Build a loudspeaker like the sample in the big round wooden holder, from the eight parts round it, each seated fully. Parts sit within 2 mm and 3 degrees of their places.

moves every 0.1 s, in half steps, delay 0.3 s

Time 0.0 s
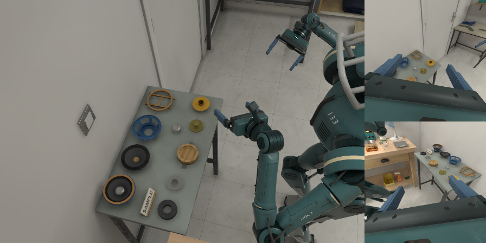C556 R575784512435536433424477561110e669803522 L519742427456536582589524538110e543780333

hold
Le503484481
Le507460457
Le512444445
Le515438448
Le518442450
Le518444458
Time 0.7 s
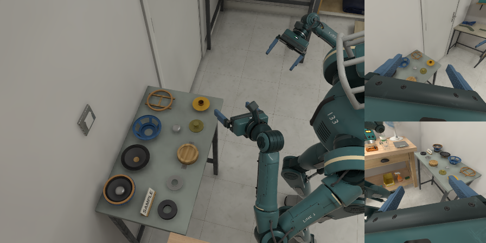C556 R575784512435536433424477561110e669803522 L519742427455536582589524538110e544772325

L499500498e519444464
L499500498e520444468
Le520446472
Re500502500 Le517452479
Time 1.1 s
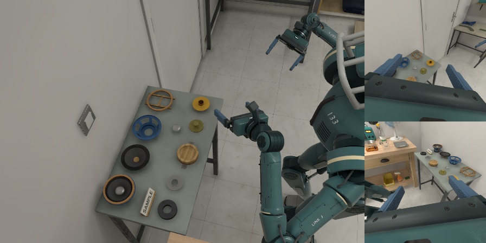C556 R575784512435536433424477561110e669803522 L519742427455536582589525538110e548759316

Le518452483
L499500498501500498500e519456485
Le518458489
L500500500500500500500e518456489
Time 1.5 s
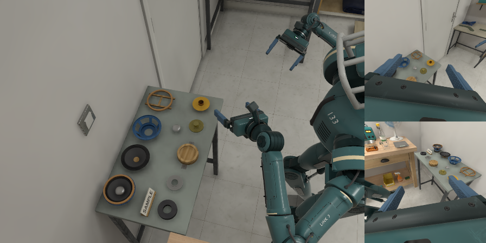C556 R575784512435536433424477561110e669803522 L519742427456536582589524538110e552748311

L500500500e515464494
hold
hold
hold
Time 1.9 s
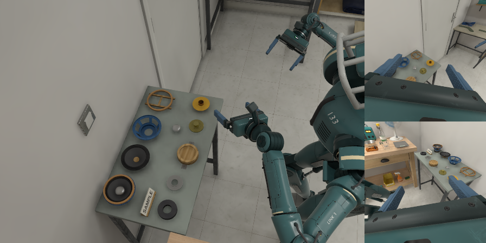C556 R575784513435536433424477561110e669803522 L519742427456536582589524538110e556739309

B505499500
B516495500
B531491500
B543487501
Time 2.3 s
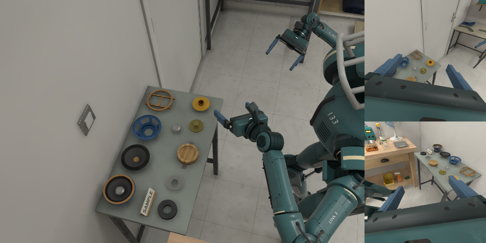C556 R575784513435536433424477561110e669803523 L519742427456536582589524538110e556739309

B550485501
B550485500
B545487500
B534490500
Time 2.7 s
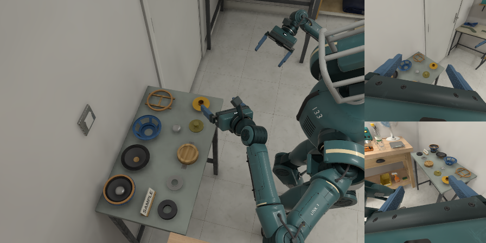C556 R559784521435536433424477561110e653803531 L503742435455536582589524538110e540739318

B520494500
hold
hold
hold
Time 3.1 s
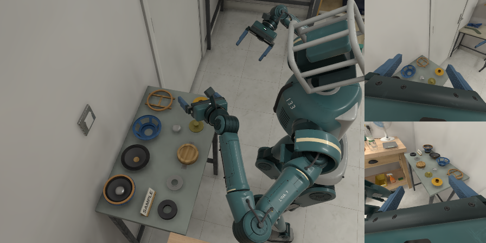C556 R544785529436536432424477561110e638803539 L488742444456536582589524538110e525739326

hold
hold
hold
hold
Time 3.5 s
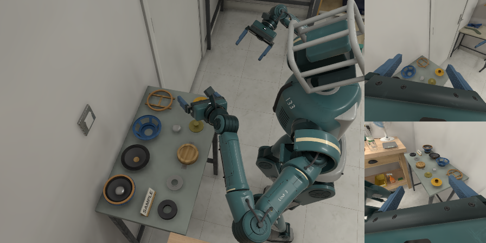C556 R545784529435536433424477561110e639803539 L489742443456536582589524538110e526739325

R486512487501504498470 L492522486499494496492
R468526473500508494500 L483546467498488492500
R451538457501510489500 L477568450497482490500
R443546449503512487500 L472580441497478488500
R438552446502514485500 L469588438496478486500
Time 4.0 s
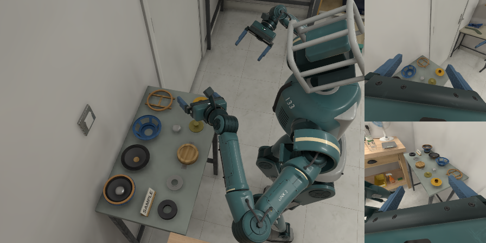C556 R541787526434537435425479563096e638803539 L487747440453538580588522542102e527741323

R438552446502516485500 L470588440497478488500
R436552445505516486500 L471590437496476486500
R436552446503516487500e443500534 L471588437496476486500
R439552448502516485500e429514523 L469588438496478486500
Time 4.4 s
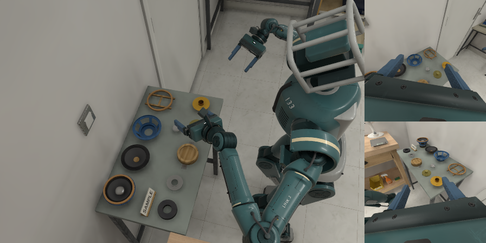C556 R527798514433546442430486570080e634801544 L480766426444544570582515556102e535749317

R437552448502516485500e419530507 L469588436496478486500
R437552448502516485500e413544484 L471588435494476487500
R439552448502516485500e414554463 L471588437494476487500
R436554446502516485500e412556449 L471588435496476486500
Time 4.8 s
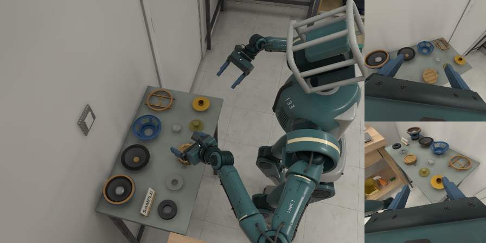C556 R515809503433554450436491576080e619804549 L474783414438551560573509568102e542753313

R434554447504516484500e414554440 L472588435496476486500
R436552446504514484500 L472588435496478486500
R438550446502514485500 L471588435497478488500
R444546451503514487500 L471590435497476488500
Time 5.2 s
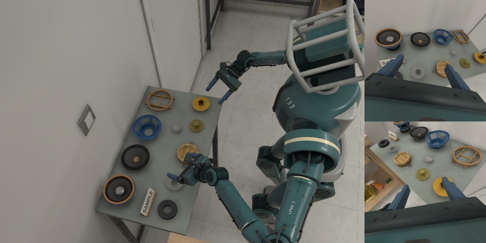C556 R499822489434564460445496584080e600816539 L466805398434560545559504581102e544756312

R454538460501512489500 L474586439496476486500e482508509
R468528473502508493500 L476578442496478486500e480510511
R479518485501504496500 L479564450496482491500
R492508492 L488550464496488493500
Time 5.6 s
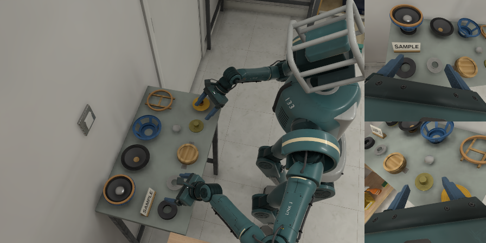C556 R489831479437570466452499588080e585822525 L460823386433566534546501589102e542759313

L492530477499492496500
R500500500 L496512491499496498500
hold
hold
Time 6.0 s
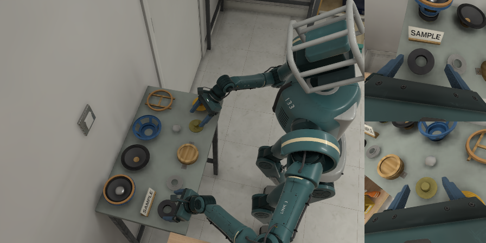C556 R485834476438572469455500589080e583823523 L456836376434571524534500594102e540761315

hold
L500500500
R499502498500500500464
R495512495
R491522490
R493524489
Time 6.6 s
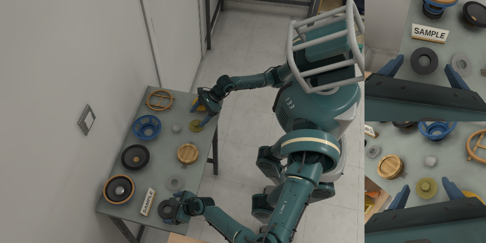C556 R485834476438572468455500589079e582823523 L456836375434572523534500594102e539762315

R497524495
R498520499
R498518501
hold
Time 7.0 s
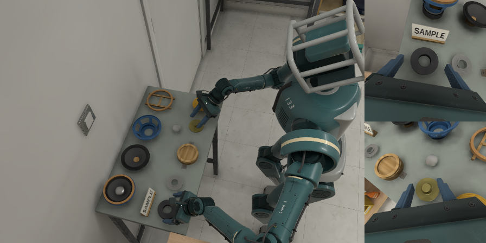C556 R483839474438572468455500589048e583823521 L456836375434572523534500594102e539762315

hold
hold
R501500502500502500469
hold
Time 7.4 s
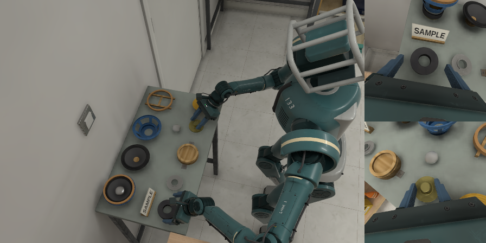C556 R483842474438572468455500589044e583823521 L456836375434572523534500594102e539762315

hold
hold
hold
hold
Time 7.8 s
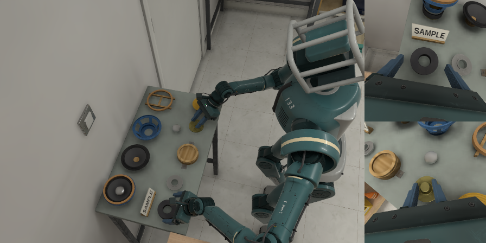C556 R483842474438572469455500589024e584824521 L456836375434572523534500594102e539762315

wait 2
R501476498
R500450492500498500500
R490438463500492500500
R482444432500484500500
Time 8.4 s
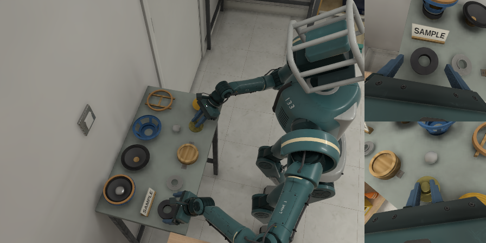C556 R483841474438572469455500589023e583823521 L456836375434572523534500594102e539762315

R476462409500480500500e440492454
R475484399498478501500e446492446
R476498401499478502500e454490450
R477504407499480502500e457490453
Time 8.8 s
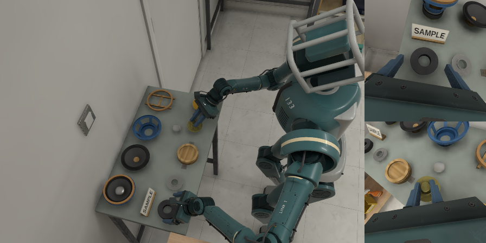C556 R480829464441572464448500585023e571821515 L456836375434572523534500594102e539761315

R482510422498484501500e466490459
R487514441500488500500
R493520467500492500500
R497522488
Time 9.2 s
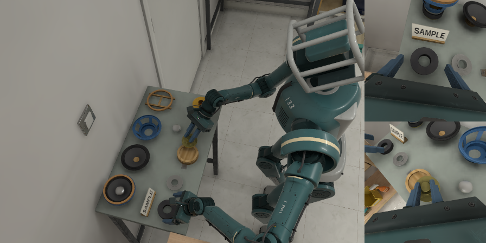C556 R475830441448572454434500575023e562819504 L456837375434572523534500594102e539762315

R499514498
hold
hold
hold
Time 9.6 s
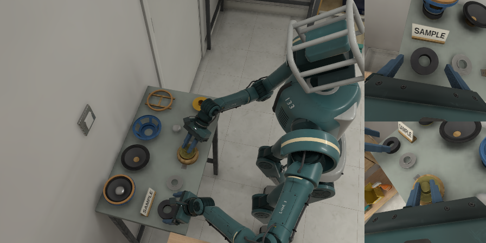C556 R474834436450572452431500573023e561819502 L456836375434572523534500594102e539761315

R501502502
R501506502
R499508502
R501508502
R500508500
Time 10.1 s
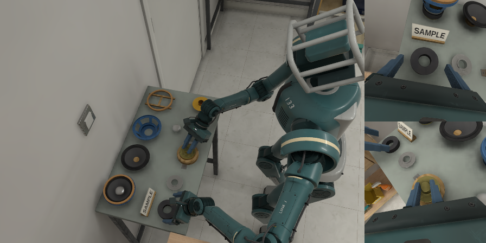C556 R474835436450572453432500573023e561819502 L456836375434572523534500594102e539761315

R500510500
R500506500
hold
hold
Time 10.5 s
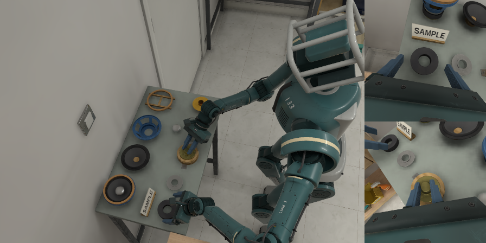C556 R474836436450572452431500573023e562819502 L456836375434572523534500594102e539761315

R501502502
hold
R501502502500500500519
hold
R500500500
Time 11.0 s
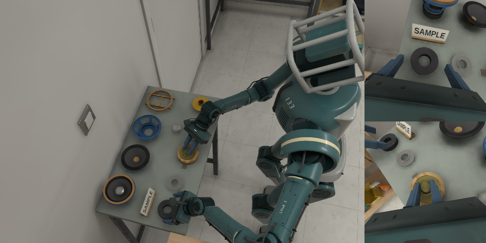C556 R474837436450572453432500573023e562819502 L456836375434572523534500594102e539761315

hold
hold
hold
hold
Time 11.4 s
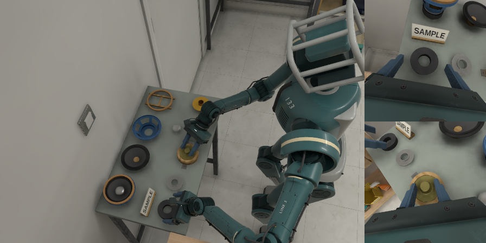C556 R474837436450572453432500573042e562819502 L456836375434572523534500594102e539761315

hold
R501476502 L487506506500500500496
R503454512500502500540 L475512509
R512456544500508500540 L475518509
R522468577500516500540e529510538 L485520506
R527482594500520500536e542514543 L493520504
R528496600502522499500e550512549 L498518501500500500470
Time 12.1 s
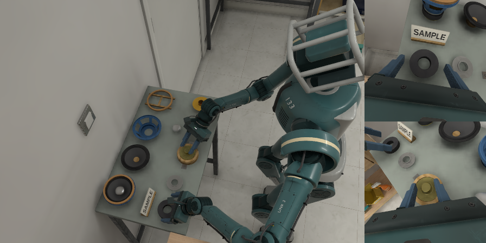C556 R474831439449572453433500574050e562819505 L453838377435572523534500594098e536763317

R529504602501522498500e554510550 L500510500
R528504600499522498500
R528506600500522500500
R528506598502522499500
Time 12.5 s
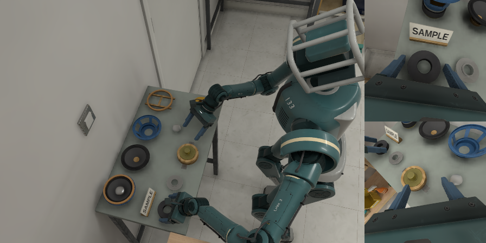C556 R480828460442572462445500584086e572822516 L451843377435572523534500594084e534765319

R528504598502522499500
R527504596502520499500
R525504588500518500500e551494530
R522504575500516500500
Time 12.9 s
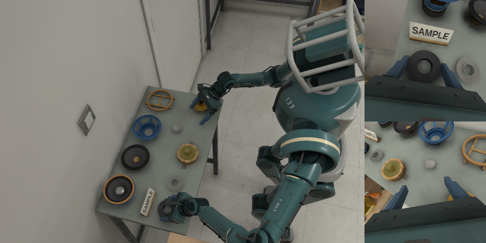C556 R487829482437573473460500592090e585821526 L451843377435572524534500594079e534765319

R516504552502512499500
R509502533502508499500
R504500515
R501500504
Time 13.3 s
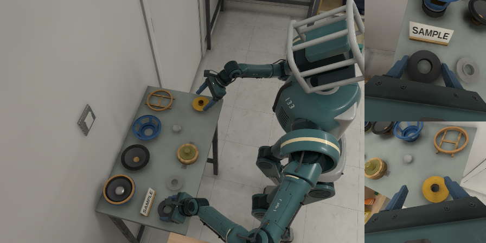C556 R492830500434573481473500596090e595820532 L451843377435572524534500594079e534765319

hold
hold
L500478500
L500452500
L499422502
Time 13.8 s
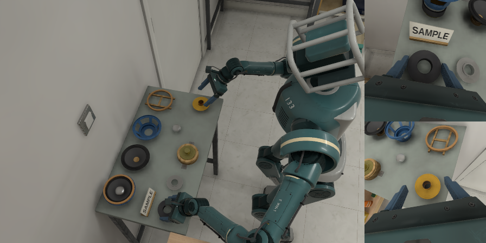C556 R493830503434573483475500597090e596820533 L451843377435572524534500594079e534765319

L503408510
L509412533500506500500e508472492
L517430558500514500500e494478502
L525460580501518502500e480492511
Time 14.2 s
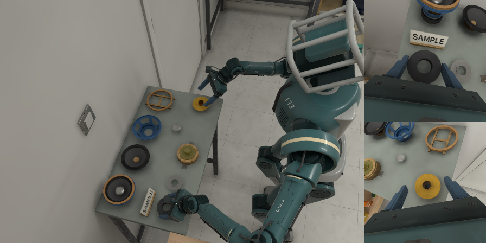C556 R493830503434573483475500597090e595820533 L452828378435572523534500594079e537760316

L530488591502520501500e468500521
L531506595502522499500e460510529
L531514595500522500500e457518534
L533520595500522500500e456522538
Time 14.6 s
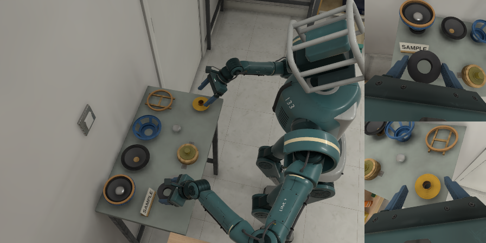C556 R493830503434573483475500597090e595820533 L457818394438572532545500589079e534757318

L533520595502522499500e457518540
L533522593502522499500e456516545
L532522591500520500500
L529520579500518500500
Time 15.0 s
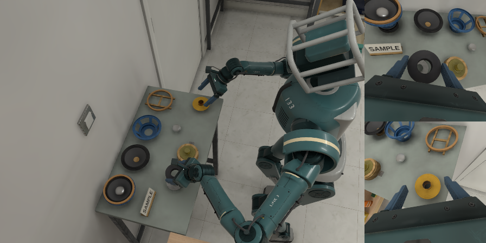C556 R493830503434573483475500597090e595819533 L464823415444572542560500580079e524761326

L524518566501516502500
L521520556501514502500
L518524545500510500500
L510524524e489512521
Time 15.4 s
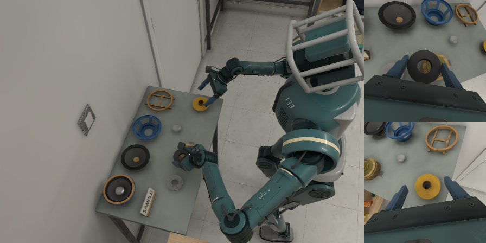C556 R493830503434573483475500597090e595819533 L470828434451572549571500571079e516766336

L504522507500502500500
L500512500
L502504499
hold
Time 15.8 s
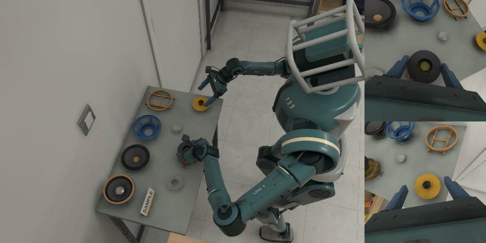C556 R493830503434573483475500597090e595819533 L473833440453572551574500567079e513770341

hold
L500498500
L501502502
L501504502
L501506502
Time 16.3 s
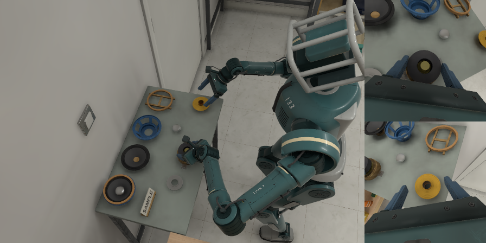C556 R493830503434573483475500597090e596819533 L473834440453572551574500567079e513770342

L500506500
L500506500
L500506500
hold
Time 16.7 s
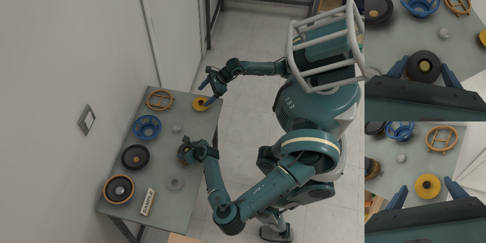C556 R493830503434573483475500597090e596819533 L473836440453572551574500567079e513771342

hold
L500502500500500500517
L500500500
hold
hold
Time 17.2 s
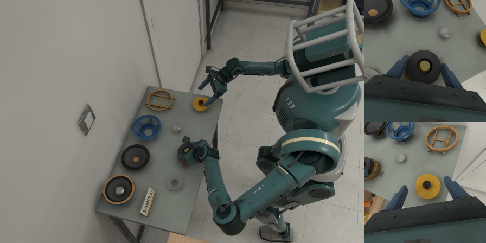C556 R493830503434573483475500597090e596819533 L473836441453572551574500567081e513772342

hold
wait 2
L499476496
L497456488500498500494
L485454458500492500500e514464465
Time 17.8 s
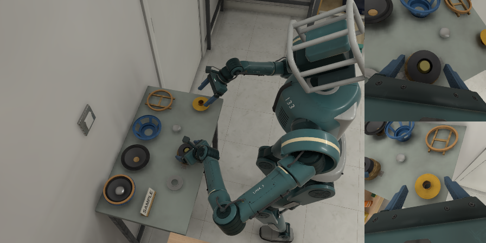C556 R493830503434573483475500597090e596819533 L473836441453572551574500567096e513772342

L475466428500486500500e528464449
L470478409502482499500e539472444
L471492404499482498500
L469502405499482498500
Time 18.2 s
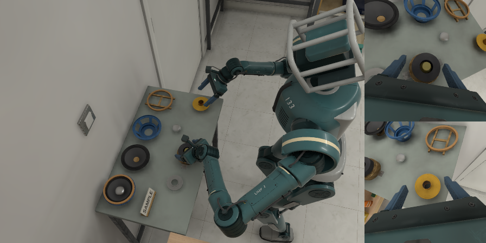C556 R493830503434573483475500597090e596819533 L470827431450572548570501572090e516765335

L469512407500482500500
L477528428500486500500
L483540453498490501500
L491540475
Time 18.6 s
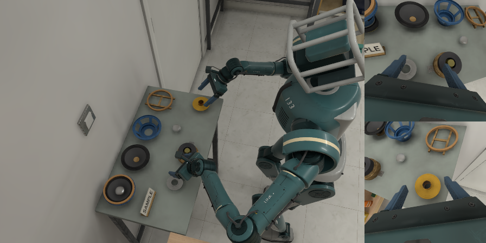C556 R493830503434573483475500597090e596819533 L464827413445572542561499580090e526762324

L498528494
L502516501
hold
hold
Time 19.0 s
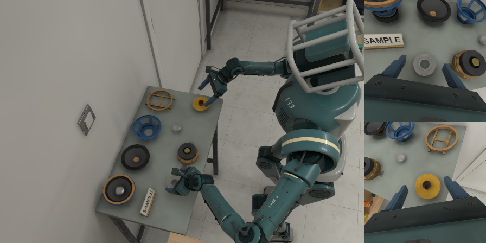C556 R493830503434573483475500597090e595819533 L461835404443572538556500583090e528765323

hold
L492510508500500500494e488500509
L487520514
L487524514
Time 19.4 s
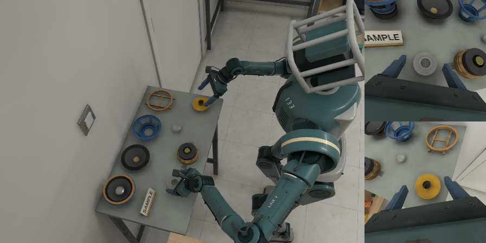C556 R493830503434573483475500597090e595819533 L461836404442572538556500583090e528765323

L492522508
L497520505
L501518502
hold
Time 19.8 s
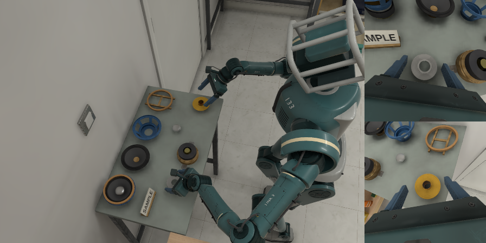C556 R493830503434573483475500597090e595820533 L458841407443572538556500583084e525768327

L500502500
hold
L500500500500500500479
hold
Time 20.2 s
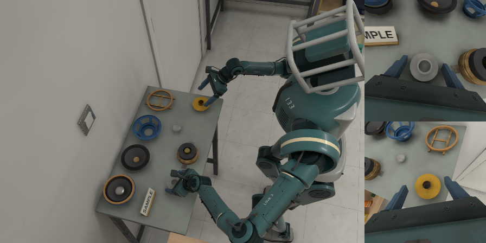C556 R493830503434573483475500597090e595820533 L458843407442572538556500583084e524769327

hold
hold
hold
hold
hold
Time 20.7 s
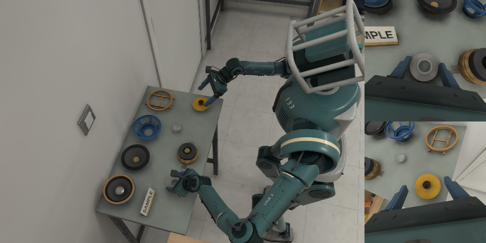C556 R493830503434573483475500597090e595820533 L458843407442572538556500583068e524769327

hold
L500474500
L501446504
L508426521500504500500e498462492
L517420541500508500500e490466503
L529442569500514500500e478482518
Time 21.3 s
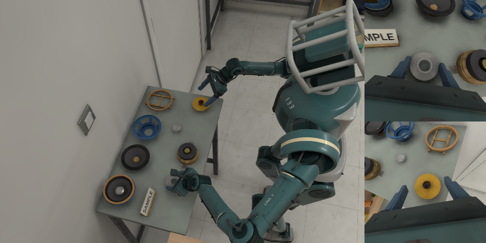C556 R493830503434573483475500597090e595820533 L459835408443572538556500583068e525767326

L537470592502520499500e466496534
L540490595500520500500e460508546
L539500591500520500500e461512549
L535508578500518500500e468512544
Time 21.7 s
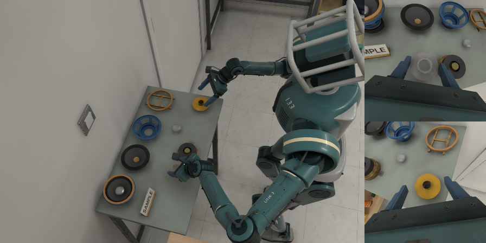C556 R493830503434573483475500597090e595820533 L466824424448572545566500576068e520762330

L526516559500512500500e477518537
L515522535502506499500e488520524
L506524513e496514509
L502514501501502502500
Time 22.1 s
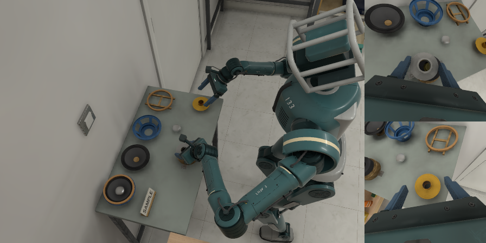C556 R493830503434573483475500597090e596819533 L472827440453573551574500568068e513765340

L502504499
L500500500500500500500
hold
L500500500
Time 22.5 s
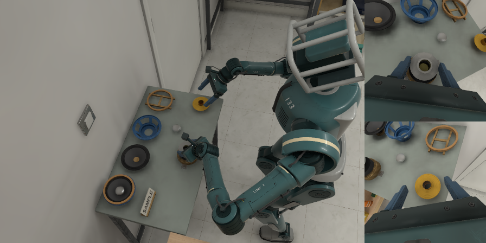C556 R493830503434573483475500597090e595820533 L473830440453572551574500567068e512767341

L501502498
L501506498
L501508498
L502508499
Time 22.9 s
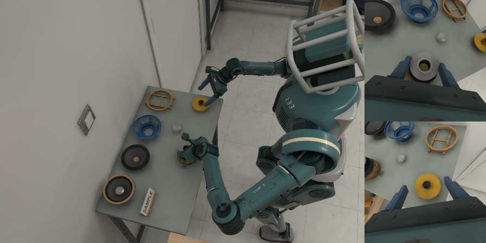C556 R493830503434573483475500597090e595819533 L473830440453572551574500567068e512767341

L500508500
L500508500
L500508500
L500506500
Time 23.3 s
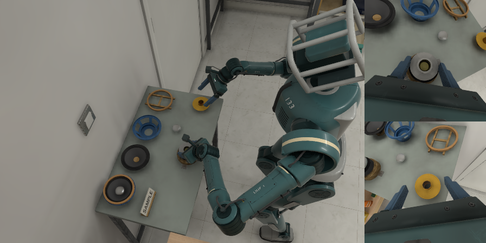C556 R493830503434573483475500597090e595819533 L473832440453572551574500567068e513769341

L500504500
hold
hold
L500500500500500500516
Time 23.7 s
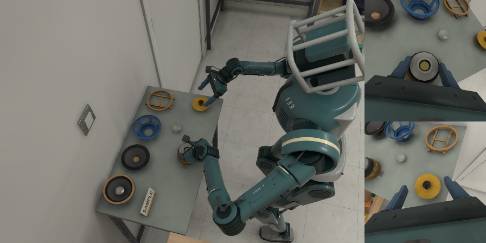C556 R493830503434573483475500597090e595819533 L473833440453572551574500567068e513769342

hold
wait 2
L500498500
hold
hold
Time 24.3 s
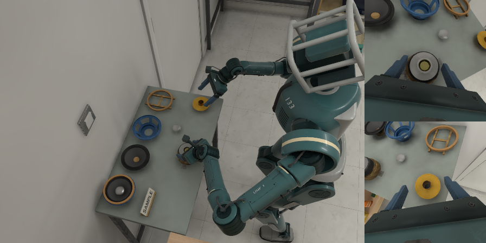C556 R493830503434573483475500597090e595820533 L473833440453572551574500567084e513770342

hold
L491478504
L477458514500498500460
L449462534501494502460
L420476550503492503460e464486561
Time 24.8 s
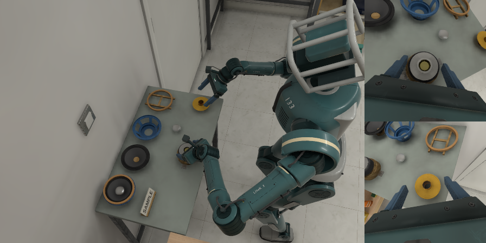C556 R493830503434573483475500597090e595820533 L473832440453572551574500567084e513768342

L408486559503492503466
L406492560503492503500
L408494559503492503500
L408498557503490503500e478504589
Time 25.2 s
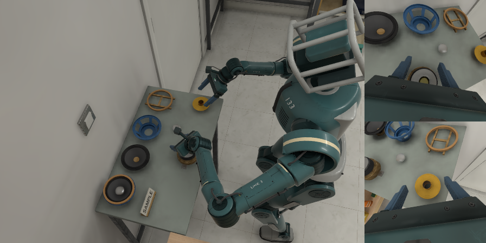C556 R493830503434573483475500597090e595820533 L459825449450571550571500570056e506765353

L417502553503492503500e483500585
L427508546503494503500
L456518528501496504500
L482524511
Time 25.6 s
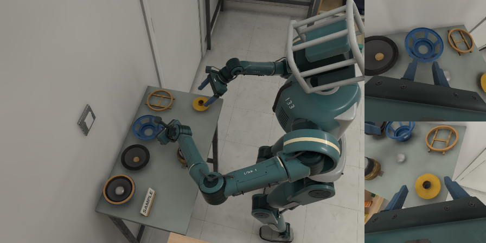C556 R493830503434573483475500597090e595820533 L439824462446569548566500575035e501766372

L496518501501498502500
hold
hold
hold
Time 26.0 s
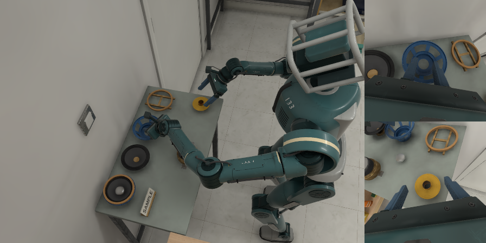C556 R493830503434573483475500597090e595820533 L431828467444568547565500576035e501769380

hold
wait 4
L492516508
L484530519
L483536521
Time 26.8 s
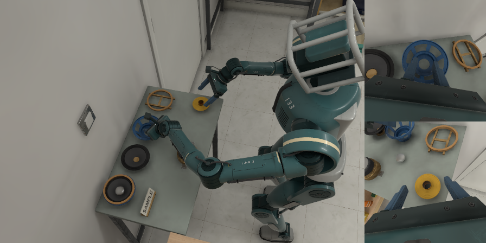C556 R493830503434573483475500597090e595820533 L431828467443567547564500577035e501769380

L484534517
L490532511
L496528507
L497526503
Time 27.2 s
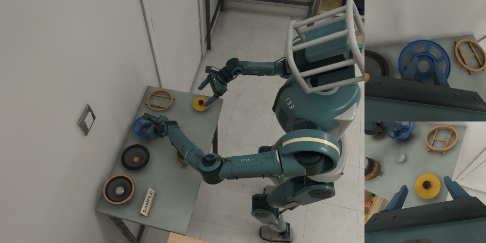C556 R493830503434573483475500597090e595820533 L428835471443567547564500577035e502773388

L498522501500500500522
L500514500
hold
hold
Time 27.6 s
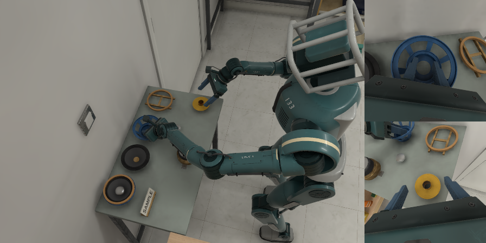C556 R493830503434573483475500597090e595820533 L427841472443567547564500577035e504777392

hold
hold
hold
hold
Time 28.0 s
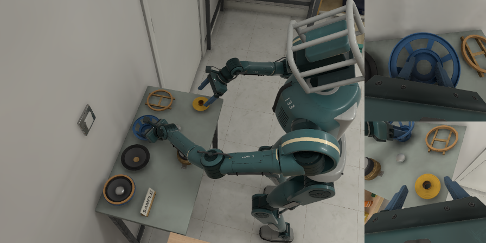C556 R493830503434573483475500597090e595820533 L427842472443567547564500577050e504777393

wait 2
L500498500
L500478500
L503454497
L525440483500502500500
L547440467500504500500e488454414
L564454454502506499500
L577472447501508498500
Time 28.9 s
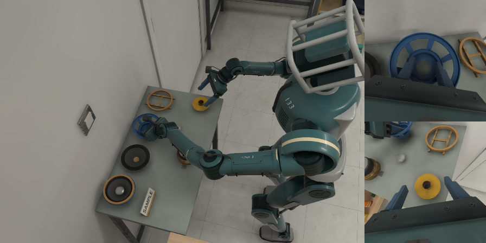C556 R493830504434573483475500597090e595820533 L430834471444568547565500576050e502773386

L583484445499508498500
L584488443500508500500
L585492445500508500500e526494417
L583494445499508498500
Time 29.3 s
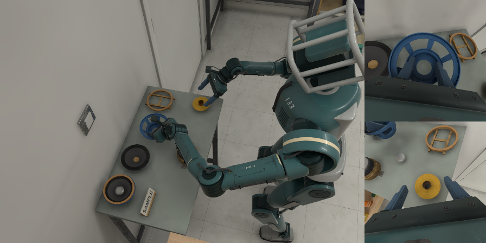C556 R493830503434573483475500597090e595820533 L443826461446567550568500573050e503768364

L574494450499506498500
L568500453499506498500
L558504462500506500500
L546512471e523502463
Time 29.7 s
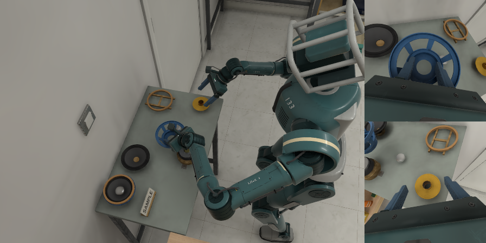C556 R493830503434573483475500597090e595820533 L461824448448567553572500570050e509767347

L526518483
L511522493499502498500
L504516499
L500506500
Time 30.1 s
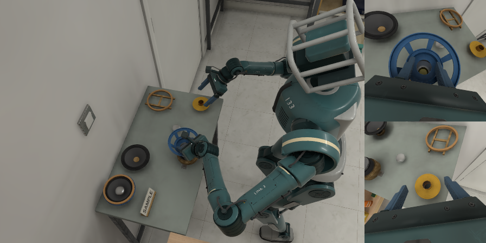C556 R493830503434573483475500597090e596819533 L472826440450567554574501568050e514768339

hold
hold
hold
hold
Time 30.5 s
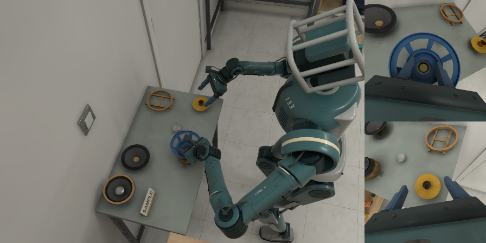C556 R493830503434573483475500597090e596819533 L473829440451568555574500567050e514769339

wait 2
L500502500
L500504500
L500506500
L500508500
L500508500
L500506500
hold
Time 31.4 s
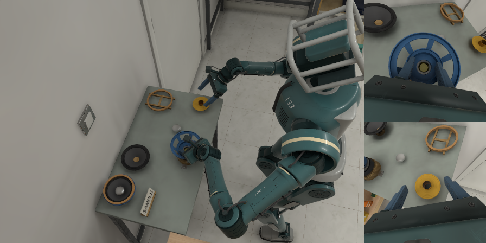C556 R493830503434573483475500597090e596819533 L473830440451568555574500567050e514770340

hold
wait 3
L500502500502500499487
L500500500
hold
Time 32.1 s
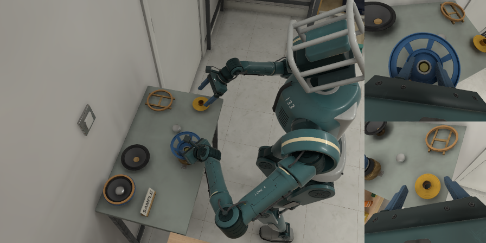C556 R493830503434573483475500597090e596819533 L473831440451568554574500567050e514770340

hold
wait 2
R491516498500500500460 L500476500
R482530496500500500460 L499450498
R482532496498500501460 L494426500e494454493
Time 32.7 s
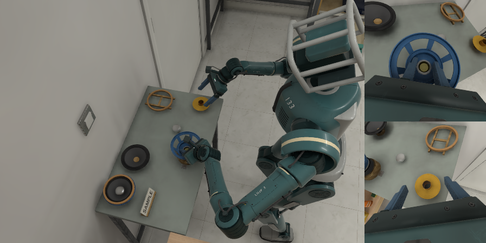C556 R493830503434573483475500597090e596819533 L473831440451567555574500567037e515771339

R487528499 L483416498500496500527e493448496
R496524499 L454434491498490501500e492460502
R500520500500500500463 L424462487500486500500e490474509
R500512500 L407496483500482500500e486492518
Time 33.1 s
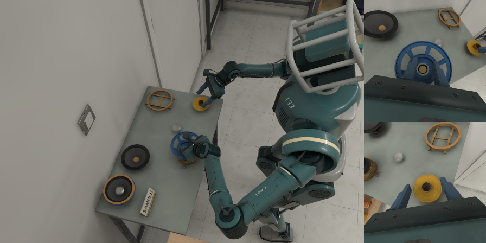C556 R490836503434573483475500597064e595821531 L472818440450567555574500567037e514762338

L404524482500482500500e484510527
L407534483500482500500e482516534
L408540481500482500500e481516536
L408544481498482501500e482522540
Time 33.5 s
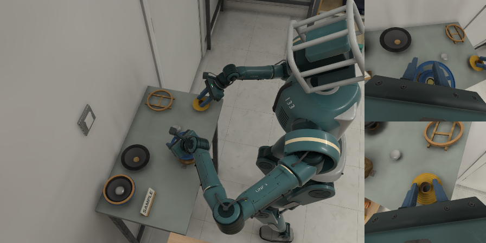C556 R489839503434573483475500597027e596821530 L452813437444568548564500576049e511760342

L411540482499482502500e483524544
L421536484501484502500e481518546
L434532486500486500500
L452522490500490500500
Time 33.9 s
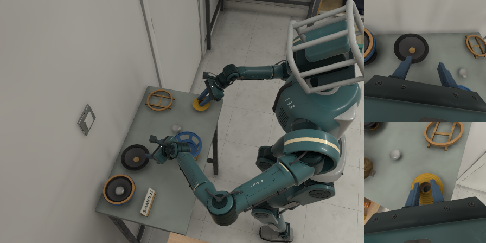C556 R489839503434573483475500597026e596821530 L432822433438568539553500585064e507764351

L471514493501494502500
L487506497
hold
hold
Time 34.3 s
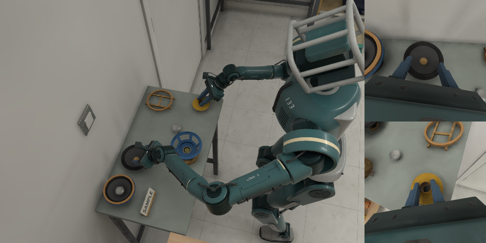C556 R489839503434573483475500597026e596821530 L421827430435568535547499588064e504766358

hold
R500476500
R499448498
R499424490
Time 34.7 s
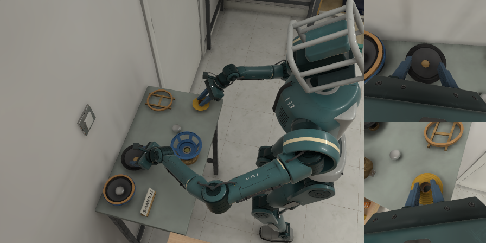C556 R489838503434573483475500597026e596821530 L420827430435567534546500589064e504767358

R494412479502496499500
R488418454500488500500
R483436426500484500500
R478456411500482500500e426496464
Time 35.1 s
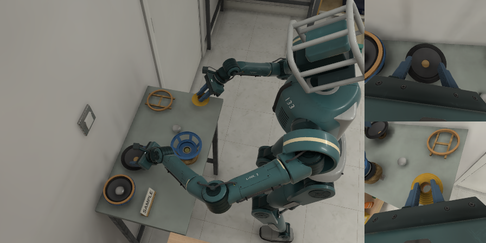C556 R488821499434573482473500596026e588819532 L420827430435567534546500589064e504767358

R476470401500478500500e430496454
R475478399498476499500e436494453
R475482397498476501500e440490452
R475484399500478500500e444488451
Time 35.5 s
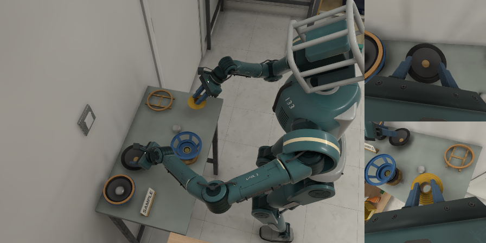C556 R484812482437573473461500592026e572818525 L420827430435567534546500589064e504767358

R475484399500478500500e445486448
R476490403498478501500
R479496406498478501500
R483506422498482501500 L500500500
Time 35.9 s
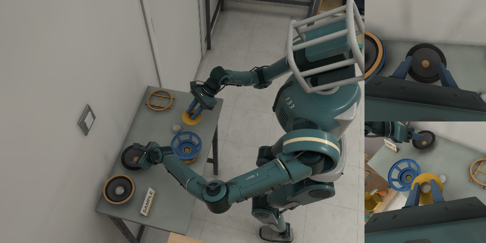C556 R479809459443573463445500583026e558815514 L420827430435567534546500589064e504767358

R485518436498486501500
R488534456500490500500
R492544469500494500500
R496552485e520518491
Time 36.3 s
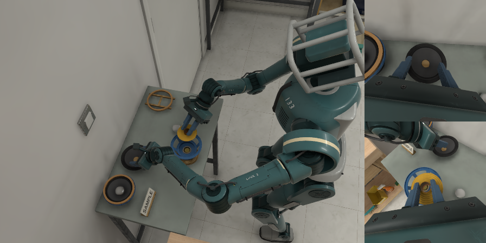C556 R474811439450573454433501574026e551812506 L420827430435567534546500589064e504767358

R499554496e526520495
R500544500
R501534502
R501516502
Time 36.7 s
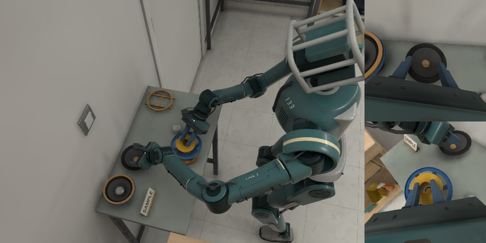C556 R473822436451573453432501573026e554815503 L420827430435567534546500589064e504767358

R500506500
R500500500
hold
hold
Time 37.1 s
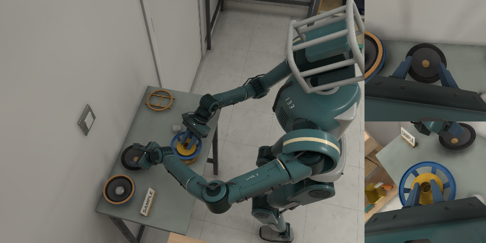C556 R474825436451573453432501573026e556816504 L420827430435567534546500589064e504767358

R500504500
R500508500
R501510502
R501510502
R500510500
R500510500
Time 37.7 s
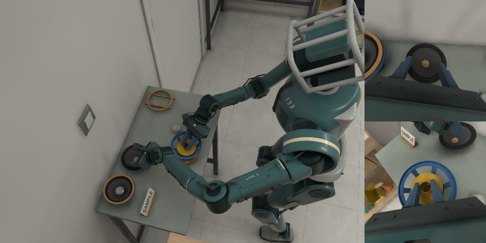C556 R474827436450573453432501573026e557816504 L420827430435567534546500589064e504767358

R498510501
R500508500
hold
R500504500
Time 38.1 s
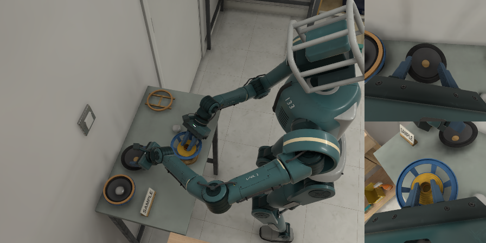C556 R474829436451573453431501573026e557817504 L420827430435567534546500589064e504767358

hold
hold
R500502500500500500516
R501500502
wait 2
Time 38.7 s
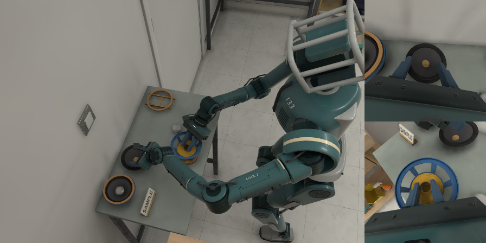C556 R474829436450573453431500573026e558817504 L420827430435567534546500589064e504767358

R499498498
hold
hold
hold
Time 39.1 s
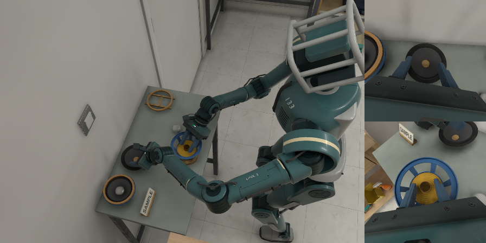C556 R474829436450573453431500573042e558817504 L420827430435567534546500589064e504767358

R500476500 L490510511
R499450504 L480518520
R495432520500504500500 L479522524
R490428542500510500524e480484509 L484522519
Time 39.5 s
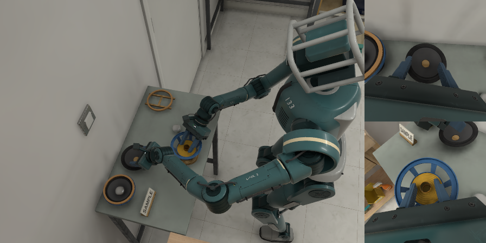C556 R474825436450573453431500573042e557816504 L419829432435567535546500589064e504767359

R483452569499516502500 L490520511
R476484591499520502500 L495518503498500501516
R475508602499524502500 L499512502
R475520600499524502500 L500506500
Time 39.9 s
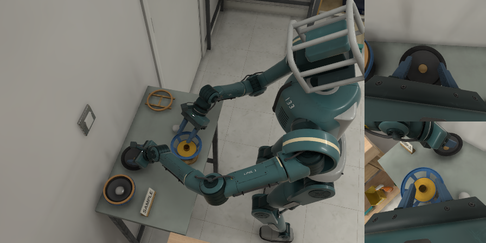C556 R471814445446572456437500578058e553813507 L416833435435567534546500589064e503770367

R475528600499524502500e530510534
R477534595499522502500e530510529
R484544572501516502500e530510521
R487552551501512502500
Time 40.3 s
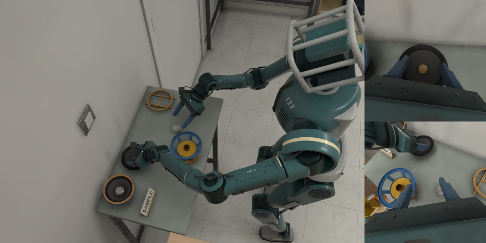C556 R466817468438571466452500588066e559814516 L415834435435567534546500589078e503771368

R494544524
R498532509
R500516500
hold
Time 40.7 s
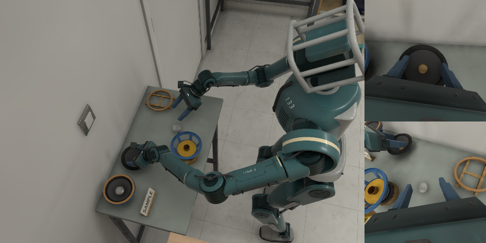C556 R463827480435570471460500592066e565817520 L415834435435567534546500589078e503771368

hold
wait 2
L500500500
L500494500
L500476500
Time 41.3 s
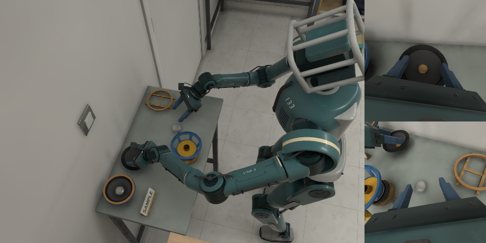C556 R463829480434570472460500592066e566817520 L415834435435567534546500589078e503771368

L500452500
L508428500
L521410503502504499500e500446463
L549418506500510500500
L574438507499514498500
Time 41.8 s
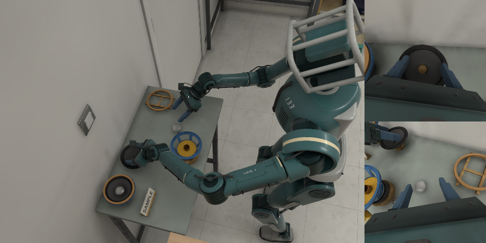C556 R463829480434570471460500592066e566817520 L416824435435568534546500589078e502766364

L591462509499516498500
L600476511500518500500
L604486512502518499500e524488448
L606492511502520499500
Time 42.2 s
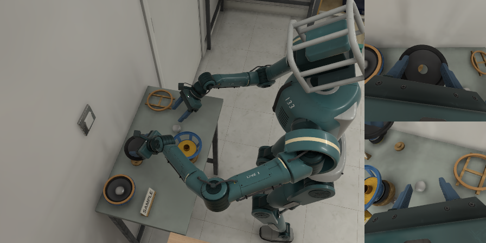C556 R463829479434570471460500592066e566817520 L431810437438568540555500584078e505758352

L604496510499520498500
L601498508499518498500
L585504509500516500500
L572512508500514500500e512504482
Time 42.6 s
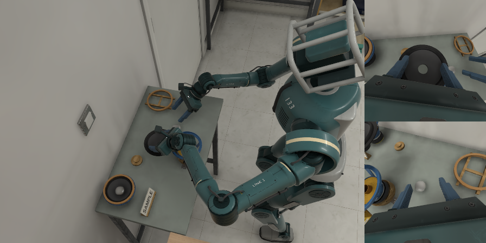C556 R463829480434570471460500592066e565817520 L455808439444568548566500575078e510756342

L553526505501510498500
L536536503501506498500
L519538503500504500500
L506530500
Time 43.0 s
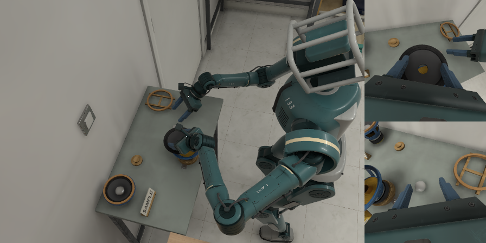C556 R463829480434570471460500592066e565817520 L470810440449567554573500568078e513758338

L500516500
L500506500
hold
hold
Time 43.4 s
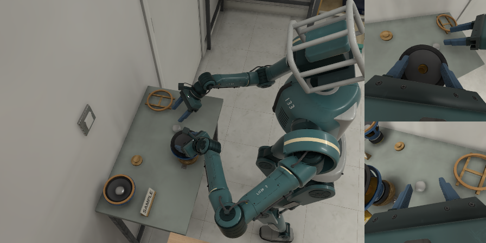C556 R463829480434570472460500592066e565817520 L473817440450567555574500567078e514762338

hold
L500504500
L498506501
L501508502
L501508502
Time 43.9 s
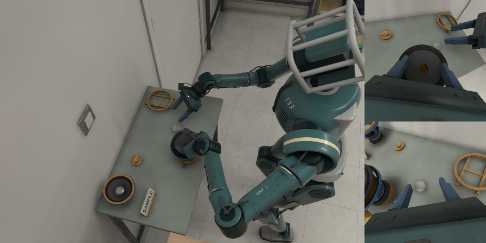C556 R463829480434570471460500592066e565817520 L473817440450567555574500567078e514763338

L500508500
L499508498
L499508498
L500508500
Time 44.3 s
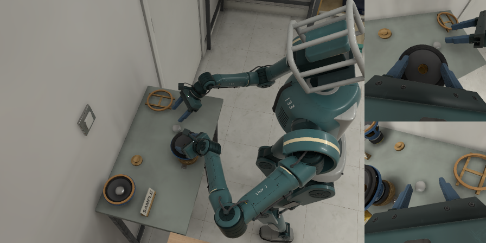C556 R463829480434570471460500592066e565817520 L473819440450567555574500567078e514764338

L500508500
L500508500
hold
hold
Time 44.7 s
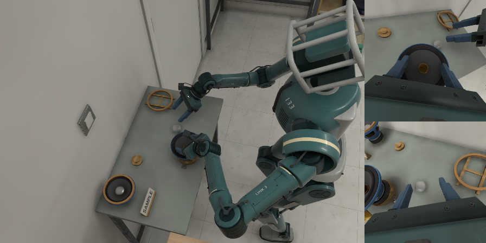C556 R463829480434570471460500592066e565817520 L473821440450567555574500567078e514765338

L502502499499500498490
hold
hold
hold
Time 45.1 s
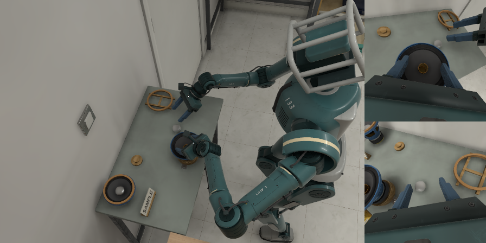C556 R463829480434570471460500592066e565817520 L473821440450567555574500567077e514765338

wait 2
R495512483 L498480494
R491524465 L497460482500498500537e507470486
R492524463 L496456453499492498500e522464465
R495516474 L493460425499488498500e542468446
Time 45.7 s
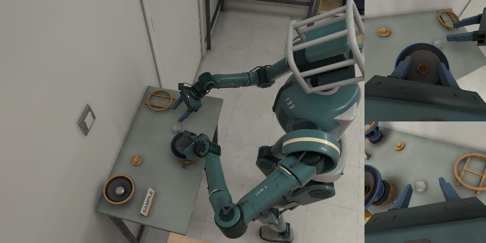C556 R463830478434570472460500592066e565818519 L473819440450567555574500567067e514764338

R498508486 L491466411498486499500e554470436
L490470407497486497500
L490474406497486497500
L491476409499488498500
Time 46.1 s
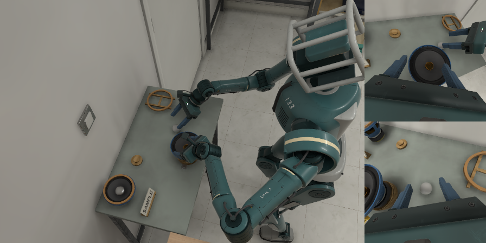C556 R461834472434570472460500592066e564818515 L471811428447568551570500572095e522757327

R500500500 L493480419499488498500
L493482434498490499500
L494488452498492499500
L496492470
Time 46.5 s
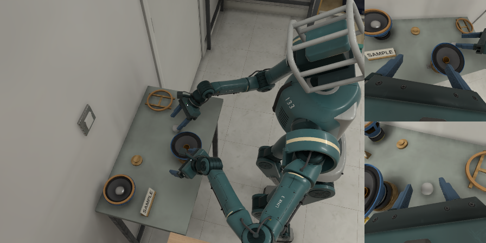C556 R461834472434570471460500592066e565818515 L469806407444570545562499579104e537754316

L498496486500498500500
hold
hold
hold
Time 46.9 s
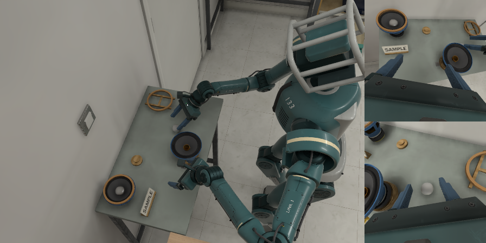C556 R461834472434570471460500592066e565818515 L469803398442571541558500581104e542753313

hold
R495516497500500500488
R492530494
R495532495
R498528499
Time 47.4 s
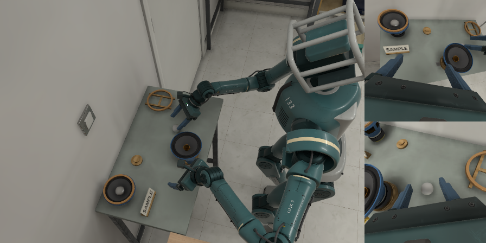C556 R461834472434570472460500592066e564818514 L469803398442571541558500582104e542753313

R499524498
R499520498
R500512500
hold
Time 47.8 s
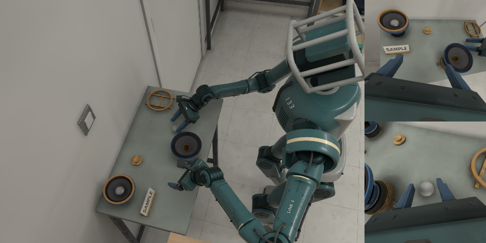C556 R460841471435570471460500592054e565819513 L469803398442571541558500582104e542753313

hold
R500500500499502498481
hold
R500500500500500500500
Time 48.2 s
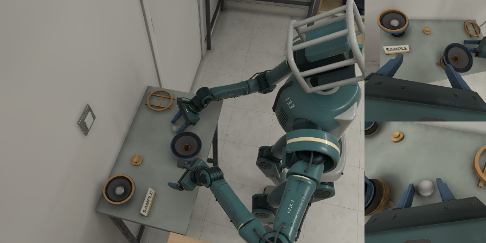C556 R460843471435570472460500592054e566819513 L469803398442571541558500582104e542753313

hold
R500500500
hold
hold
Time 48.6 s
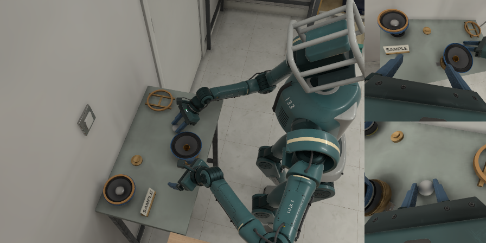C556 R460843471435570472460500592038e566819513 L469803398442571541558500582104e542753313

R500476500
R500448500
R500422500
R501408496500498500500
R506402484500494500500e466482497
R514410465500490500500
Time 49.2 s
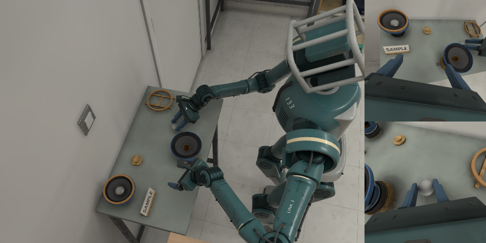C556 R460836471435570472461500592038e563817514 L469803398442571541558500582104e542753313

R521432439500484500500
R530456418500476500500
R535482406500472500500
R535504406500472500500
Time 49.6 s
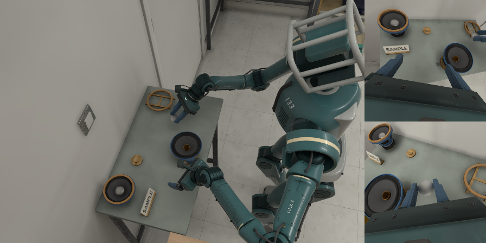C556 R462815466436570468456500590038e556814512 L469803398442571541558500582104e542753313

R531516415500476500500e502508467
R526524433499482498500
R519534454499486498500
R511542470500490500500
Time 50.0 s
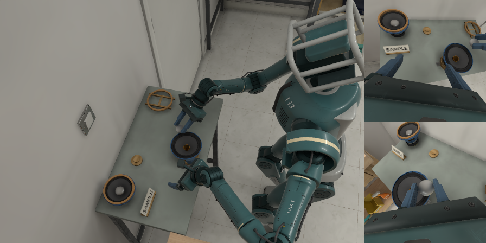C556 R470813446444570456438500579038e554814506 L469803398442571541558500582104e542753313

R505538486
R503530497
R501516502
hold
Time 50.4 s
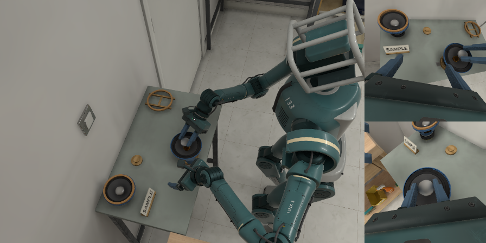C556 R473821436449570451431500573038e556816504 L469803398442571541558500582104e542753313

R500500500
R500500500
hold
R500504500
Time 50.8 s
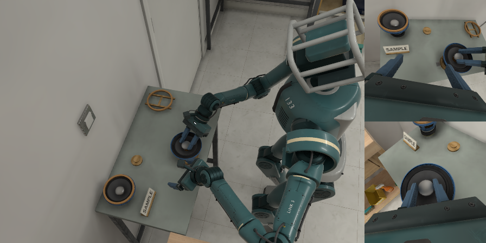C556 R474823436448570451431500573038e557816504 L469803398442571541558500582104e542753313

R500508500
R500510500
R500508500
R500508500
R500508500
hold
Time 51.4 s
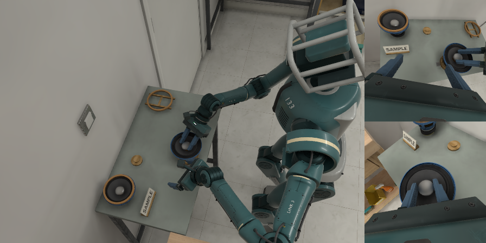C556 R474825436448570451431500573038e558817504 L469803398442571541558500582104e542753313

hold
R500498500500500500507
R500494500
hold
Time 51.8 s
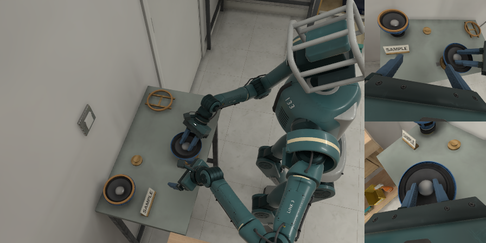C556 R474826436448570451431500573038e558817504 L469803398442571541558500582104e542753313

hold
hold
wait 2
R502476499
R501450502500500500531
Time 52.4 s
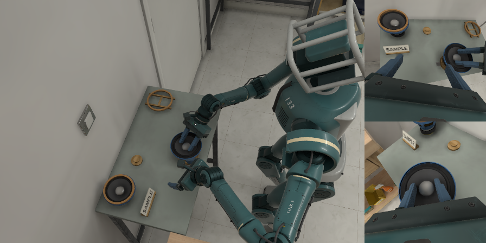C556 R474825436448570451431500573045e558817504 L469803398442571541558500582104e542753313

R494432516500504500500e475482498
R484428535500508500500e474480503
R473454563498516501500
R465492586498522501500
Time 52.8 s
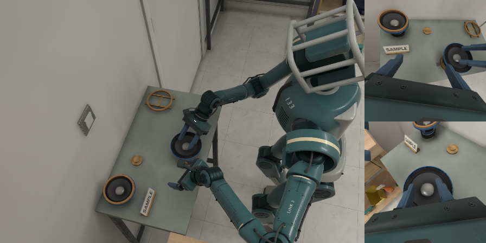C556 R473814439447570452433500574065e554814504 L469803398442571541558500582104e542753313

R461516597500524500500 L500500500
R463528595500524500500
R463534595501524502500
R464534592501524502500e520508522
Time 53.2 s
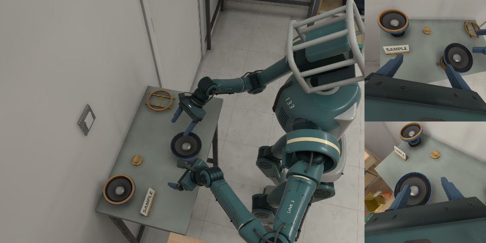C556 R466811455441570459444501583076e554813510 L469803398442571541558500581104e542753313

R462536593501524502500
R462536593501524502500
R465534594500524500500
R466534592500524500500
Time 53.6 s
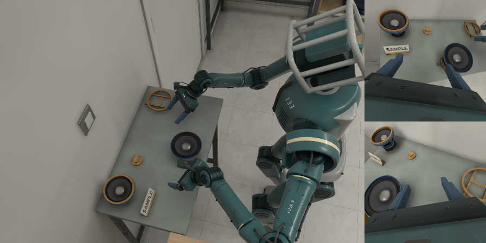C556 R458819475434569471460500592076e558814516 L469803398442571541558500582104e542753313

R464532592501524502500
R464534592501524502500
R469528580501520502500
R475524569501518502500
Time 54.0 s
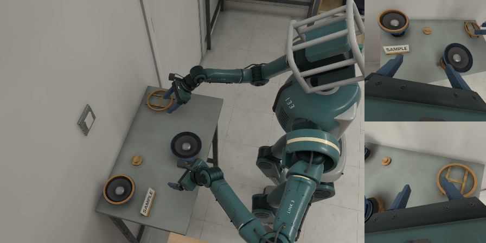C556 R449828499429569485479500598076e559813520 L469803398442571541558500582104e542753313

R482516550500514500500
R489512530500508500500
R495506514
hold
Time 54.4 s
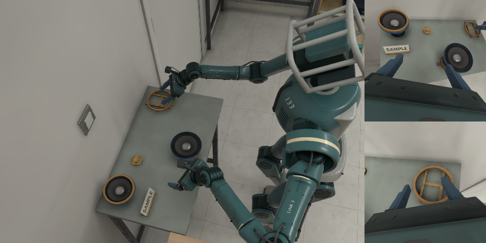C556 R444832511428569493490500600076e557811522 L469803398442571541558500582104e542753313

hold
hold
hold
hold
R499500498
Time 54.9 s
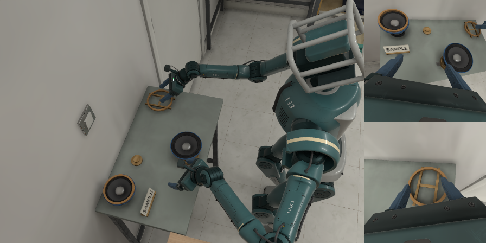C556 R443833513427568494492500600076e557811523 L469803398442571541558500582104e542753313

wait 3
R490514501500500500504
R482528501
R481532499
R485530498
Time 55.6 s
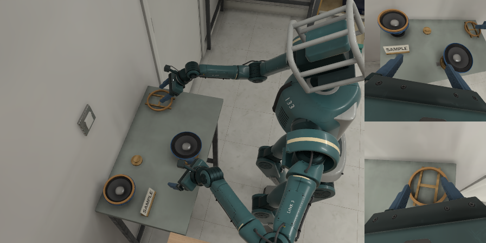C556 R442834513427568494492500600080e557811522 L469803398442571541558500582104e542753313

R489526499
R496520501500502500517
R498512501
R500506500e502504491
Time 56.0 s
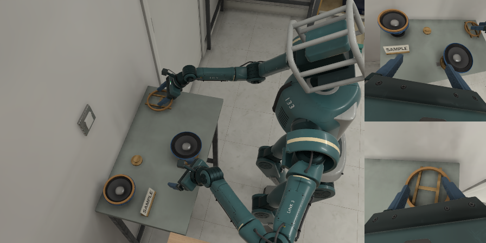C556 R439841513427568494491500600080e554810520 L469803398442571541558500582104e542753313

hold
hold
R502476499
R503450495500498500500
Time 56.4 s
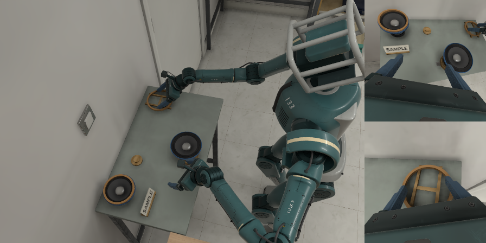C556 R439842513427568494492500600095e554810519 L469803398442571541558500582104e542753313

R511430470500492500500
R524428442500486500500
R533440423500480500500
R541454411500476500500
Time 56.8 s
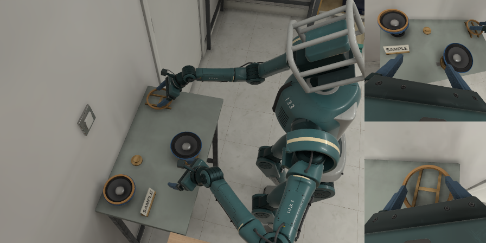C556 R440835512427568494491500600095e554809520 L469803398442571541558500582104e542753313

R541464404500476500500e508512483
R542470402500476500500e505512478
R544470400500474500500e501508479
R542470402500474500500
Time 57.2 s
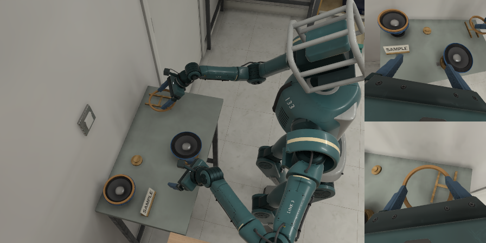C556 R447823494429568483476499597095e556811519 L469803398442571541558500581104e542753313

R541470404498476499500
R543470404498476499500
R545470403500474500500
R543472404500474500500
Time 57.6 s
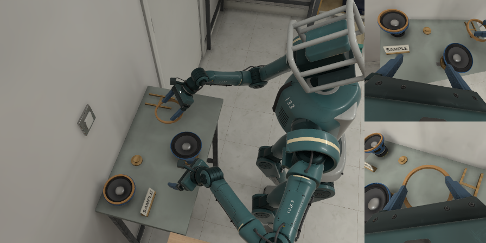C556 R457816472433568470458499591095e555813514 L469803398442571541558500582104e542753313

R539478411500476500500e486500464
R536484418500480500500
R532500432500484500500
R525514446500486500500
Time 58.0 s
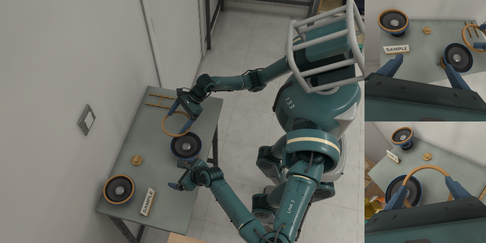C556 R468809449441568456440499580095e553813508 L469803398442571541558500582104e542753313

R516534467499490498500
R508548481
R502546493
R500532500
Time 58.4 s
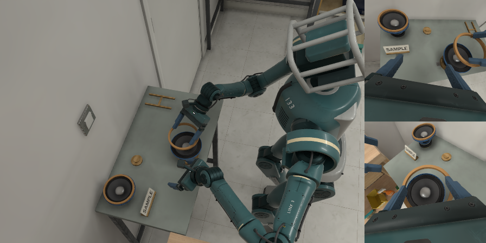C556 R473810437446568451432499574095e553814504 L469803398442571541558500581104e542753313

R501518502
hold
hold
hold
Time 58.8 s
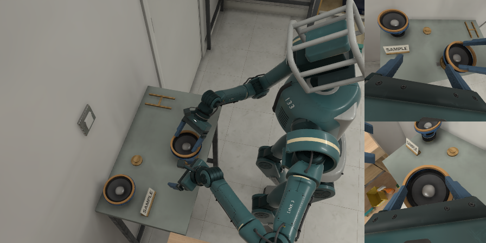C556 R474819436447568450432500573095e557816504 L469803398442571541558500582104e542753313

hold
hold
R499498502
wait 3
R500502500
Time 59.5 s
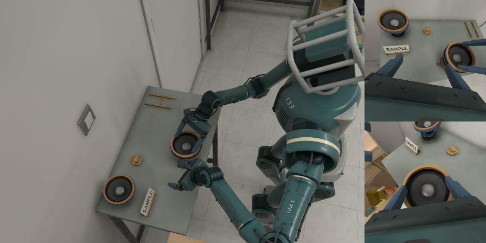C556 R473819436447568450432500573095e557816504 L469803398442571541558500582104e542753313

R501506502
R502510501
R502510499
R500508500
R500508500
R500508500
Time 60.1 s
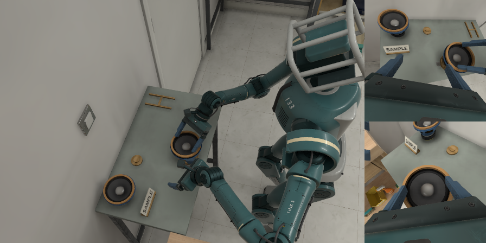C556 R474821436447568450432500573095e557816504 L469803398442571541558500582104e542753313

hold
hold
R500504500
R500502500
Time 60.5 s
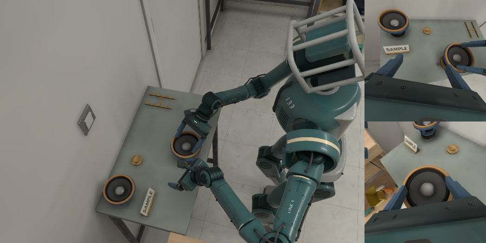C556 R474821436446568450432500573095e558817505 L469803398442571541558500582104e542753313

R500500500
hold
R500502500
R500504500
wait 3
R500502500
R500500500
hold
R500502500
R500504500
hold
hold
R500502500500500500490
R500500500
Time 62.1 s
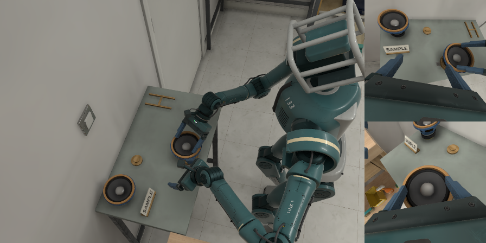C556 R474821436447568450432500573095e558817505 L469803398442571541558500582104e542753313

hold
hold
hold
hold
hold
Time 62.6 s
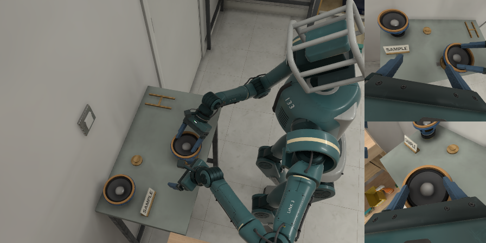C556 R474821436447568450432500573085e558817505 L469803398442571541558500582104e542753313

R500500500500498500512
hold
hold
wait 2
R499498498
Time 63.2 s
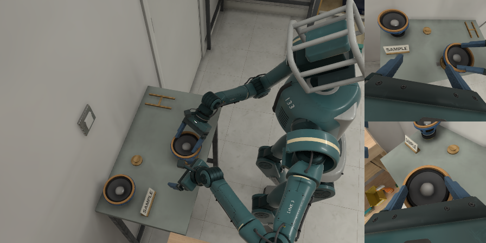C556 R474821436447568450431500572094e557817505 L469803398442571541558500582104e542753313

R499500498
R499504498
R500506500
hold
hold
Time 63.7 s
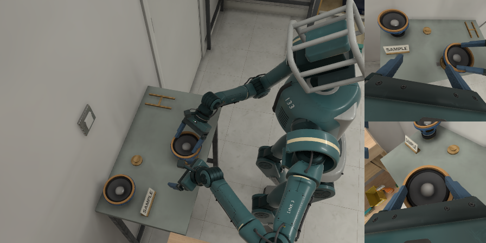C556 R473821436447568450431500572094e557816505 L469803398442571541558500582104e542753313

hold
R500502500500500500490
R500500500
Re502502491
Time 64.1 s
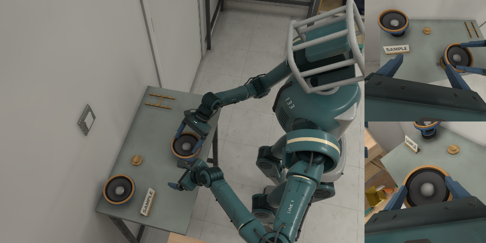C556 R474822436447568449431500572094e558817505 L469803398442571541558500582104e542753313

hold
hold
hold
hold
hold
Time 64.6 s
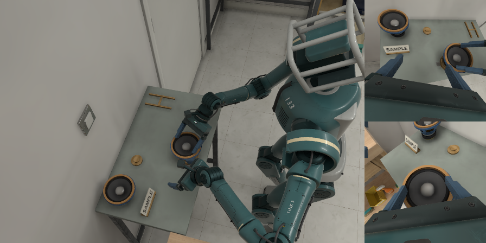C556 R474822436447568450431500572085e558817504 L469803398442571541558500582104e542753313

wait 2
R500476500
R503448503500500500521
R513426511
R524416521
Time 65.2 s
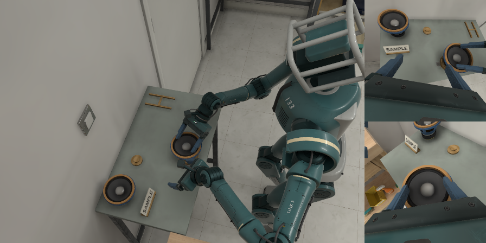C556 R474818436447568449431500572084e557817504 L469803398442571541558500582104e542753313

R530422527
R530436529e486488510
R523456523
R516472512
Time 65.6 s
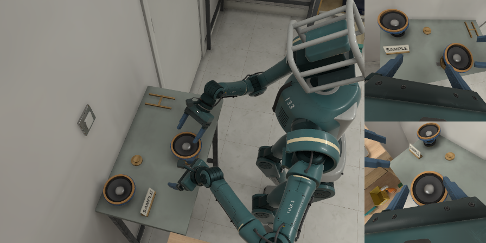C556 R478802440447568450431500573094e552812507 L469803398442571541558500581104e542753313

R508488506
hold
R498500501
hold
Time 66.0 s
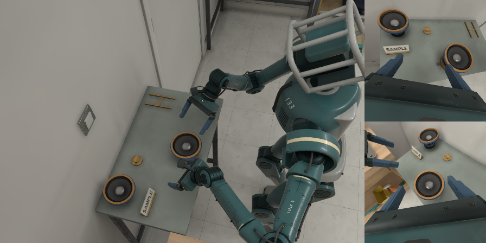C556 R482796444447568450431500573105e551811508 L469803398442571541558500581104e542753313

R500500500
hold
hold
hold
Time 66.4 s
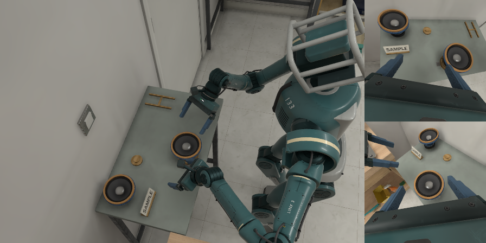C556 R482795444447568450431500572105e551811508 L469803398442571541558500582104e542753313

hold
hold
hold
hold
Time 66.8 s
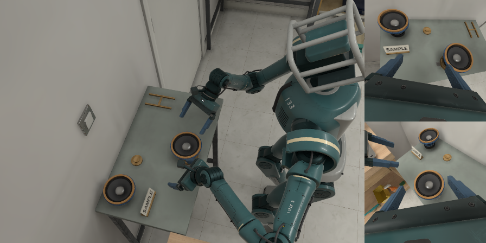C556 R482796444447568450431500572105e551811508 L469803398442571541558500582104e542753313

hold
hold
hold
hold
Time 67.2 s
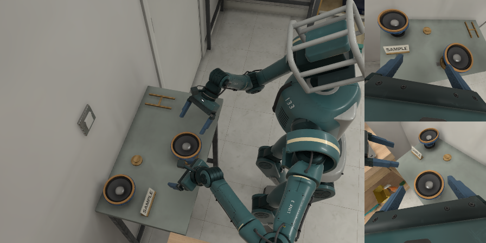C556 R482796444447568450431500572105e551811508 L469803398442571541558500582104e542753313

done
